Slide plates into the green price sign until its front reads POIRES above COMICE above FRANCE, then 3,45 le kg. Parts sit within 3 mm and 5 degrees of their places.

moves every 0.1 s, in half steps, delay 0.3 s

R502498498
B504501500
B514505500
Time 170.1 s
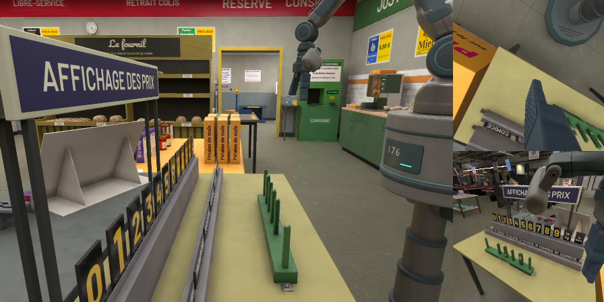C513 R581512539500600500521500402090e640384499

B529509500
R497498493 B543514500
B553517499
B559519499
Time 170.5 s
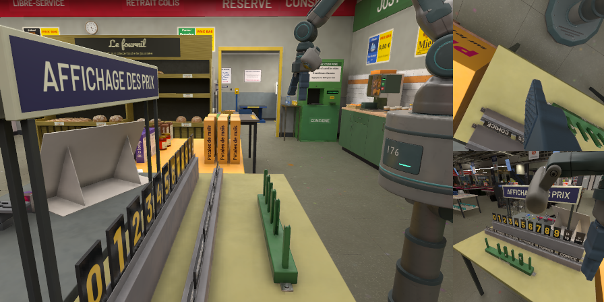C513 R579512538500600500521500402090e638385498

B561519499
B559519500
B551517500
B541513500
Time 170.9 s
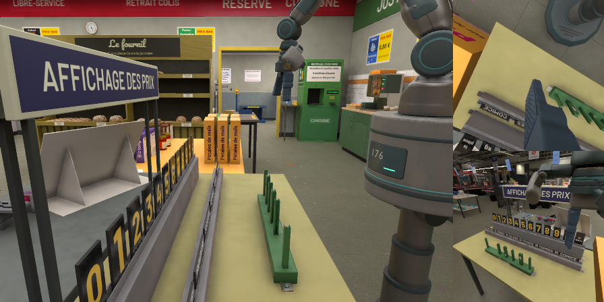C513 R558512526500600500521500402090e620384487

B527508500
B513504500
hold
hold
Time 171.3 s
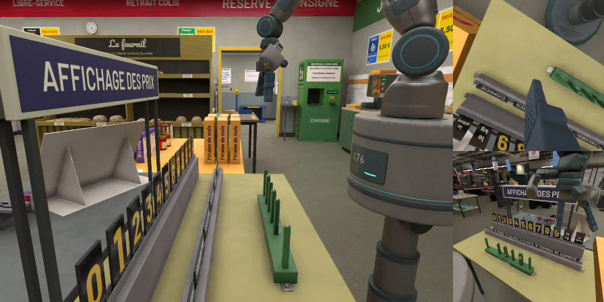C513 R540512516500600500521500402090e601384477

hold
hold
R499498496 E502501
E518511
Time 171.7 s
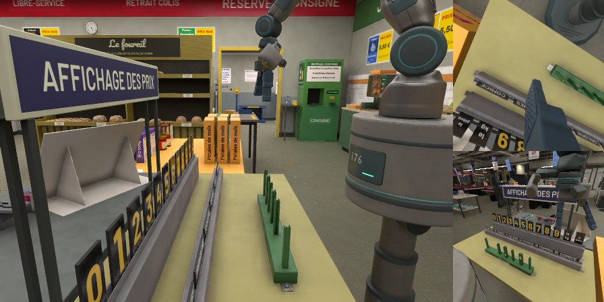C513 R540512516500600500521500402090e598384475

E548528
E584550
E613567
R502498498 E626574
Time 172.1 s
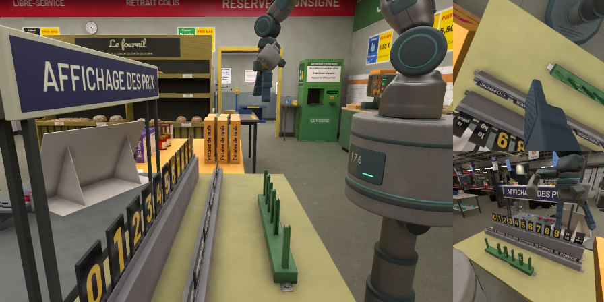C513 R539512516500600500521500402090e598384475

E620570
E594555
E558534
hold
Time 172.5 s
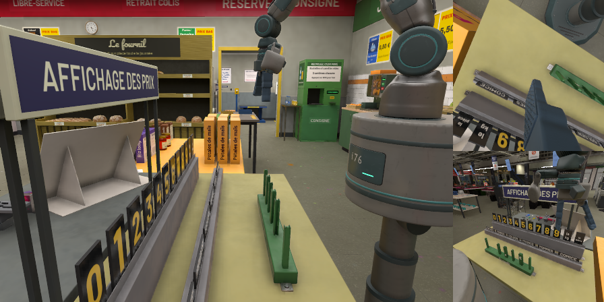C513 R539512516500600500521500402090e598384475

hold
hold
hold
hold
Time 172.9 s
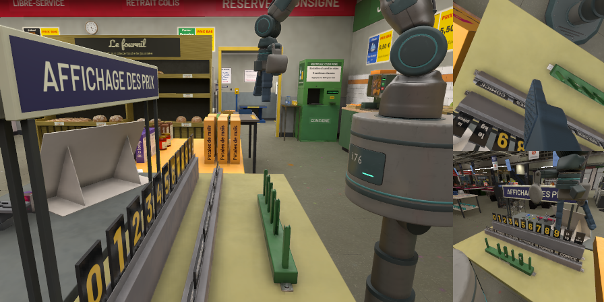C513 R539512516500600500521500402090e598384475

hold
R495506487500498500489
R483518472500494500463
R468536450500480500500
R455550434500464500460
R448558424500452500500
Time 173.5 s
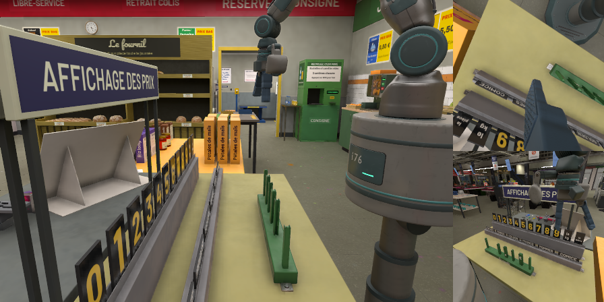C513 R538513514500600500522500402090e598385475

R445558421499446502500
R444558420499444502500
R445560420499444502460
R445560419499444502460
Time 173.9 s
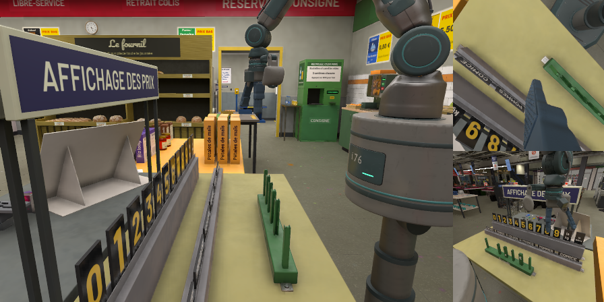C513 R529524501501600501546500411090e588389473

R445560420499442502472
R445560420499442501500
R445560421500444503500
R445560421499444503500
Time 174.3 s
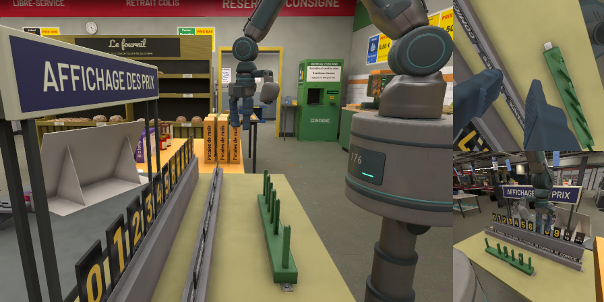C513 R517536485501600501576500436021e575396469

R445560422499444503500
R444562423498448501500
R448566427498456500500
R455574434498472502500
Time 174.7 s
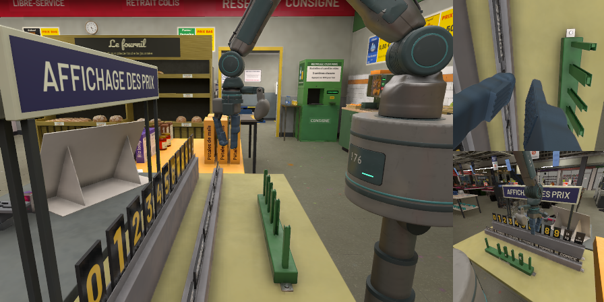C513 R505549470500600501596500471018e562406462

R463578447
R478568465
R489550482
R498524496
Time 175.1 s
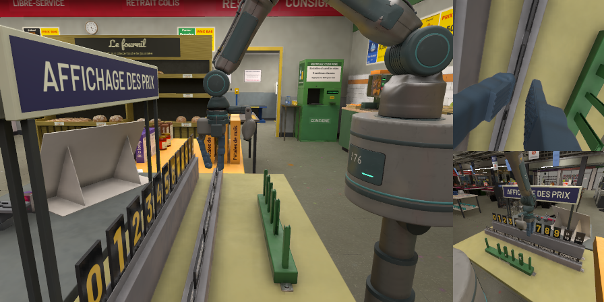C513 R495564456500600500600500497018e550419454

hold
hold
hold
hold
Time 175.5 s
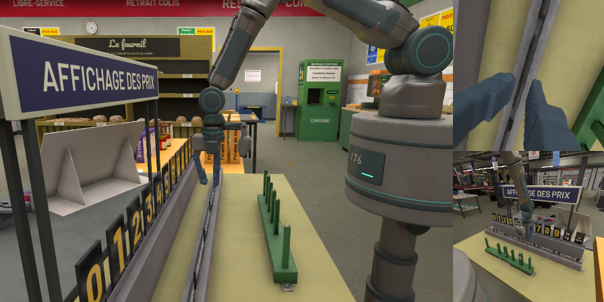C513 R492573452500600500600500496018e545428451

hold
hold
R504496498
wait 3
R502508498
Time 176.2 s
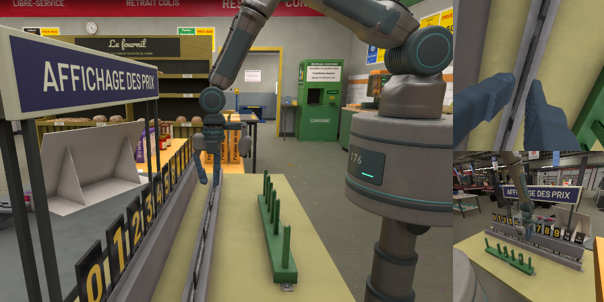C513 R493573452499600500600501496018e545428452

R500520496
R500532496
R498536496
R498536498
R500532498
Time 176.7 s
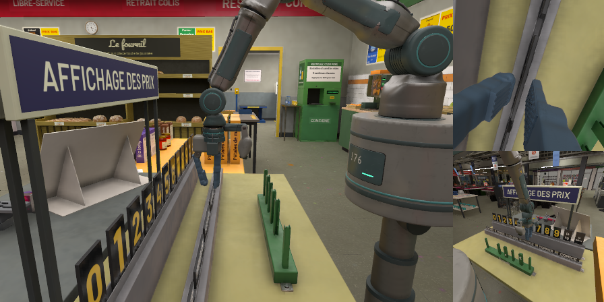C513 R492575452499600500600501496018e544429451

R500524500
R500518500
R500508500
hold
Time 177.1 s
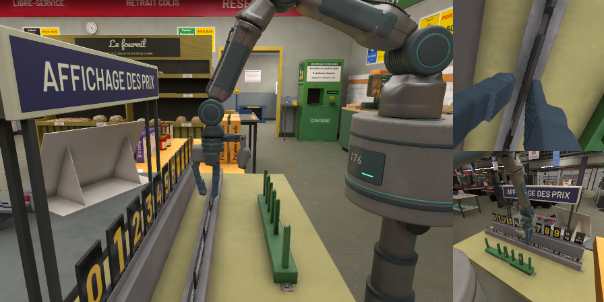C513 R492582452500600500600500496018e541436451

hold
R504498498500498500482
hold
hold
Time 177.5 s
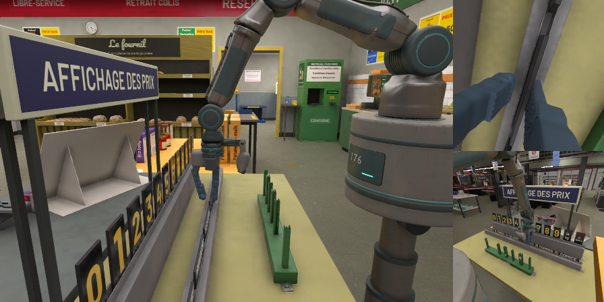C513 R491585452499600500600501496018e540438451

R502496500
hold
hold
R502482500
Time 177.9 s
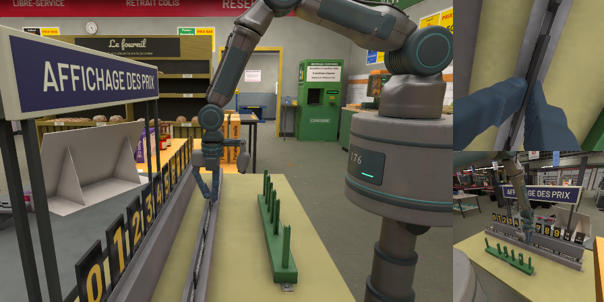C513 R491585452500600500600500497004e540438451

R504462498
R508434492
R513416484
R529412465
R544420449
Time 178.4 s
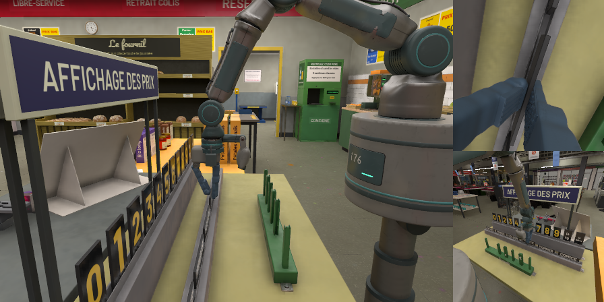C513 R492581452499600500600501497004e541435451

R560442428
R567462416
R573478410
R575484410500500498500
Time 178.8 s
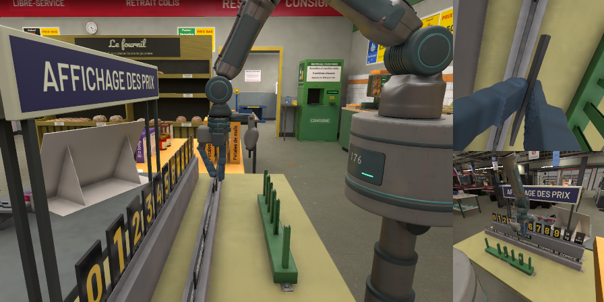C513 R498564444499600500600501497004e549421447

R577486409
R575488409
R575488409
R575492411
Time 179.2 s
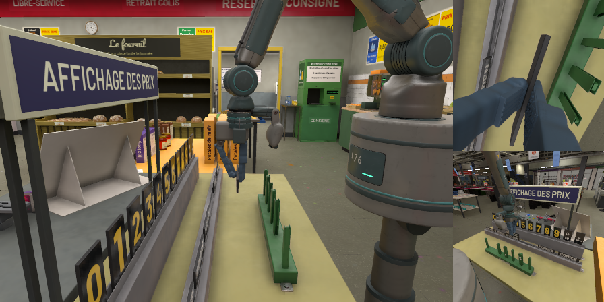C513 R512560426499600501600501497004e556412436

R571498416
R564508424
R546520446
R527526471
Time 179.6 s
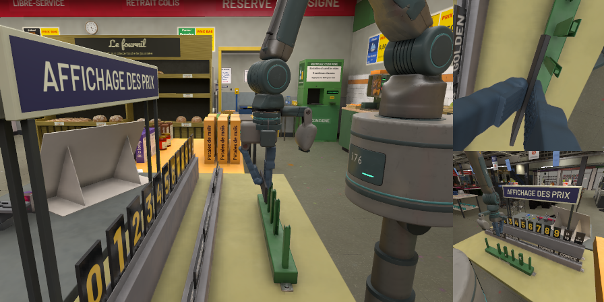C513 R527559408499600501600501497004e563408424

R512518492
R502506500
hold
hold
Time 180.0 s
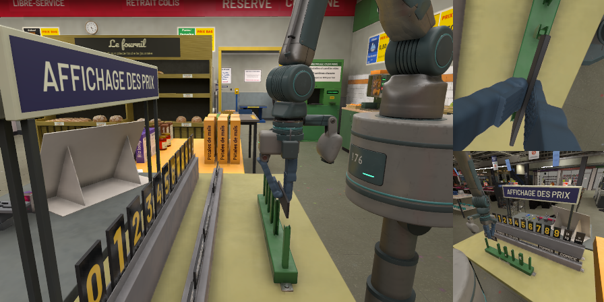C513 R535563398500600500600500497004e566409414

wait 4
R502498504
hold
hold
hold
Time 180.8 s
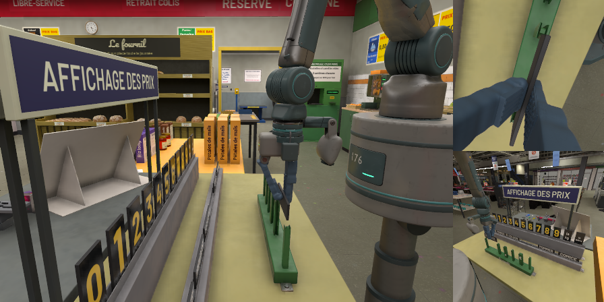C513 R535563398500600500600500497004e566410414

R502506500
R502514500
R500520500
R500524502
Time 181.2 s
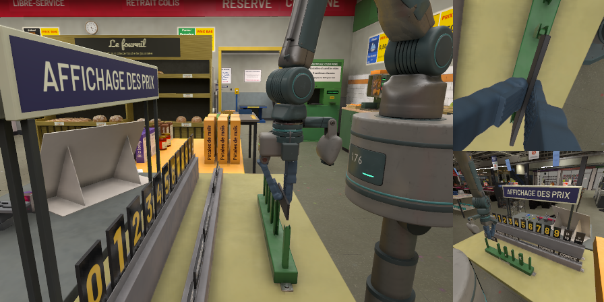C513 R535564398500600500600500497004e566410414

R502536502
R502550502
R502562502
R500566502
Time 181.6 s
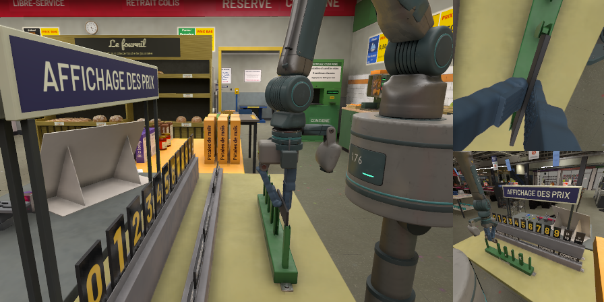C513 R535568398500600500600500497004e563413413

R502566502
R502560502
R502546502
R502528502
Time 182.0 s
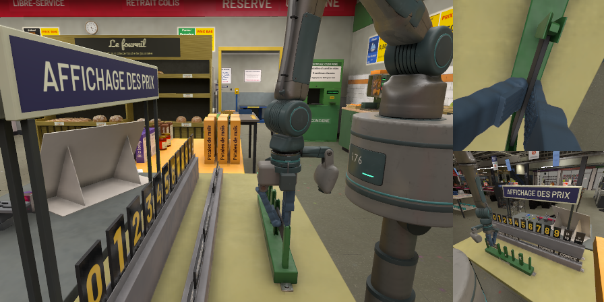C513 R535581398500600500600500497004e557423410

R502512502
hold
hold
hold
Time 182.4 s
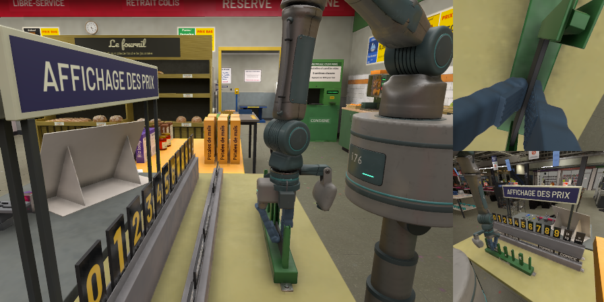C513 R535590398500600500600500497004e553432407

R502498502500500500512
hold
hold
hold
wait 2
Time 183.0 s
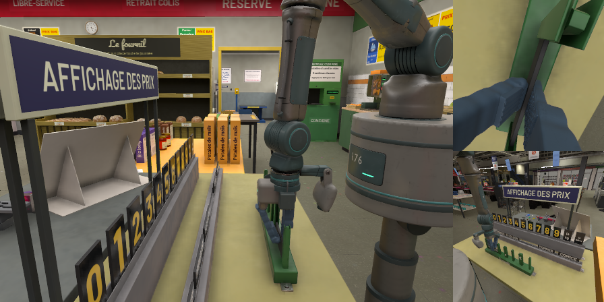C513 R535590398500600500600500497004e553433407

hold
hold
hold
hold
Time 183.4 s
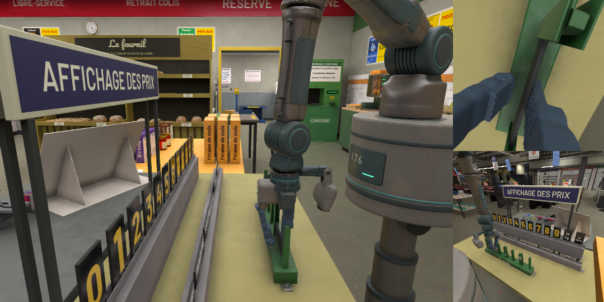C513 R535590398500600500600500497018e552433407

R502482502
R504462502
R504436502
R502420502
R498408508
R495408520
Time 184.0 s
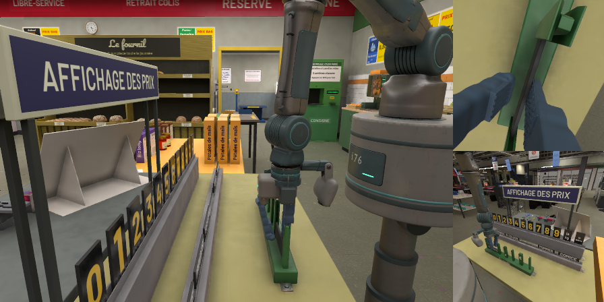C513 R535586398500600500600500497018e554430408

R487422544
R482442569
R475468591
R469484605
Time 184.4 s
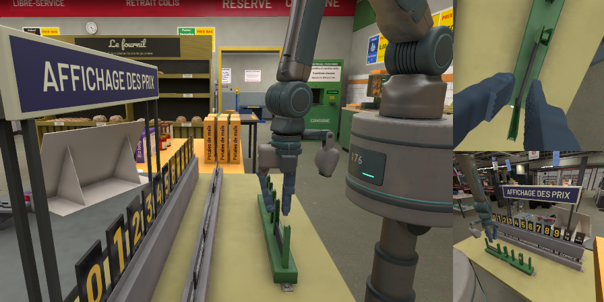C513 R534568400499600500600501497018e561415413

R468496613
R468498613
R467500613
R468500613
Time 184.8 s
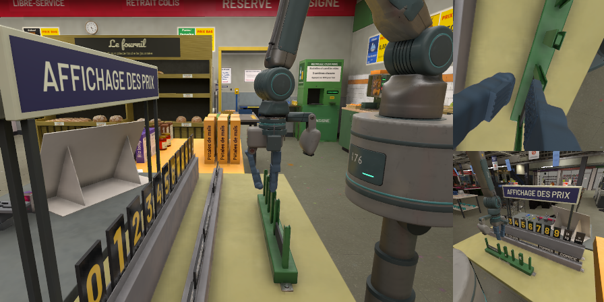C513 R529562419500600499600500497018e562409426

R467502613
R467502611
R467502611
R467500611
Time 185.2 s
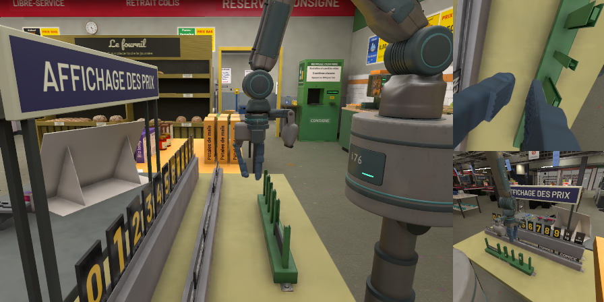C513 R522563441500600499600500497018e558409442

R467500611
R467500611
R467500609
R467500609
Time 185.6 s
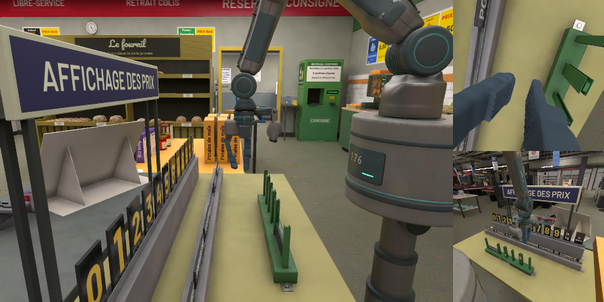C513 R515563464500600499600500497018e556412458

R467500609
R467500609
R467500609
R467500609
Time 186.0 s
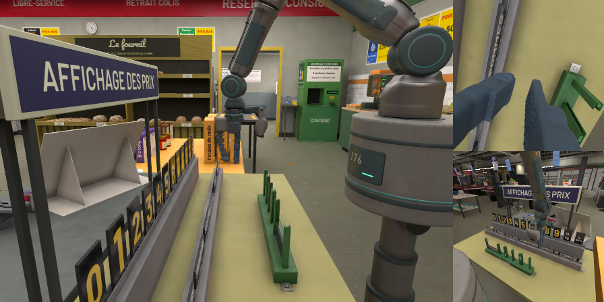C513 R508564486500600499600500497018e555416472

R469504609
R469508607
R473524595
R476536579
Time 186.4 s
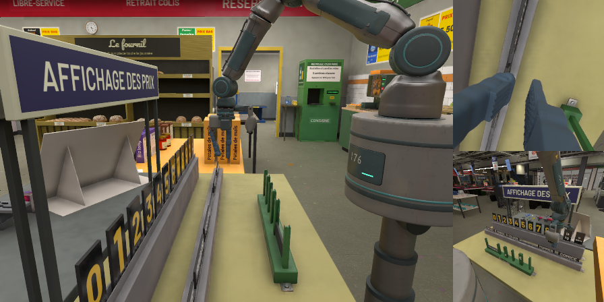C513 R501564509500600500600500497018e554423484

R486544548
R493538524
R500524504
hold
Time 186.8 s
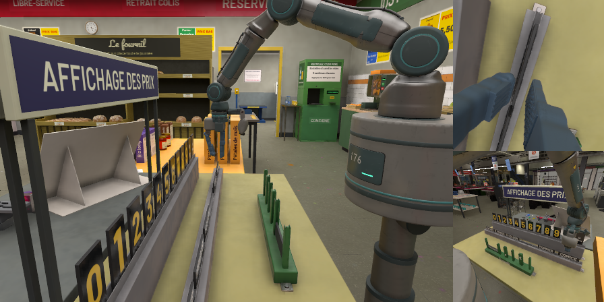C513 R495570528500600500600500497018e553434495

hold
hold
hold
hold
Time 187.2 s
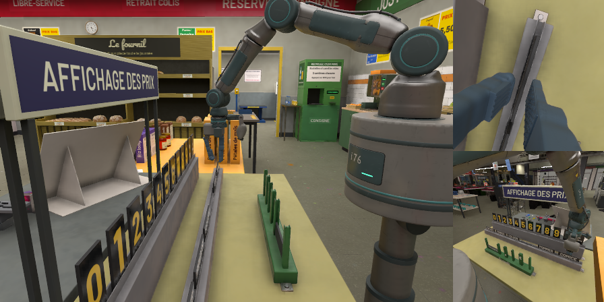C513 R495575529500600500600500497018e552440497

hold
R504496494
hold
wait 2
R500512500
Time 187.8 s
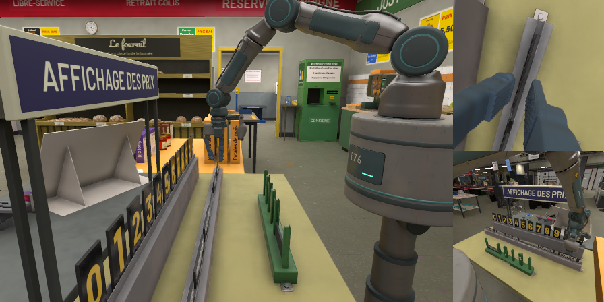C513 R495575529500600500600500497018e552440497

R498526500
R498538500
R498538500
R500532498
R500522498
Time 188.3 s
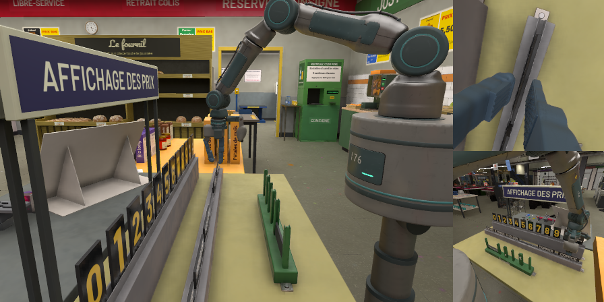C513 R495577529500600500600500497018e551442497

R500510498
hold
hold
R504496498500500500482
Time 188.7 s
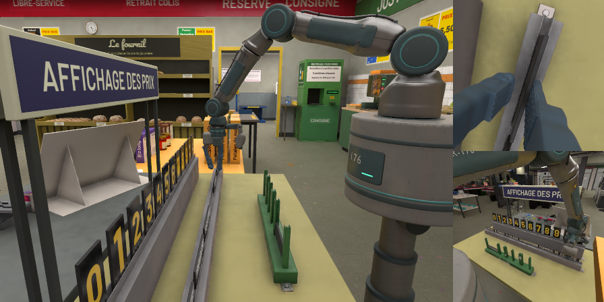C513 R494584529500600500600500497018e549448498

hold
hold
hold
hold
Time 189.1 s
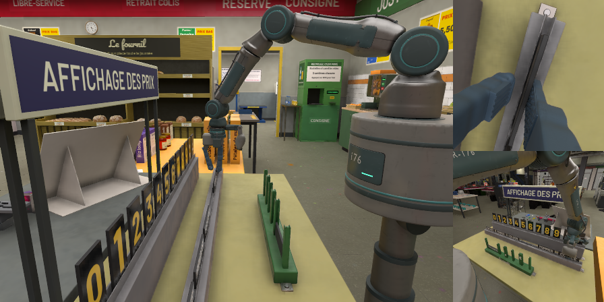C513 R494585529500600500600500497018e549449498

hold
R502480500
R502462498
R504434492
R509420480
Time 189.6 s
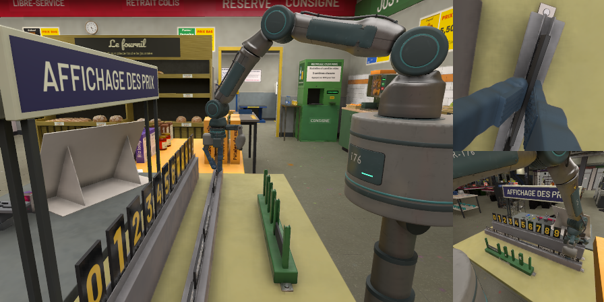C513 R494585529500600500600500497004e549449498

R515414460
R522424437
R527444415
R533464399
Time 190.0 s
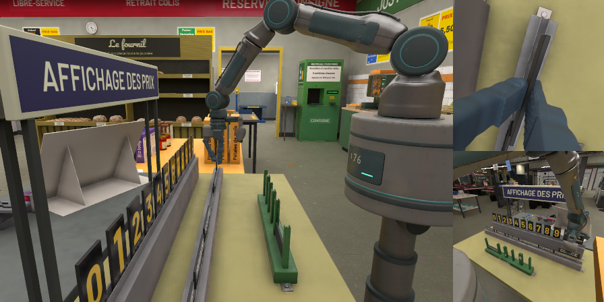C513 R494574528500600500600500497004e551439496

R536482391
R538490391
R538492391
R538492391
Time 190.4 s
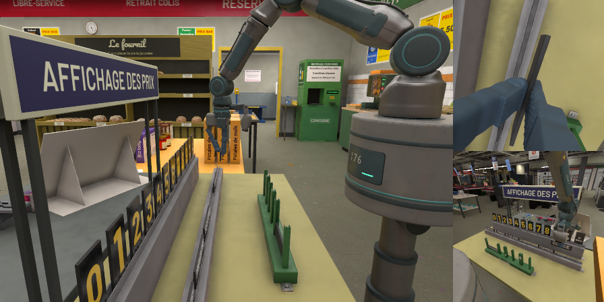C513 R499563512500600501600500497004e555425486

R536492389
R536492389
R536492389
R536492389
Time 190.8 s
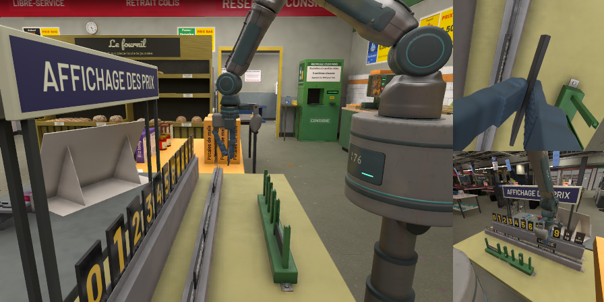C513 R506561490500600501600500497004e556416474

R538492389
R538492389
R538492391
R536492391
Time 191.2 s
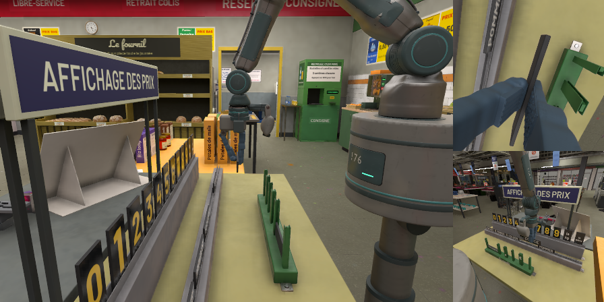C513 R513561468500600501600500497004e557411461

R536492389
R536492389
R536492389
R534492391
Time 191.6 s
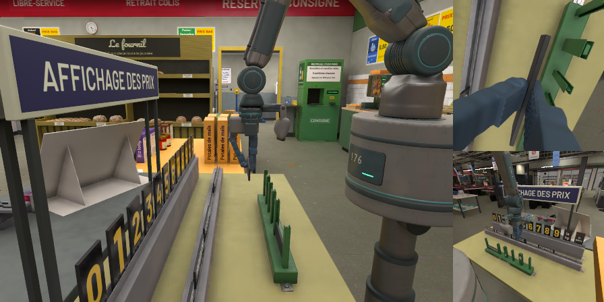C513 R520559446500600501600500497004e559408447

R536494391
R534496391
R533504397
R529514407
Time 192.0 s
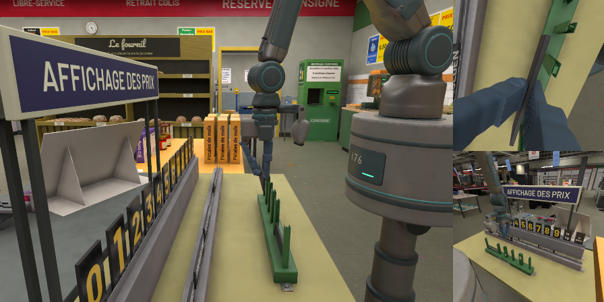C513 R527558423500600501600500497004e563406432

R522524435
R513526464
R506518488
hold
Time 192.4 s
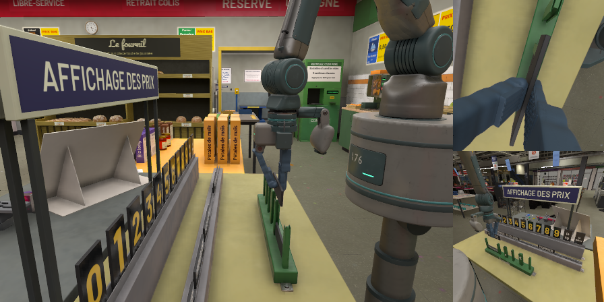C513 R534559403500600501600500497004e567407418

R500498502
hold
hold
hold
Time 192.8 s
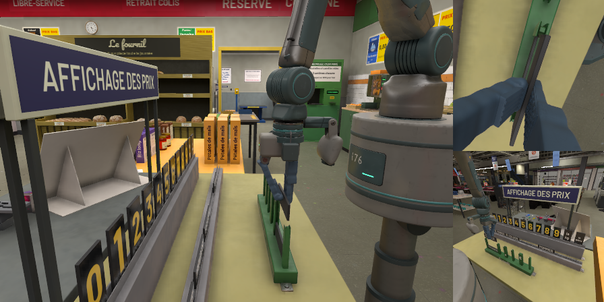C513 R535563397500600500600500497004e566410414

hold
R502498506
hold
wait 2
R500506502
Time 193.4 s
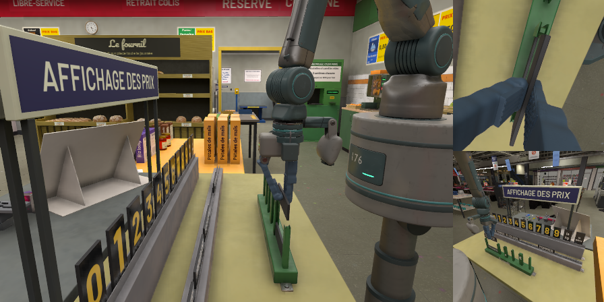C513 R535564398500600500600500497004e566410414

R500514500
R500520500
R502522502
R502532502
R502544502
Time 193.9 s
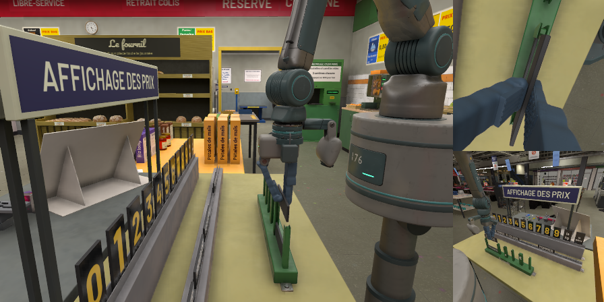C513 R535565398500600500600500497004e564411414

R502552502
R502554502
R502542502
R502526502
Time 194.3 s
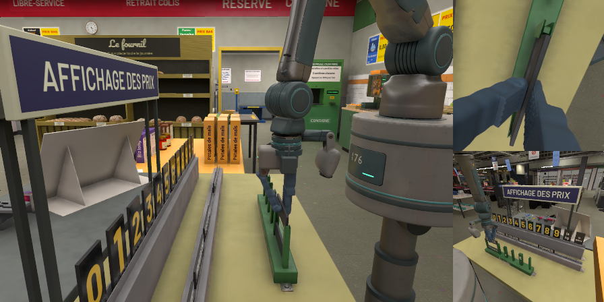C513 R535572398500600500600500497004e561417412

R502510502
hold
hold
hold
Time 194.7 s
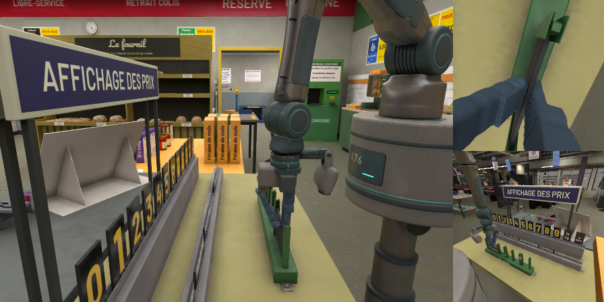C513 R535581398500600500600500497004e556424409

R502500502500500500512
hold
hold
hold
hold
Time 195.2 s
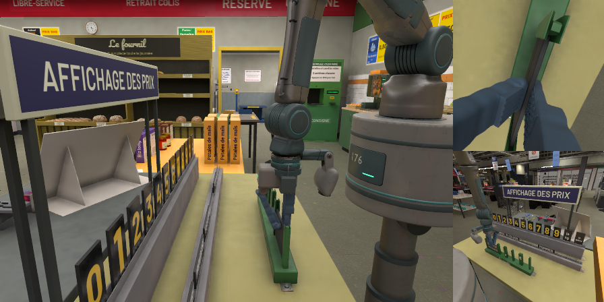C513 R535581398500600500600500497004e556425409

hold
R502480502
R504460502
R504438502
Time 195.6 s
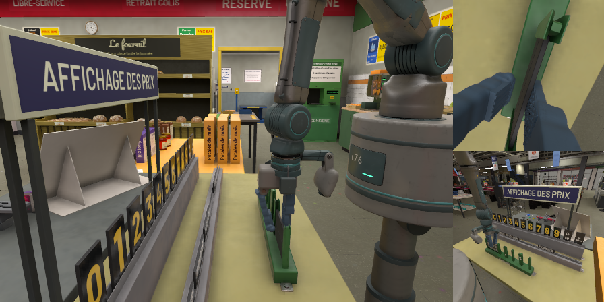C513 R535582398500600500600500497018e556425409

R500430500
R484432493
R463444481
R435464466
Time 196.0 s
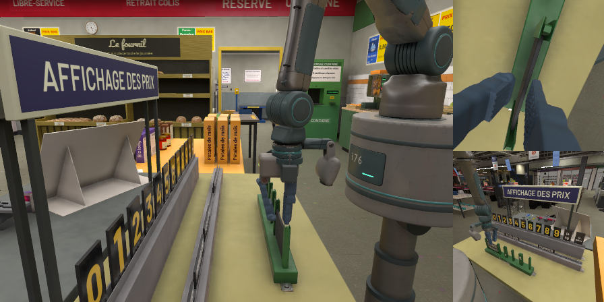C513 R535573398500600500600500497018e559419411

R411480455
R398494449
R394500447
R396508447
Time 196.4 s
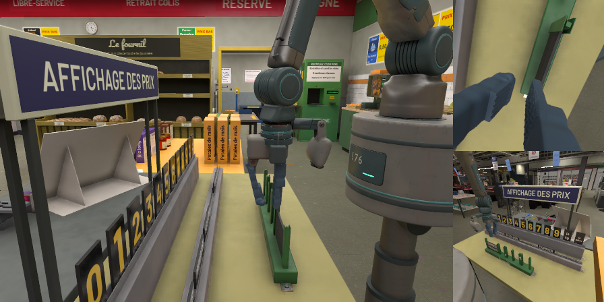C513 R526564393500600500600500497018e563413413

R398514447
R408528453
R423540460
R451546476
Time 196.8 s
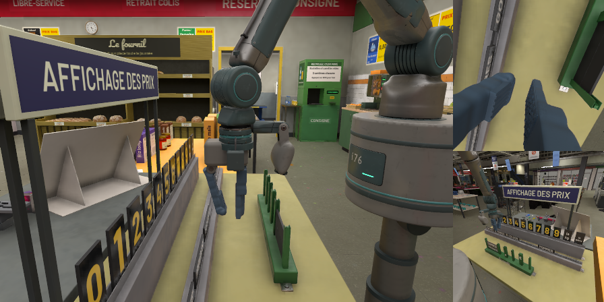C513 R504564382501600500600499497018e557423410

R476542489
R496524498
R502508502
hold
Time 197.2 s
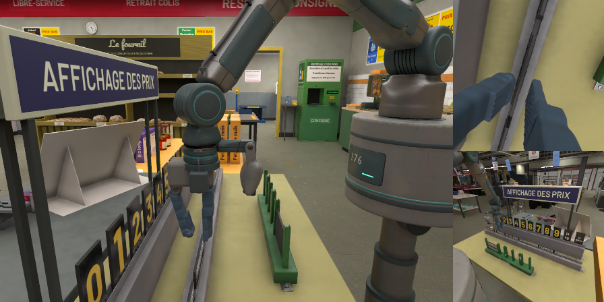C513 R490573375501600501600499497018e550439406

hold
R500512504
R498526504
R498538504
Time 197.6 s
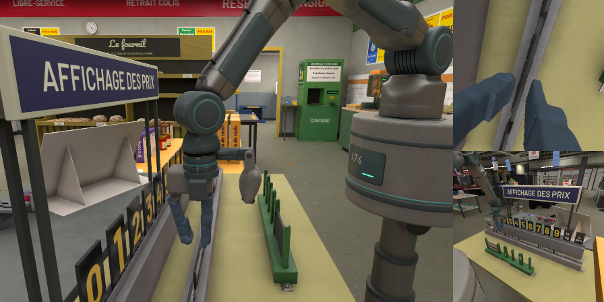C513 R490575374500600500600500497018e549442405

R498538502
R500532502
R500522502
R498510502
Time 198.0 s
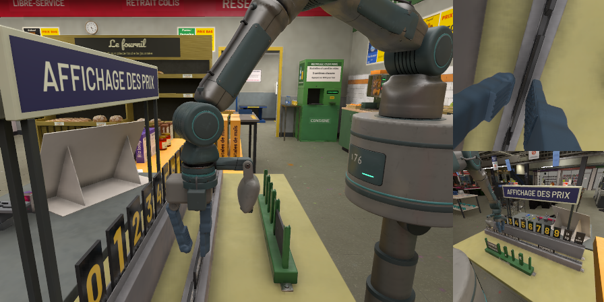C513 R489581375500600500600500497018e548446405

hold
hold
R502496502500500502482
hold
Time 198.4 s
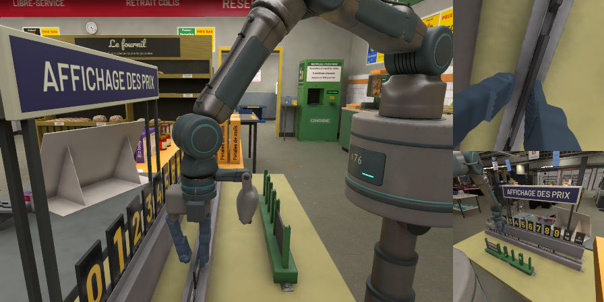C513 R489585374500600500600500497018e547450404

R502496502500500500500
hold
hold
hold
hold
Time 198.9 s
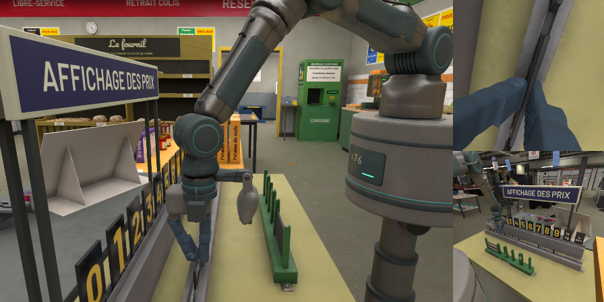C513 R489585374500600500600500497004e547450404

hold
R502482502
R502464504
R506438506
R514422510
R533416517
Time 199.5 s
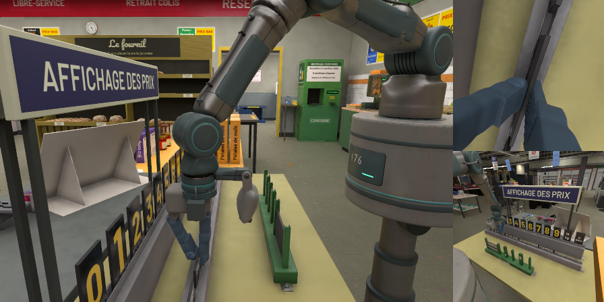C513 R489584374500600500600500497004e547450404

R553420526
R573436538
R587452545
R596470551
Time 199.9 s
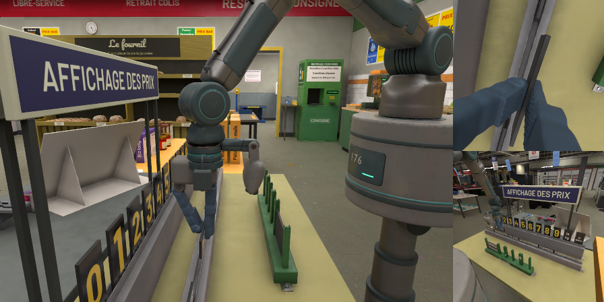C513 R493569377499600500600501497004e551437407

R598480551
R600486553
R598490553
R592496549
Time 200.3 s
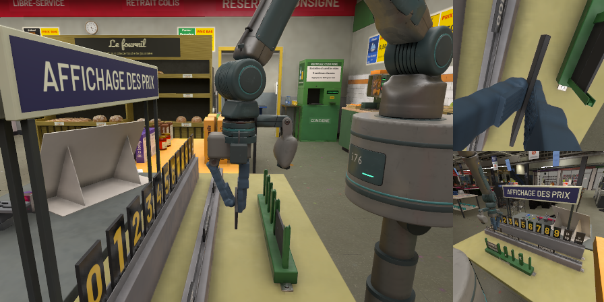C513 R510561385499600500600501497004e559420411

R581508543
R557518530
R533522517
R512516508
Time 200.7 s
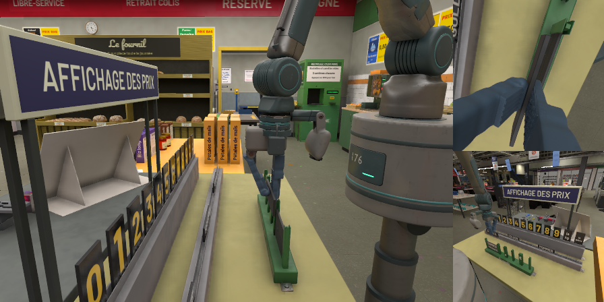C513 R529560395499600500600501497004e566410414

hold
R502498502
hold
hold
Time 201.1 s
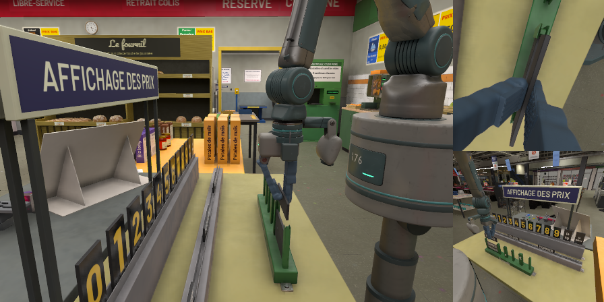C513 R535564398500600500600500497004e565410414

R502504500
R502512500
R502518500
R502518502
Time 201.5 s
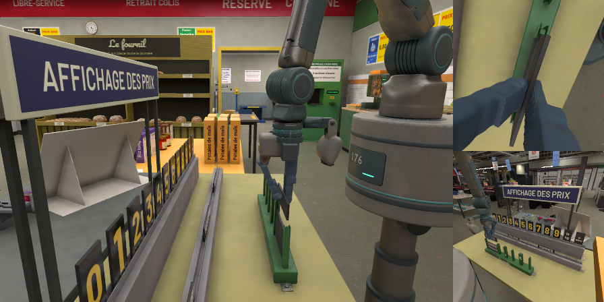C513 R535564398500600500600500497004e565410414

R502522502
R502526502
R502524502
R502518502
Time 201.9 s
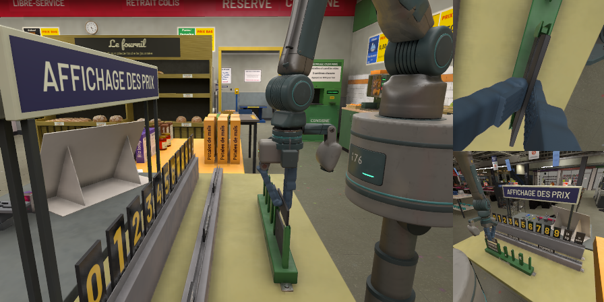C513 R535568398500600500600500497004e564413413

hold
hold
hold
R502498502500500500512
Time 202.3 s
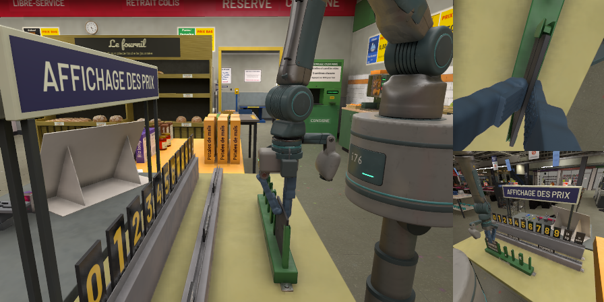C513 R535572398500600500600500497004e561417411

hold
hold
hold
hold
hold
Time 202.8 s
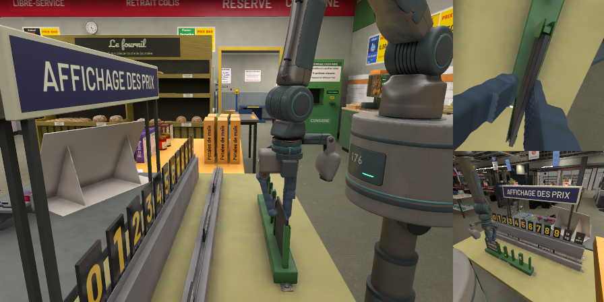C513 R535573398500600500600500497018e561417411

R502482502
R504462502
R504436502
R504420502
R492412500
R476416497
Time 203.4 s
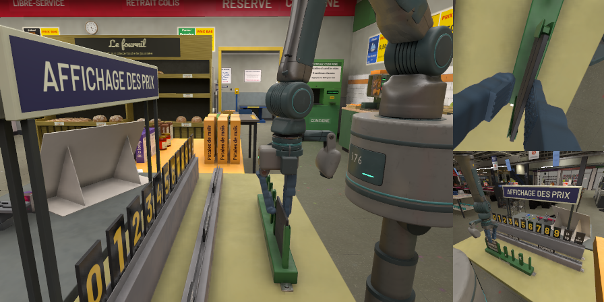C513 R535569398500600500600500497018e562414412

R446430492
R420446487
R397464483
R389478481
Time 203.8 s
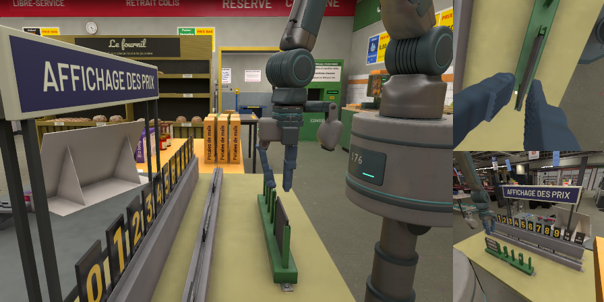C513 R533553397500600500600500497018e571403417

R387486482
R387486481
R387486482
R387486482
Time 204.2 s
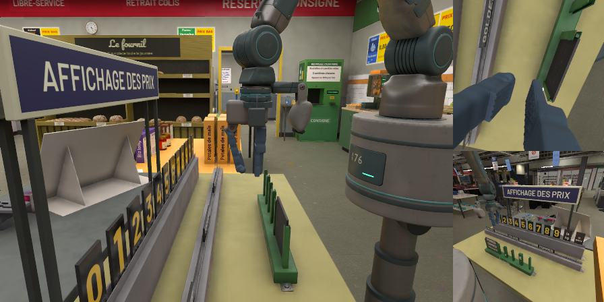C513 R514545394500600500600500497018e568406419

R387488481
R387488482
R391494481
R399500483
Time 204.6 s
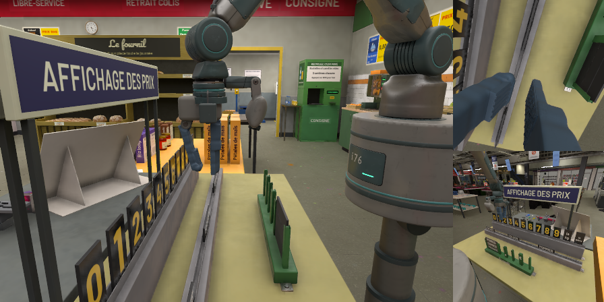C513 R491543390501600500600499497018e558416418

R426510488
R454516493
R482512499
hold
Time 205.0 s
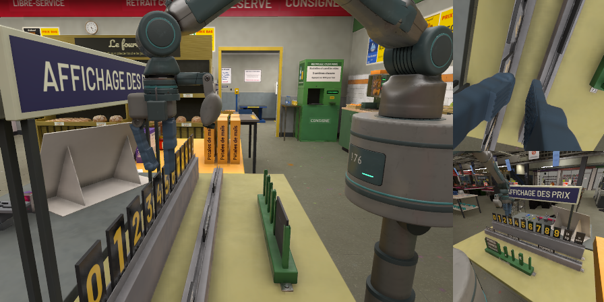C513 R469542386501600501600499497018e548433416

hold
hold
hold
R502512500
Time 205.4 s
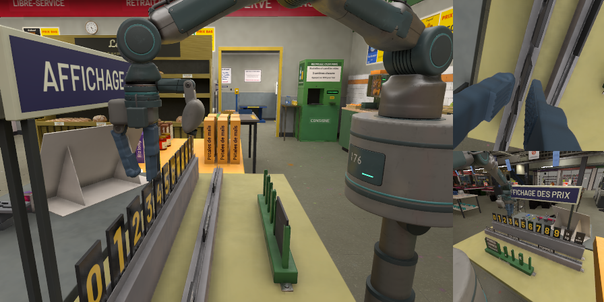C513 R463545385500600500600500497018e545441416

R502526500
R502538502
R500538502
R500540504
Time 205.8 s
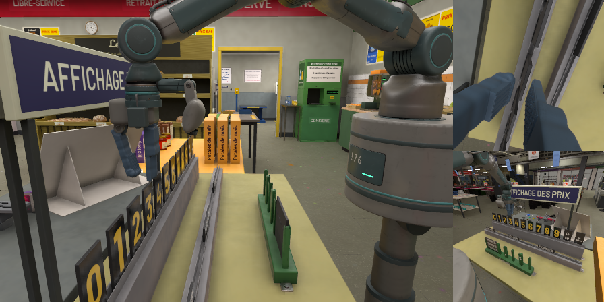C513 R463545385500600500600500497018e545441416

R500536502
R502530502
R502520502
R502508502
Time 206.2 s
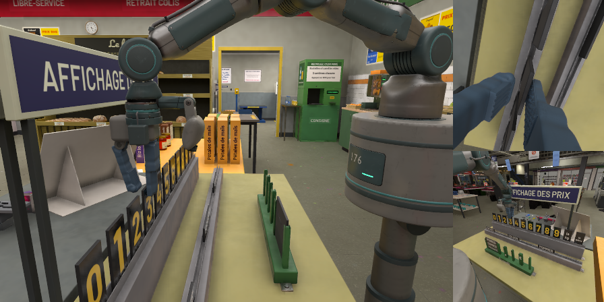C513 R462553385500600500600500497018e543447415

hold
hold
R502498502500500500482
hold
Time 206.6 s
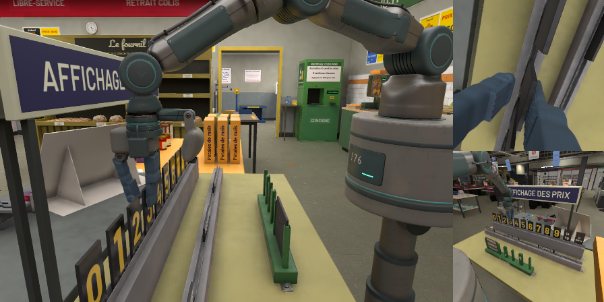C513 R462559385500600500600500497018e542450415

hold
hold
hold
hold
hold
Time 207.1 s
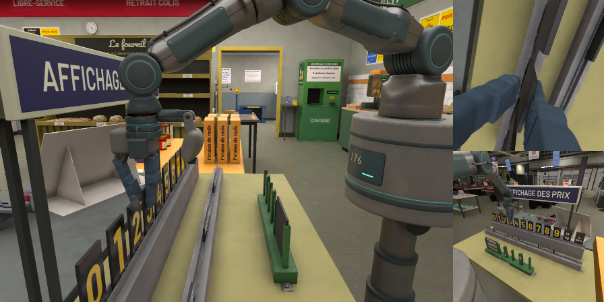C513 R462559385500600500600500497004e542451415

hold
hold
R504496502
R504494502
hold
R504496502
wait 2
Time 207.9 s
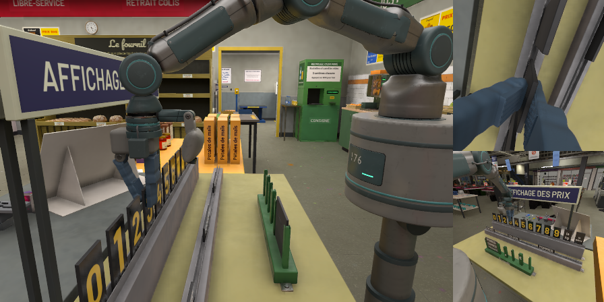C513 R462559385500600500600500497004e542450415

hold
R504480502
R504462502
R506442504
R514438508
R535440519
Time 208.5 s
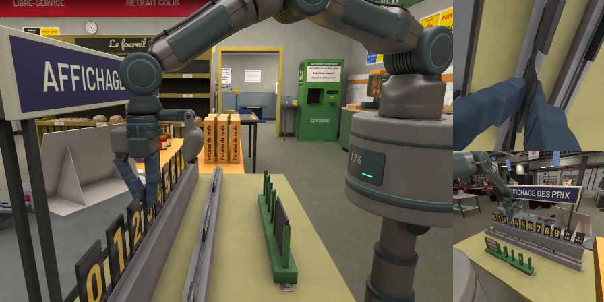C513 R462558385500600500600500497004e542449415

R559450532
R585464545
R602478553
R610490559
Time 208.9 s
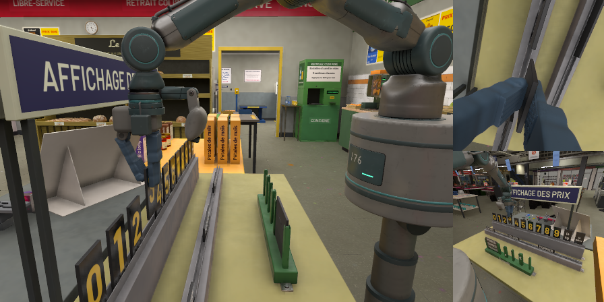C513 R465547386500600500600500497004e545439416

R610494559
R610496559
R610498559
R610498559
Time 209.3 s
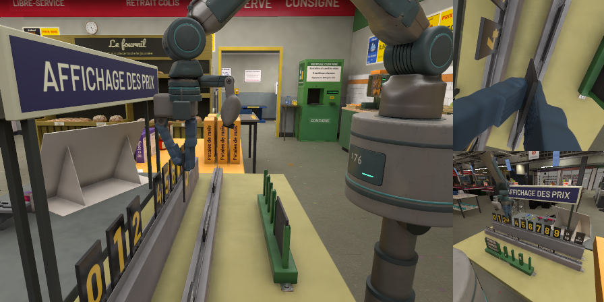C513 R483542396499600500600501497004e555419421

R610498557
R608498557
R608500557
R604508555
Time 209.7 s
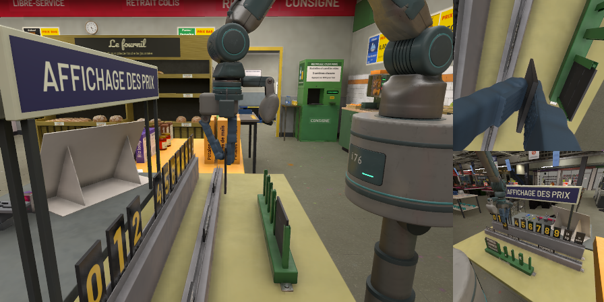C513 R505542407499600500600501497004e565405427

R596516549
R569526536500500500500
R539528521
R516520507
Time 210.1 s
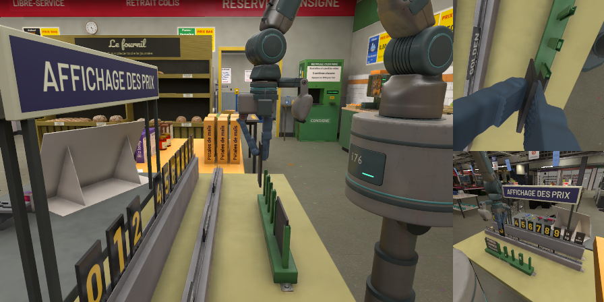C513 R526543418499600500600501497004e574396432

R506506502
hold
hold
hold
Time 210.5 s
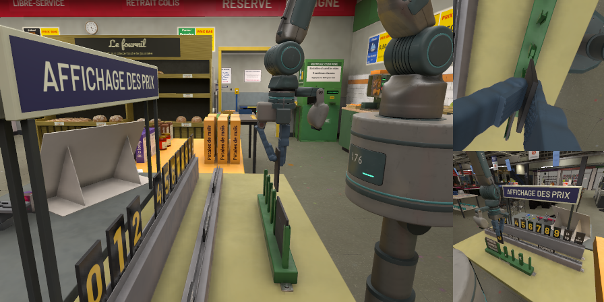C513 R536548424499600500600501497004e573396433

hold
hold
R500500500
hold
hold
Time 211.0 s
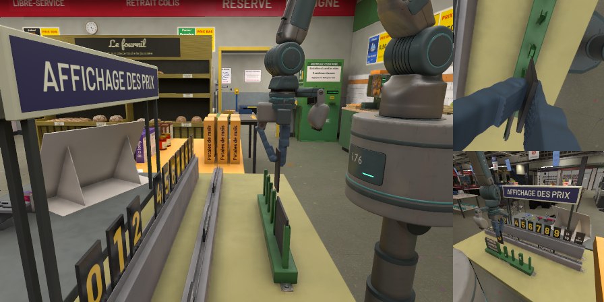C513 R536548423499600500600501497004e573396433

hold
R502506500
R502514500
R500520500
R500518500
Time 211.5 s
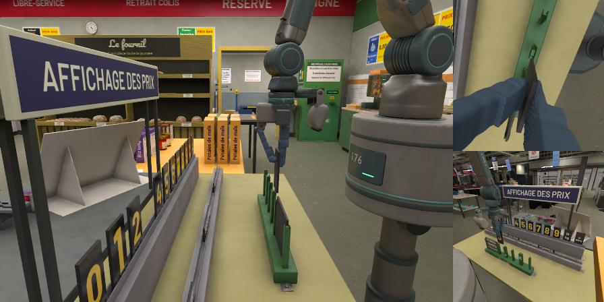C513 R536549423499600500600501497004e573397433

R502520500
R504526502
R502540502
R502554500
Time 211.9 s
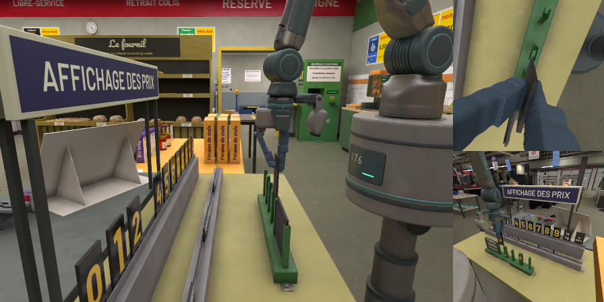C513 R535552423499600500600501497004e570399432

R500562500
R502562500
R502560502
R504554500
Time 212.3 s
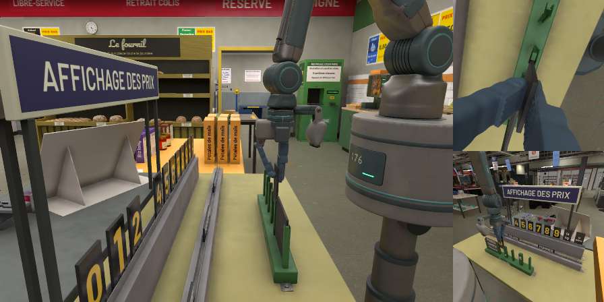C513 R535561423500600500600500497004e564405431

R502540500
R502524500
hold
hold
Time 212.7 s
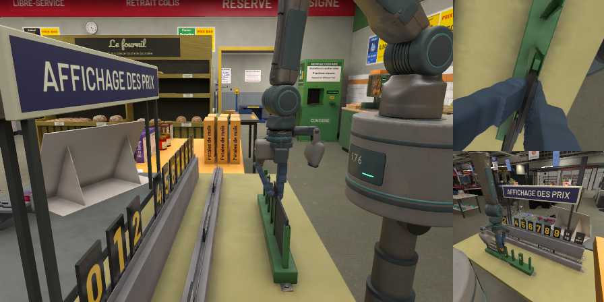C513 R535573423500600500600500497004e555416429

hold
R502500502500500500512
hold
hold
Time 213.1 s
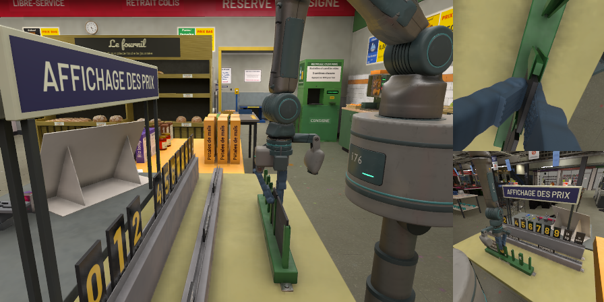C513 R535577423499600500600501497004e553419428

hold
hold
hold
hold
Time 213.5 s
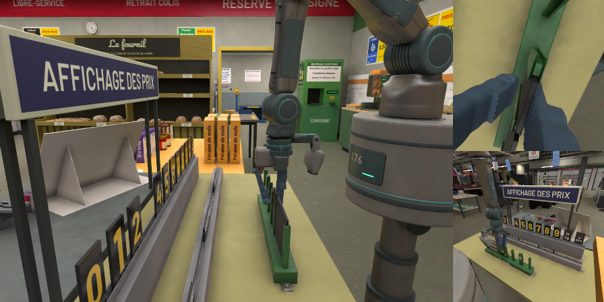C513 R535577423499600500600501497018e553419428

R504482500
R504464500
R504448500
R502438500
R500420500
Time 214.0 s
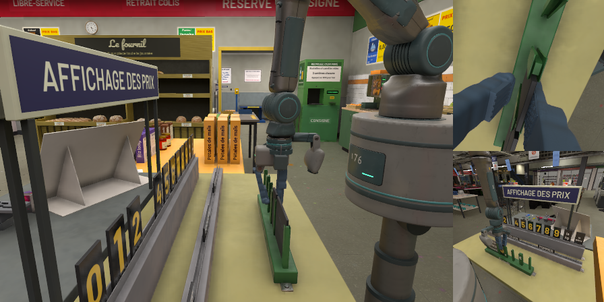C513 R535575423499600500600501497018e553418428

R494406498
R478408495
R458422489
R429442482
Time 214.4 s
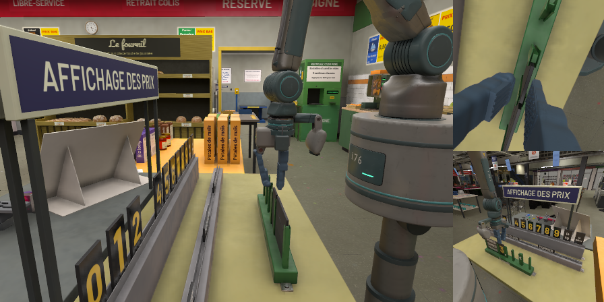C513 R535561423499600500600501497018e561408430

R407458475
R397474473
R395484471
R395488473
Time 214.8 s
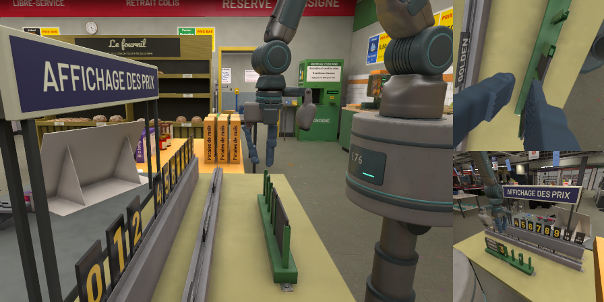C513 R525547420499600500600501497018e570399433

R393488471
R393486473
R393486471
R395488473
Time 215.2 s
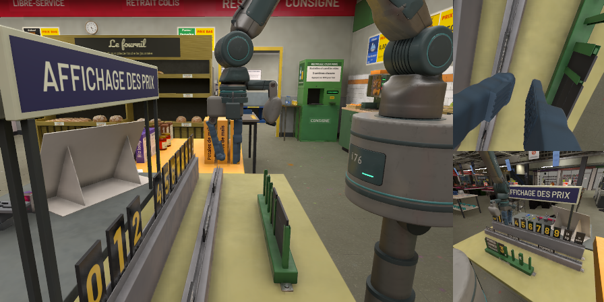C513 R503544415500600500600500497018e564405431

R395490471
R399496473
R407502475
R433510484
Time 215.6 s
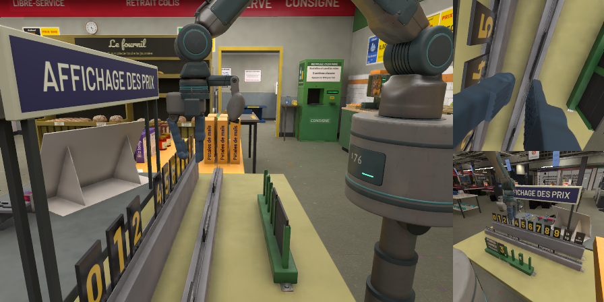C513 R482542409500600500600500497018e555416429

R462516491
R486512496
hold
hold
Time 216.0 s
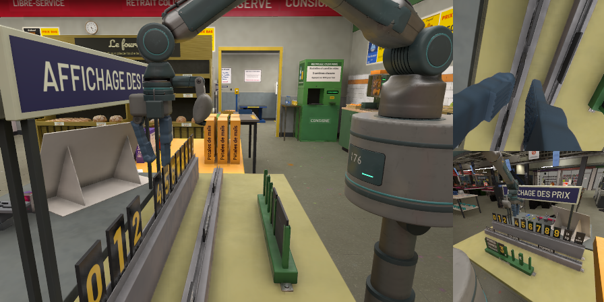C513 R465543404500600500600500497018e546430426

hold
hold
R500510502
R498526502
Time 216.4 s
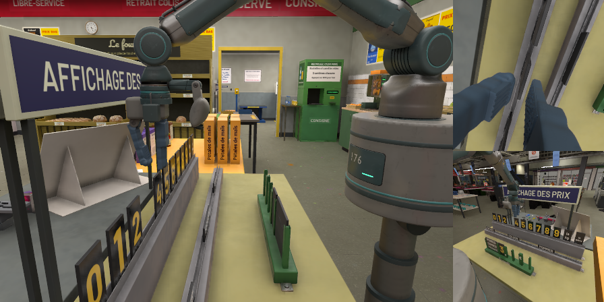C513 R464544404499600500600501497018e545433426

R498538502
R500542502
R500540502
R502536502
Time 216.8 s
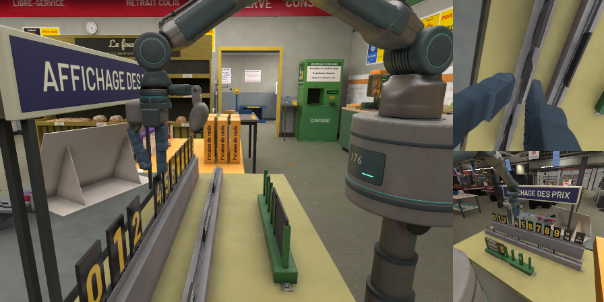C513 R463548404499600500600501497018e544435426

R500528502
R502522502
hold
hold
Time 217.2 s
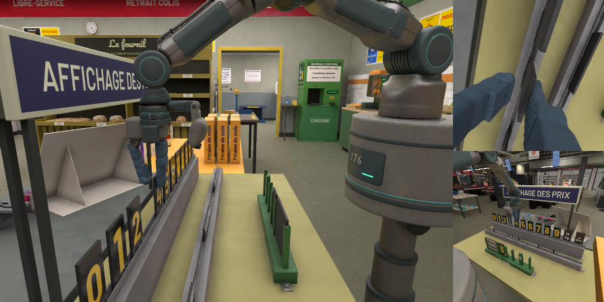C513 R463556404499600500600501497018e542440425

hold
R502498500500500500482
hold
hold
hold
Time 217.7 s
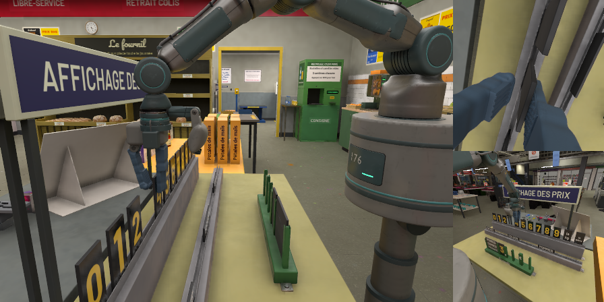C513 R463558404499600500600501497018e541442425

hold
hold
hold
hold
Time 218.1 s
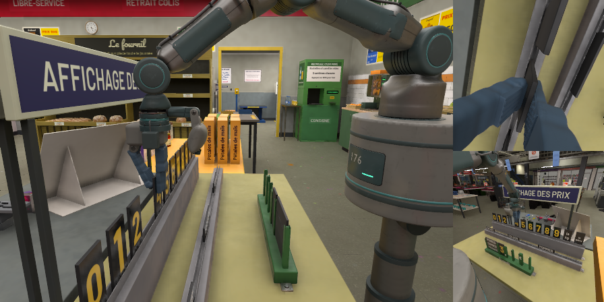C513 R462559404499600500600501497004e541443425

hold
R504496502
hold
R504496502
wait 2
R502478502
R504460502
R506444502
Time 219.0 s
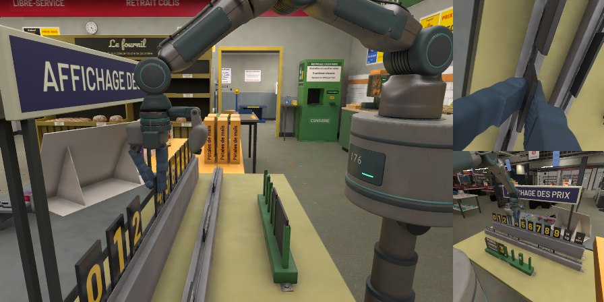C513 R463559404499600500600501497004e541442425

R512440506
R532442515
R559450528
R585464543
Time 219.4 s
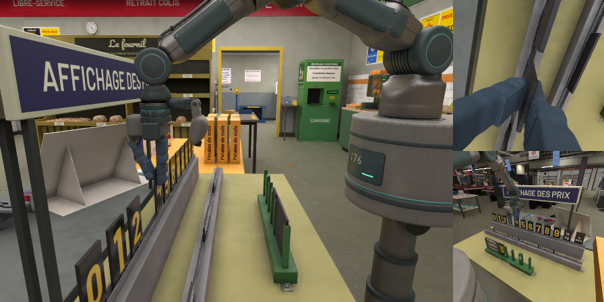C513 R463553405499600500600501497004e543438426

R602476551
R610490555
R610496553
R610498552
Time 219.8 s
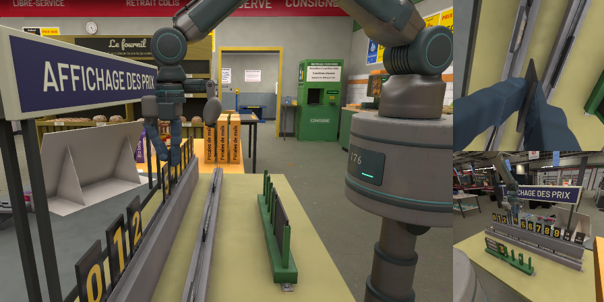C513 R473543409499600500600501497004e550423429

R610498555
R612498555
R610498555
R610498553
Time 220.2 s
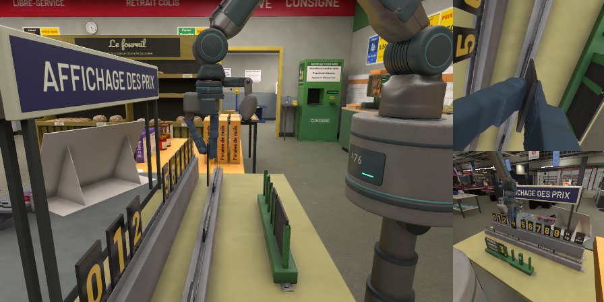C513 R494542420499600500600501497004e560408434

R608500553
R606508551
R595516545
R569526532
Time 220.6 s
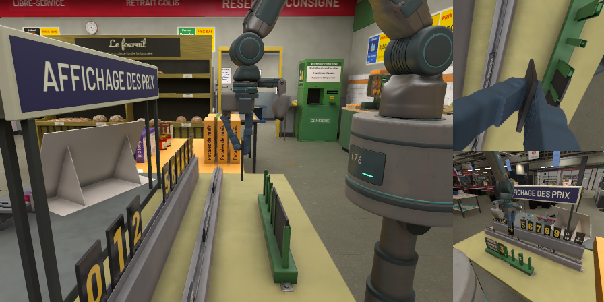C513 R516542431499600500600501497004e569398439

R539528519
R516520507
hold
hold
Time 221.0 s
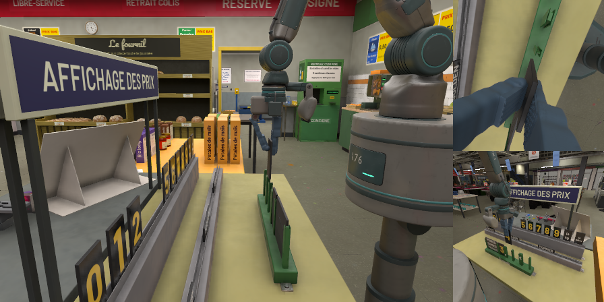C513 R534546440499600500600501497004e574394444

hold
hold
hold
R500498498
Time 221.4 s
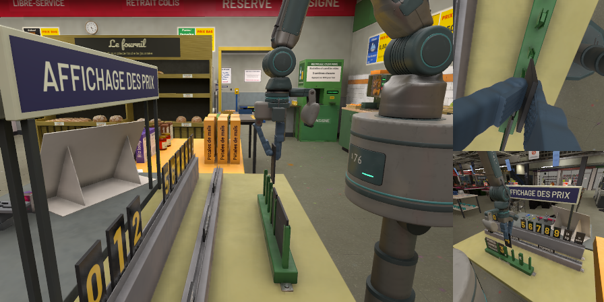C513 R536549441500600500600500497004e572396444

hold
hold
hold
R502506500
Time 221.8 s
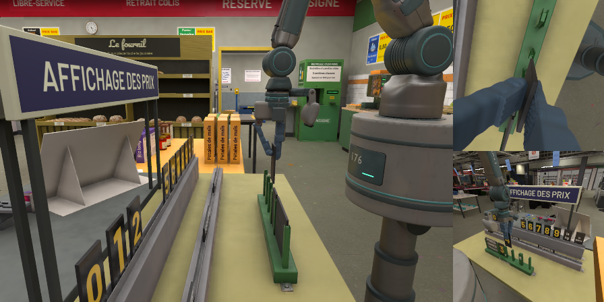C513 R536549441500600500600500497004e572396444

R502514500
R502520500
R502520500
R502522500
R502526500
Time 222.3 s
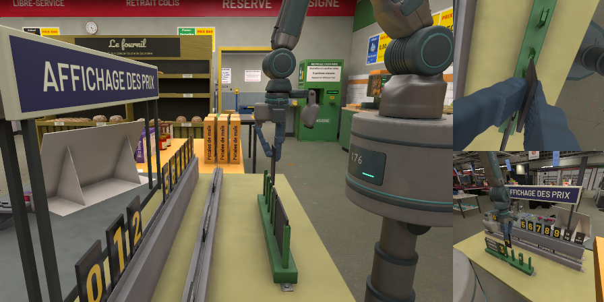C513 R536550441500600500600501497004e571397444

R504540500
R502552500
R502562500
R502562500
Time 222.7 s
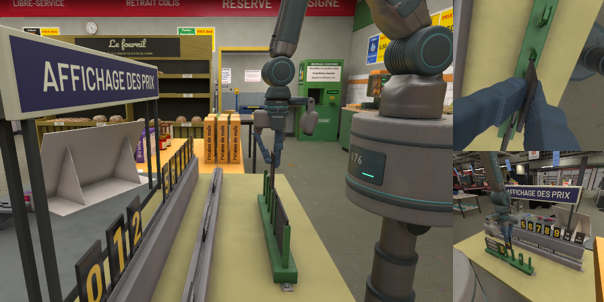C513 R536555441500600500600500497004e566400443

R502560502
R504554502
R504538500
R502522500
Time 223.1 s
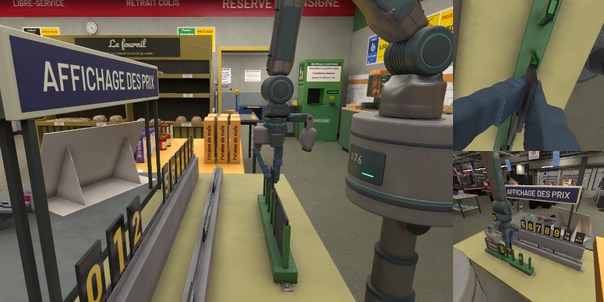C513 R536567441500600500600500497004e557410443

R502508500
R502502500
hold
hold
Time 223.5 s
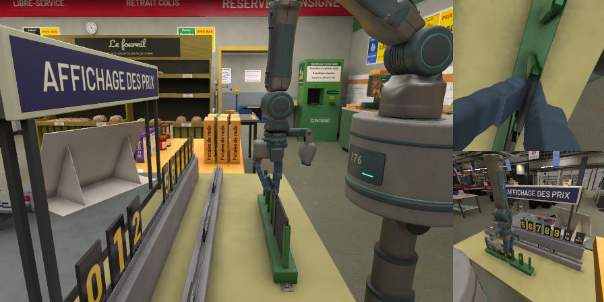C513 R536576441499600500600501497004e551418442

R502500500500500500512
hold
hold
hold
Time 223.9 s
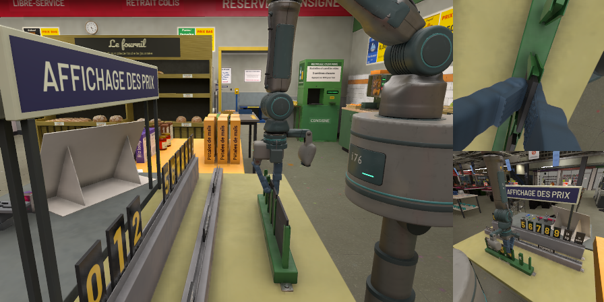C513 R536577441499600500600501497004e551418442

hold
hold
R504482500
R504466500
R504448500
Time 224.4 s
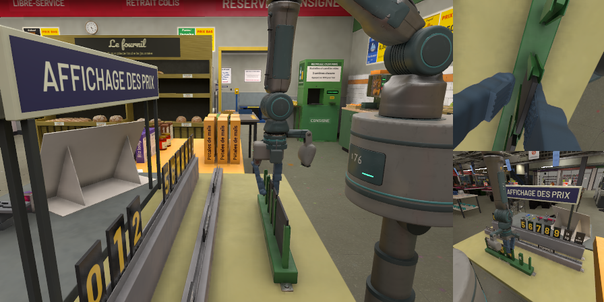C513 R536577441500600500600500497018e551418442

R502436500
R500418498
R494406496
R478408493
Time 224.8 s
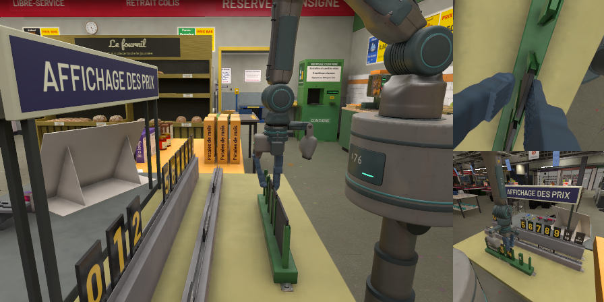C513 R536570441499600500600501497018e554413443

R458422489
R429444482
R407462479
R395476475
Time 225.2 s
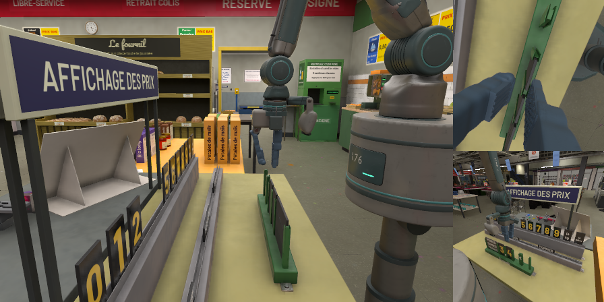C513 R534552440499600500600501497018e567400443

R395482473
R395486473
R395486475
R395488475
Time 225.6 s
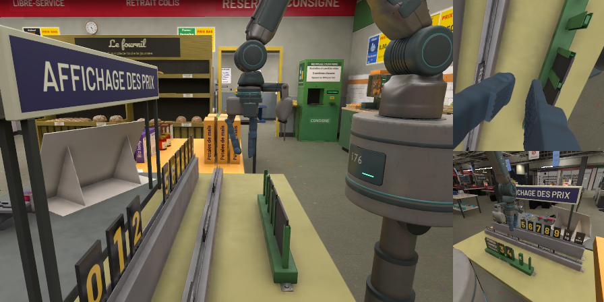C513 R515545436500600500600500497018e567400442

R395488473
R393488473
R393488473
R399496475
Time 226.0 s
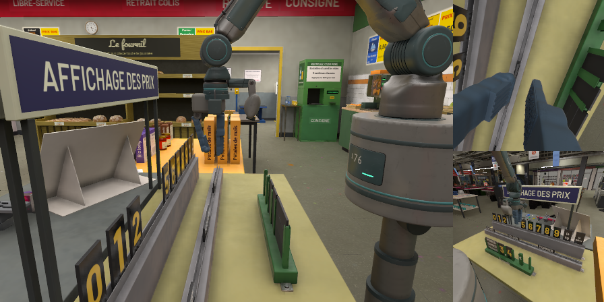C513 R493543430500600500600500497018e559408440

R409502479
R433512484
R462516491
R486512496
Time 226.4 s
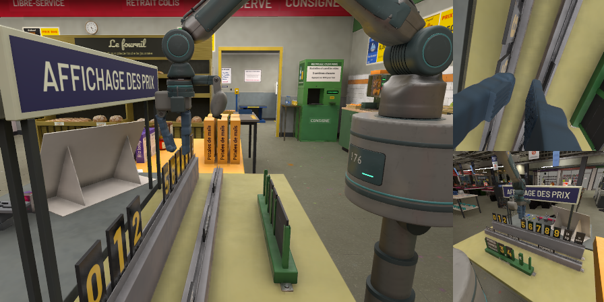C513 R472542425501600500600499497018e550420437

hold
hold
hold
hold
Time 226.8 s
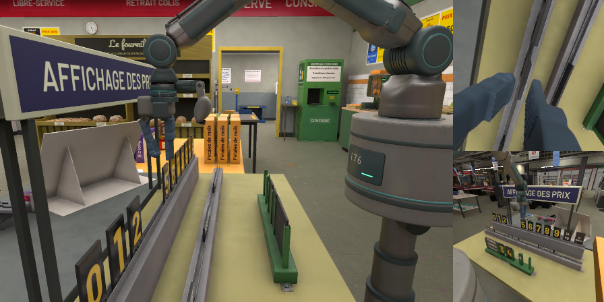C513 R464544423500600500600500497018e545429436

R502512500
R502526502
R502538502
R500540502
R500542500
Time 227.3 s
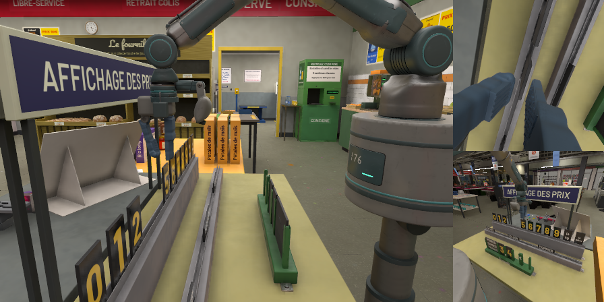C513 R464545423499600500600501497018e545430436

R500536500
R500528500
R500520500
R502510500
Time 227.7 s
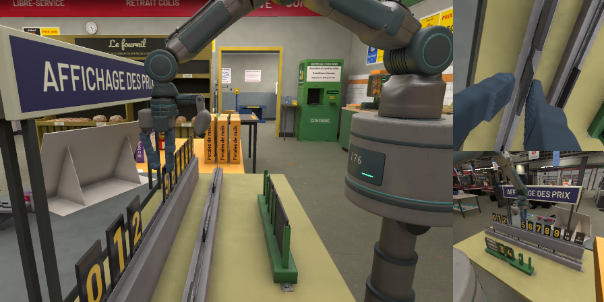C513 R464554424500600500600500497018e542435436

hold
hold
R504498500500500500482
hold
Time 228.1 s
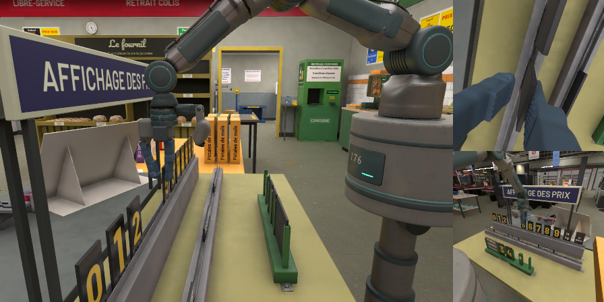C513 R463559424500600500600500497018e541438436

R502498500
hold
hold
hold
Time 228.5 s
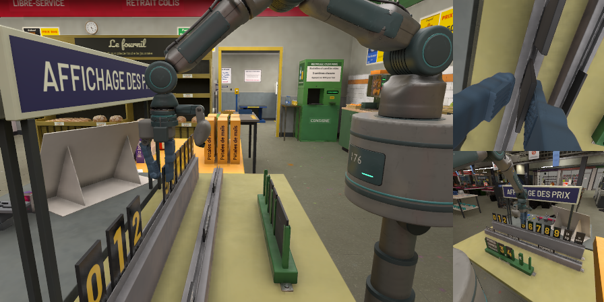C513 R463559424500600500600500497018e541438435

hold
hold
hold
hold
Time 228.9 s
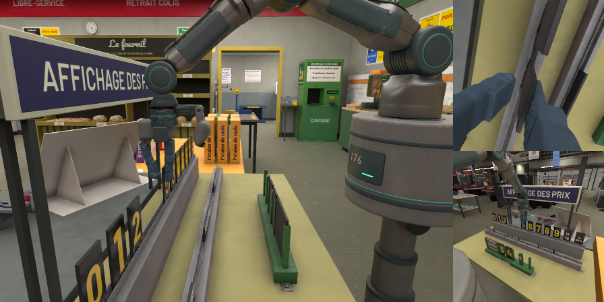C513 R463559424500600500600500497012e541439435

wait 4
R504496500
hold
hold
R504480500
R504462500
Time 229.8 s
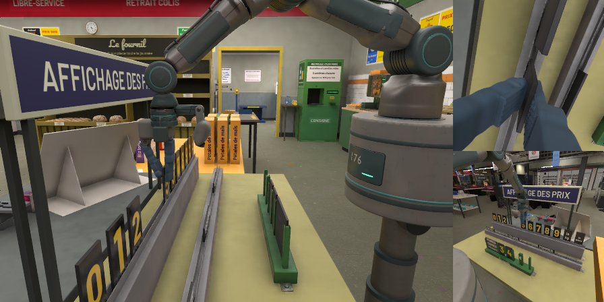C513 R463559424500600500600500497004e541438435

R506446502
R512442504
R532442513
R557448524
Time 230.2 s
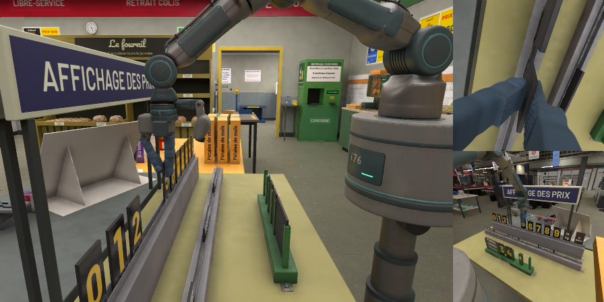C513 R463554424500600500600500497004e542436436

R583462535
R599476543
R610490546
R612496548
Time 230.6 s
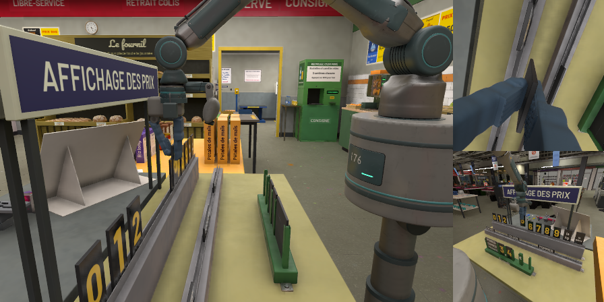C513 R471544427499600500600501497004e547425437

R612498547
R610496546
R609496547
R612498546
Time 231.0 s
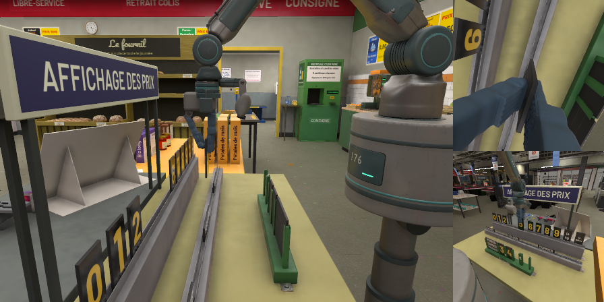C513 R492542436499600500600501497004e557410442

R611500547
R610500547
R603508545
R595516539
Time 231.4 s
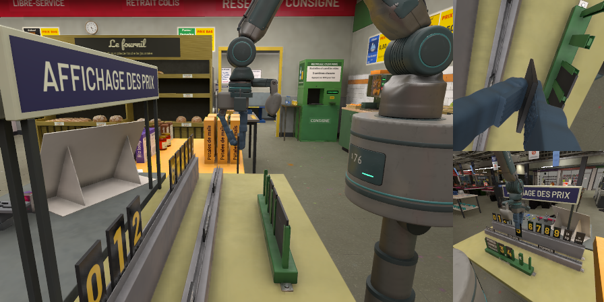C513 R514542446499600500600501497004e567400447

R569526528
R538528515
R516520505
hold
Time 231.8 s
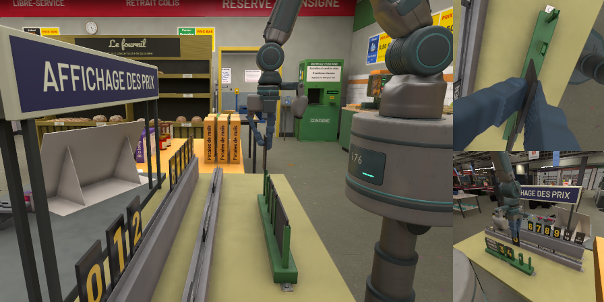C513 R534545454499600500600501497004e574394452

hold
hold
R502504498
R500514498
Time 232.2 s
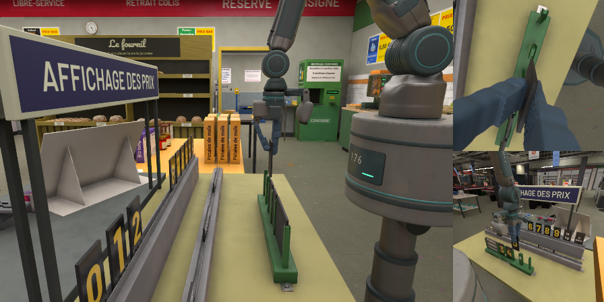C513 R537549456500600500600500497004e572396454

R500520500
R500520500
R502522500
R502526498
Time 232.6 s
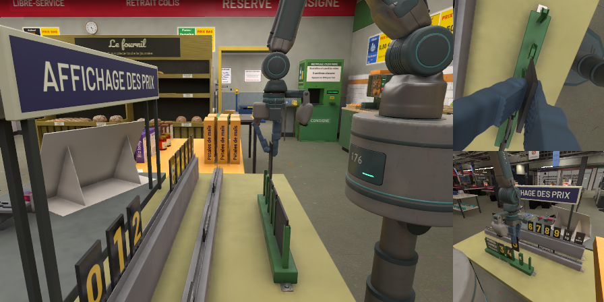C513 R536551456500600500600500497004e571397454

R502540500
R502552500
R504562500
R504562500
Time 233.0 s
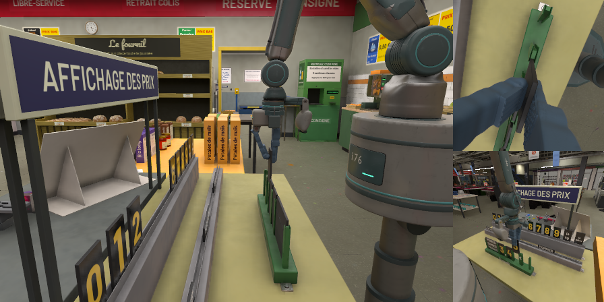C513 R536556456500600500600500497004e567400454

R502560498
R502554500
R504540500
R502522500
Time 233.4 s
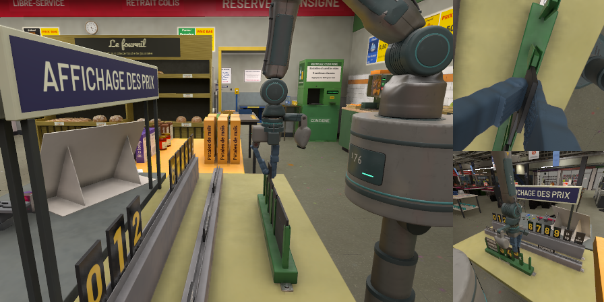C513 R536569456500600500600500497004e557410455

R502508498
hold
hold
hold
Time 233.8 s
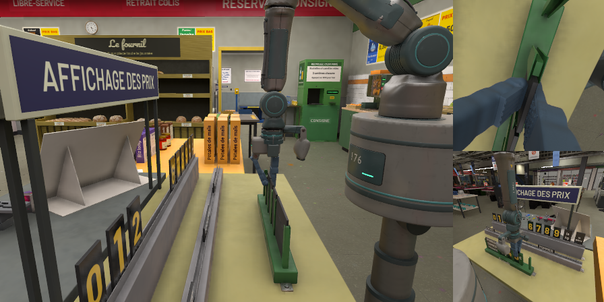C513 R536576456500600500600500497004e551418455

hold
R502498500500500500512
hold
hold
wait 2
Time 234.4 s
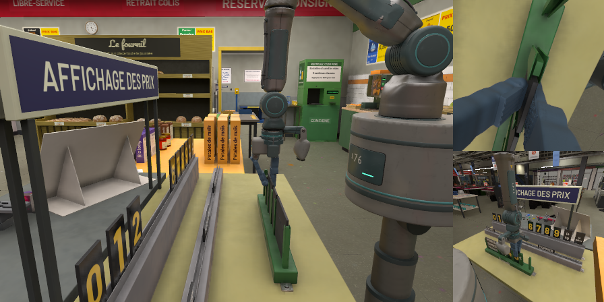C513 R536577456500600500600500497004e551418455

hold
R504482500
R506462500
R504442498
R502428498
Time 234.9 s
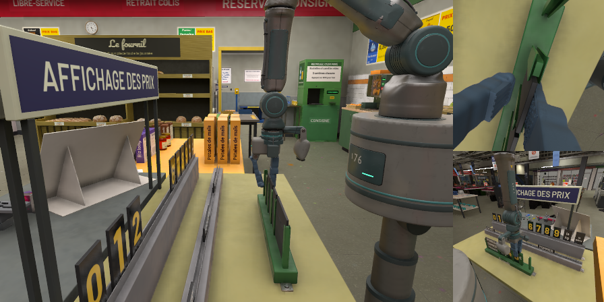C513 R536577456500600500600500497018e551418455

R498412502
R492402508
R477408525
R457426541
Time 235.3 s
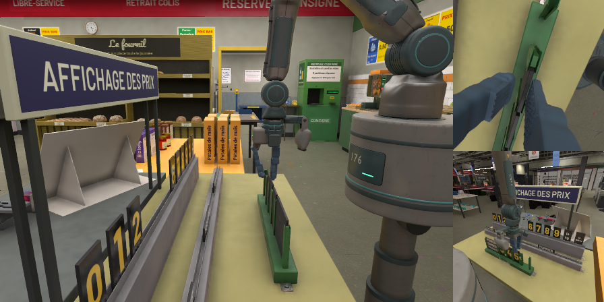C513 R537567456499600500600501497018e558409455

R434452560
R420470572
R414484581
R414486581
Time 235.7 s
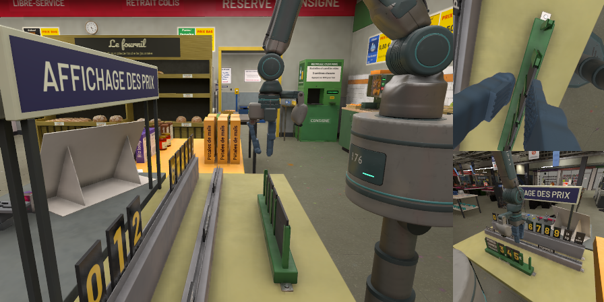C513 R532549460499600500600501497018e570397456

R416488581
R416488579
R414490579
R414490579
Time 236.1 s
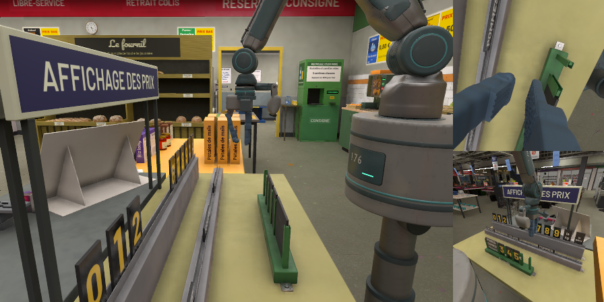C513 R515545476500600500600500497018e567401465

R414488579
R414488579
R414488579
R416492579
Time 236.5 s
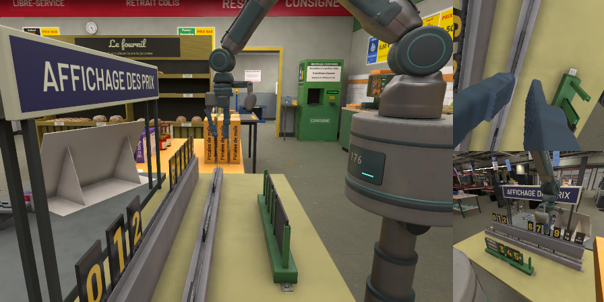C513 R497543492500600500600500497018e561410473

R418496577
R424502570
R444512552
R467518531
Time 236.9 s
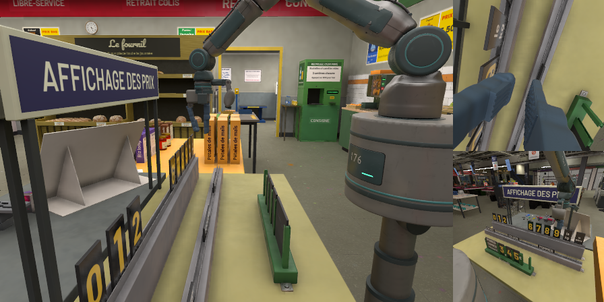C513 R480541509501600500600499497018e553422481

R488512510
hold
hold
hold
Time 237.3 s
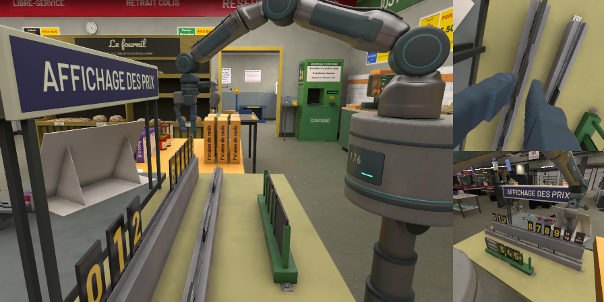C513 R468544520501600500600499497018e547438486

hold
R500498498
hold
R502498496
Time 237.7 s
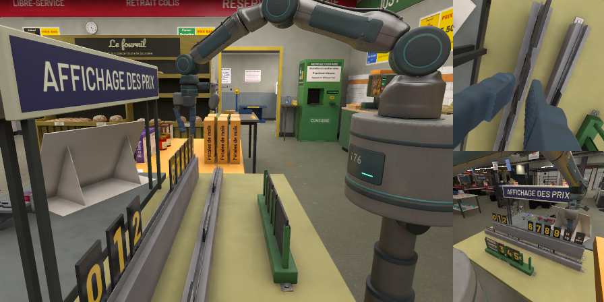C513 R467544520500600500600500497018e547438487

hold
hold
hold
R504510498
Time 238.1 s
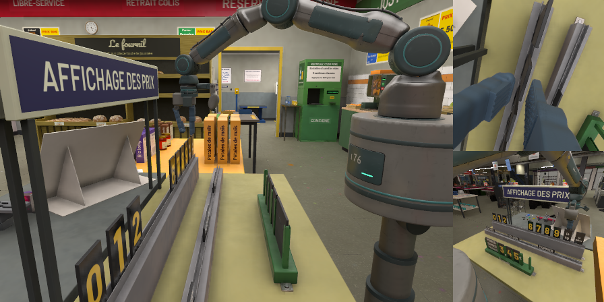C513 R467545520500600500600500497018e547439487

R502524498
R502538498
R500540498
R502540498
R502534498
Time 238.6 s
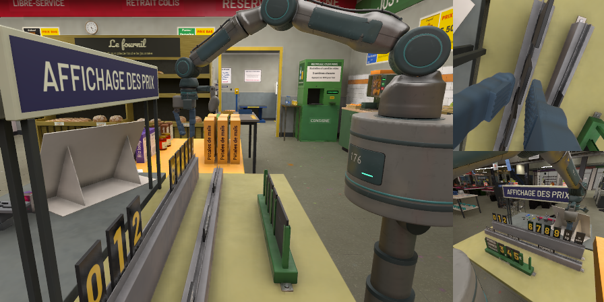C513 R467548520500600500600500497018e546440487

R502528498
R500518498
R502510498
hold
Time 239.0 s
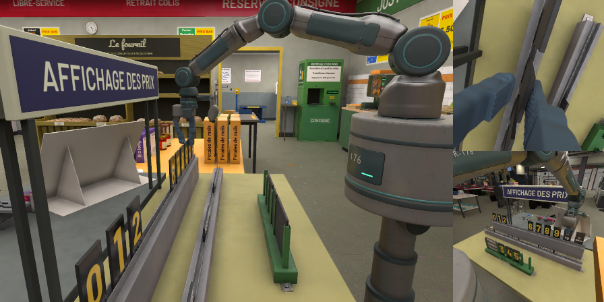C513 R466556520500600500600500497018e545446487

hold
R504496498500500500482
hold
hold
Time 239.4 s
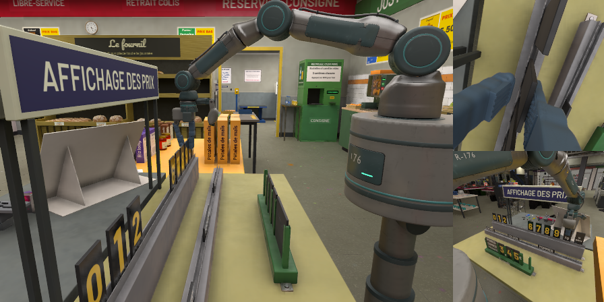C513 R466559520500600500600500497018e544448488

hold
hold
hold
hold
hold
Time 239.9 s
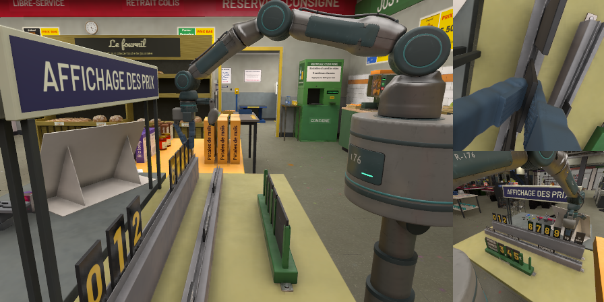C513 R466559520500600500600500497004e544448488

R504494498
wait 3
R504482498
R504466498
R506448498
R510444496
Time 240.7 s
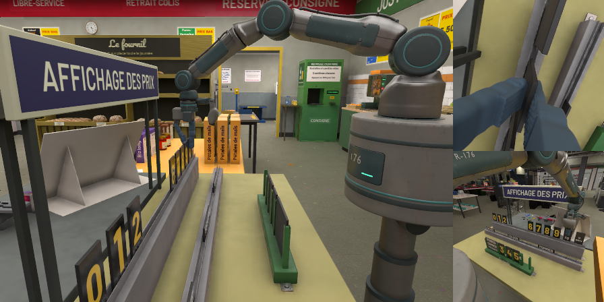C513 R466558520500600500600500497004e544448488

R524442485
R543450471
R567460456
R584472443
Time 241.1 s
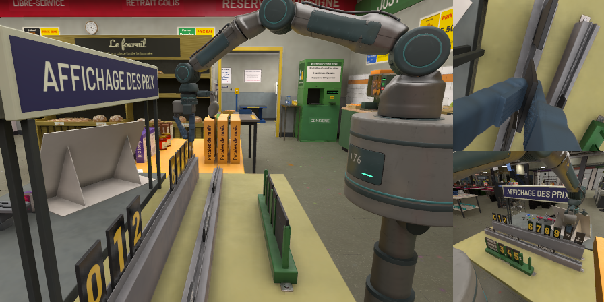C513 R467550520500600500600500497004e546442487

R594484437
R596492437
R596498439
R596498439
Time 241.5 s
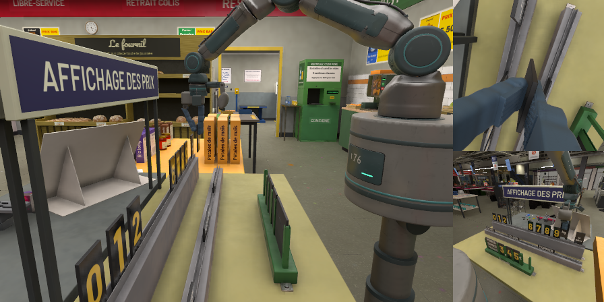C513 R478543512499600501600501497004e553425482

R596496437
R596496437
R596496437
R596498437
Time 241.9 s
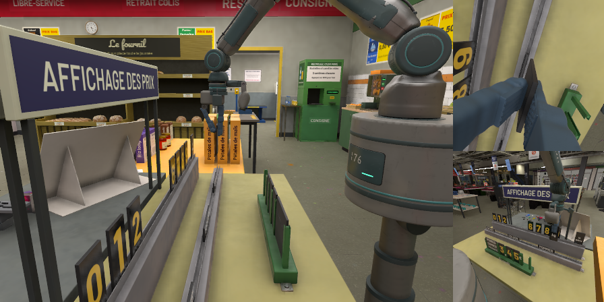C513 R497542500499600501600501497004e561410476

R596498437
R594502439
R590510441
R580518447
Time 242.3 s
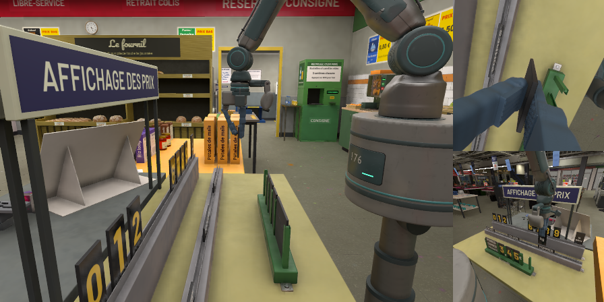C513 R516542488499600501600501497004e570400470

R557524462
R531526479
R514518492
hold
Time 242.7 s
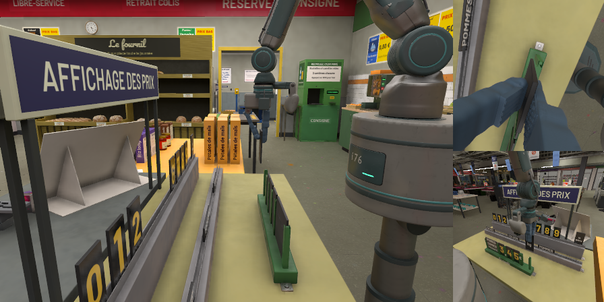C513 R533544476499600501600501497004e575395465

hold
hold
R502506498
R500514500
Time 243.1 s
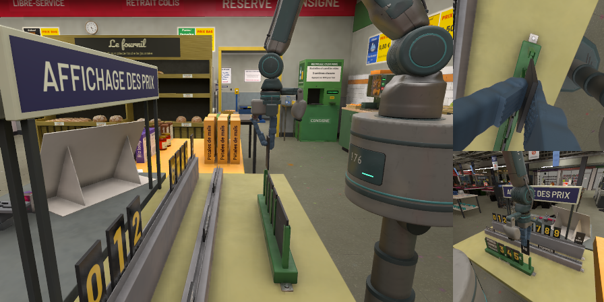C513 R537549473500600500600500497004e573396465

R500520500
R502520500
R504522498
R504526498
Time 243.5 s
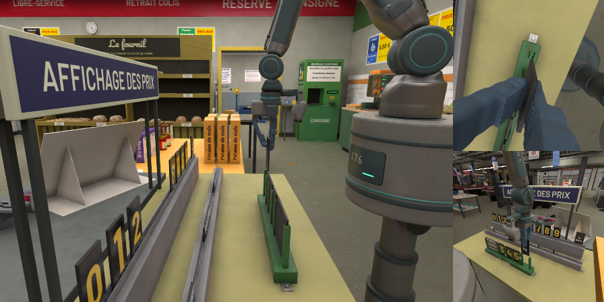C513 R537550473500600500600500497004e572397465

R502540498
R502552500
R502562498
R504562498
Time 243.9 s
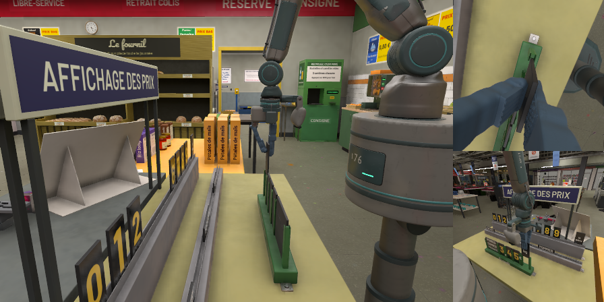C513 R537555474500600500600500497004e568401466

R504560498
R504554500
R502538500
R502524498
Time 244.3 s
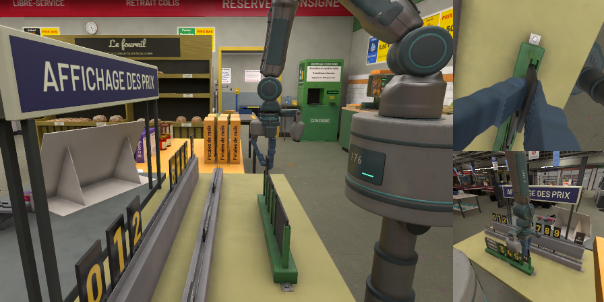C513 R537567474500600500600500497004e559410468

hold
hold
hold
hold
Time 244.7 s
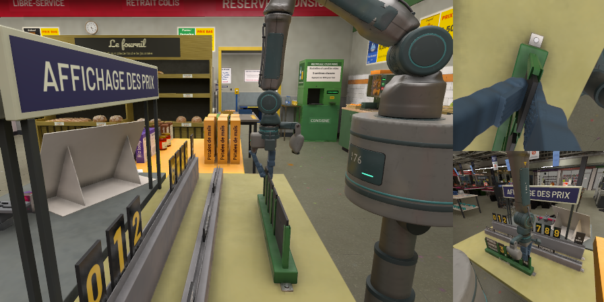C513 R537576474500600500600500497004e553418470

hold
R502500500
hold
hold
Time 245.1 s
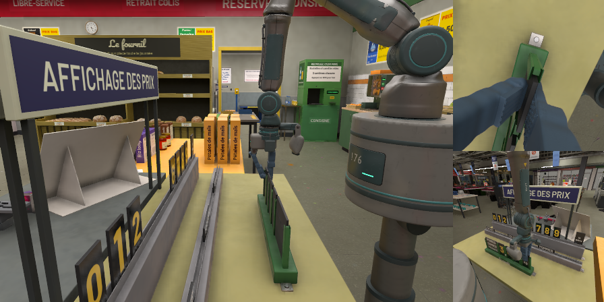C513 R537576474500600500600500497004e553418470

R502498498
hold
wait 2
R502498498500500500512
hold
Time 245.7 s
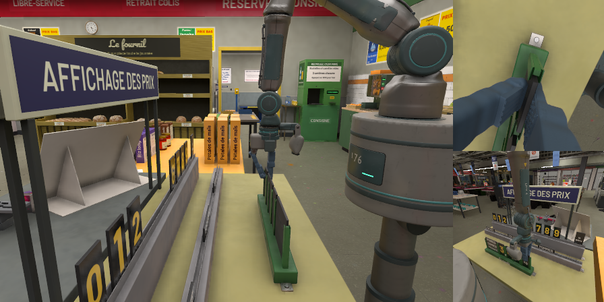C513 R537576474500600500600500497004e553418470

hold
R502498500
hold
hold
hold
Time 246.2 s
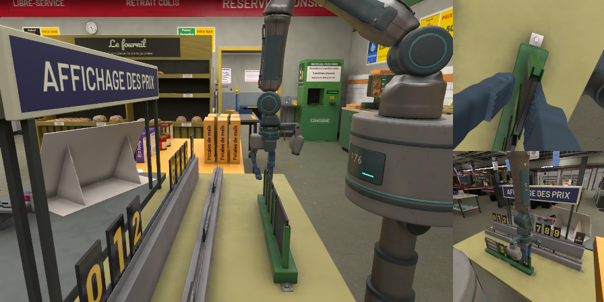C513 R537577474500600500600500497018e553418470

R504484498
R504470500
R504450500
R504434498
R504418494
R504410488
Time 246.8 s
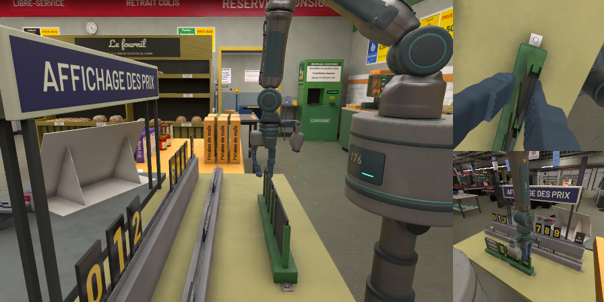C513 R537573474500600500600500497018e555416469

R505416470
R506428450
R510446424
R511460410
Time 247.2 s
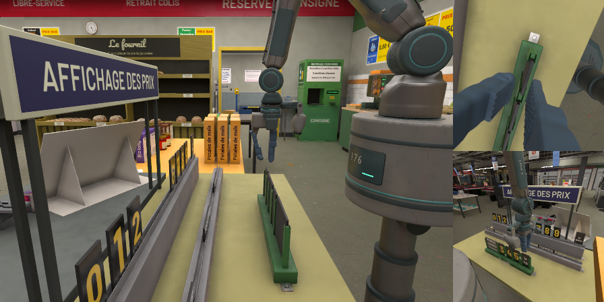C513 R537557472500600500600500497018e565404466

R513474404
R513480410
R510486428
R508490450
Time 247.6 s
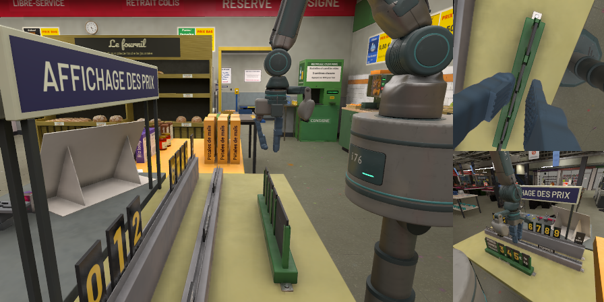C513 R539547457500600501600500497018e574394456

R505496476
R504498492
hold
hold
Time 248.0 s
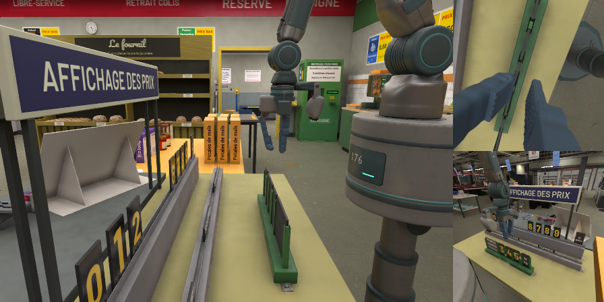C513 R540544444500600501600500497018e577392446

R502498500
hold
hold
hold
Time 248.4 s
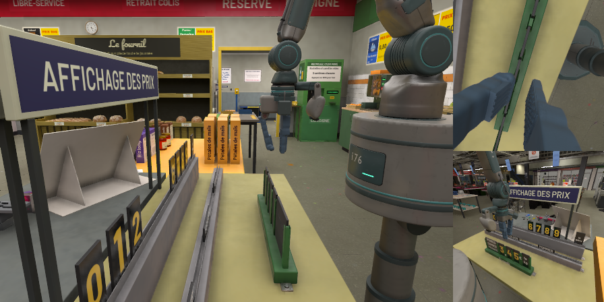C513 R541545444500600500600500497018e577392446

hold
hold
hold
hold
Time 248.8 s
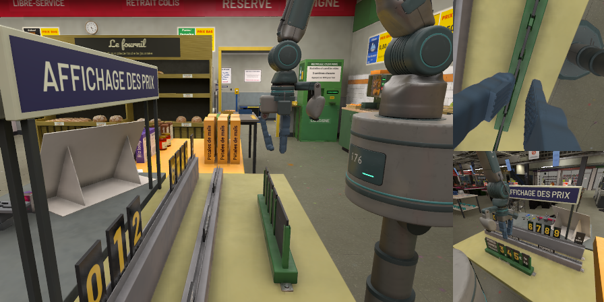C513 R540545443500600500600500497018e577392446

hold
hold
hold
hold
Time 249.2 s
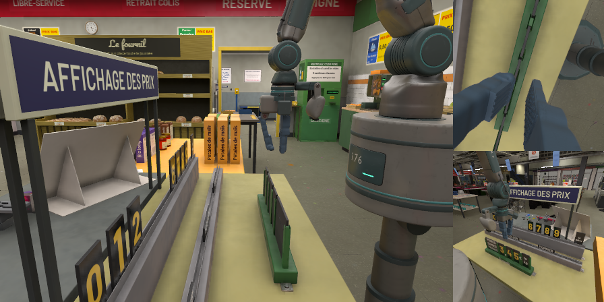C513 R540545444500600500600500497018e577392446

done
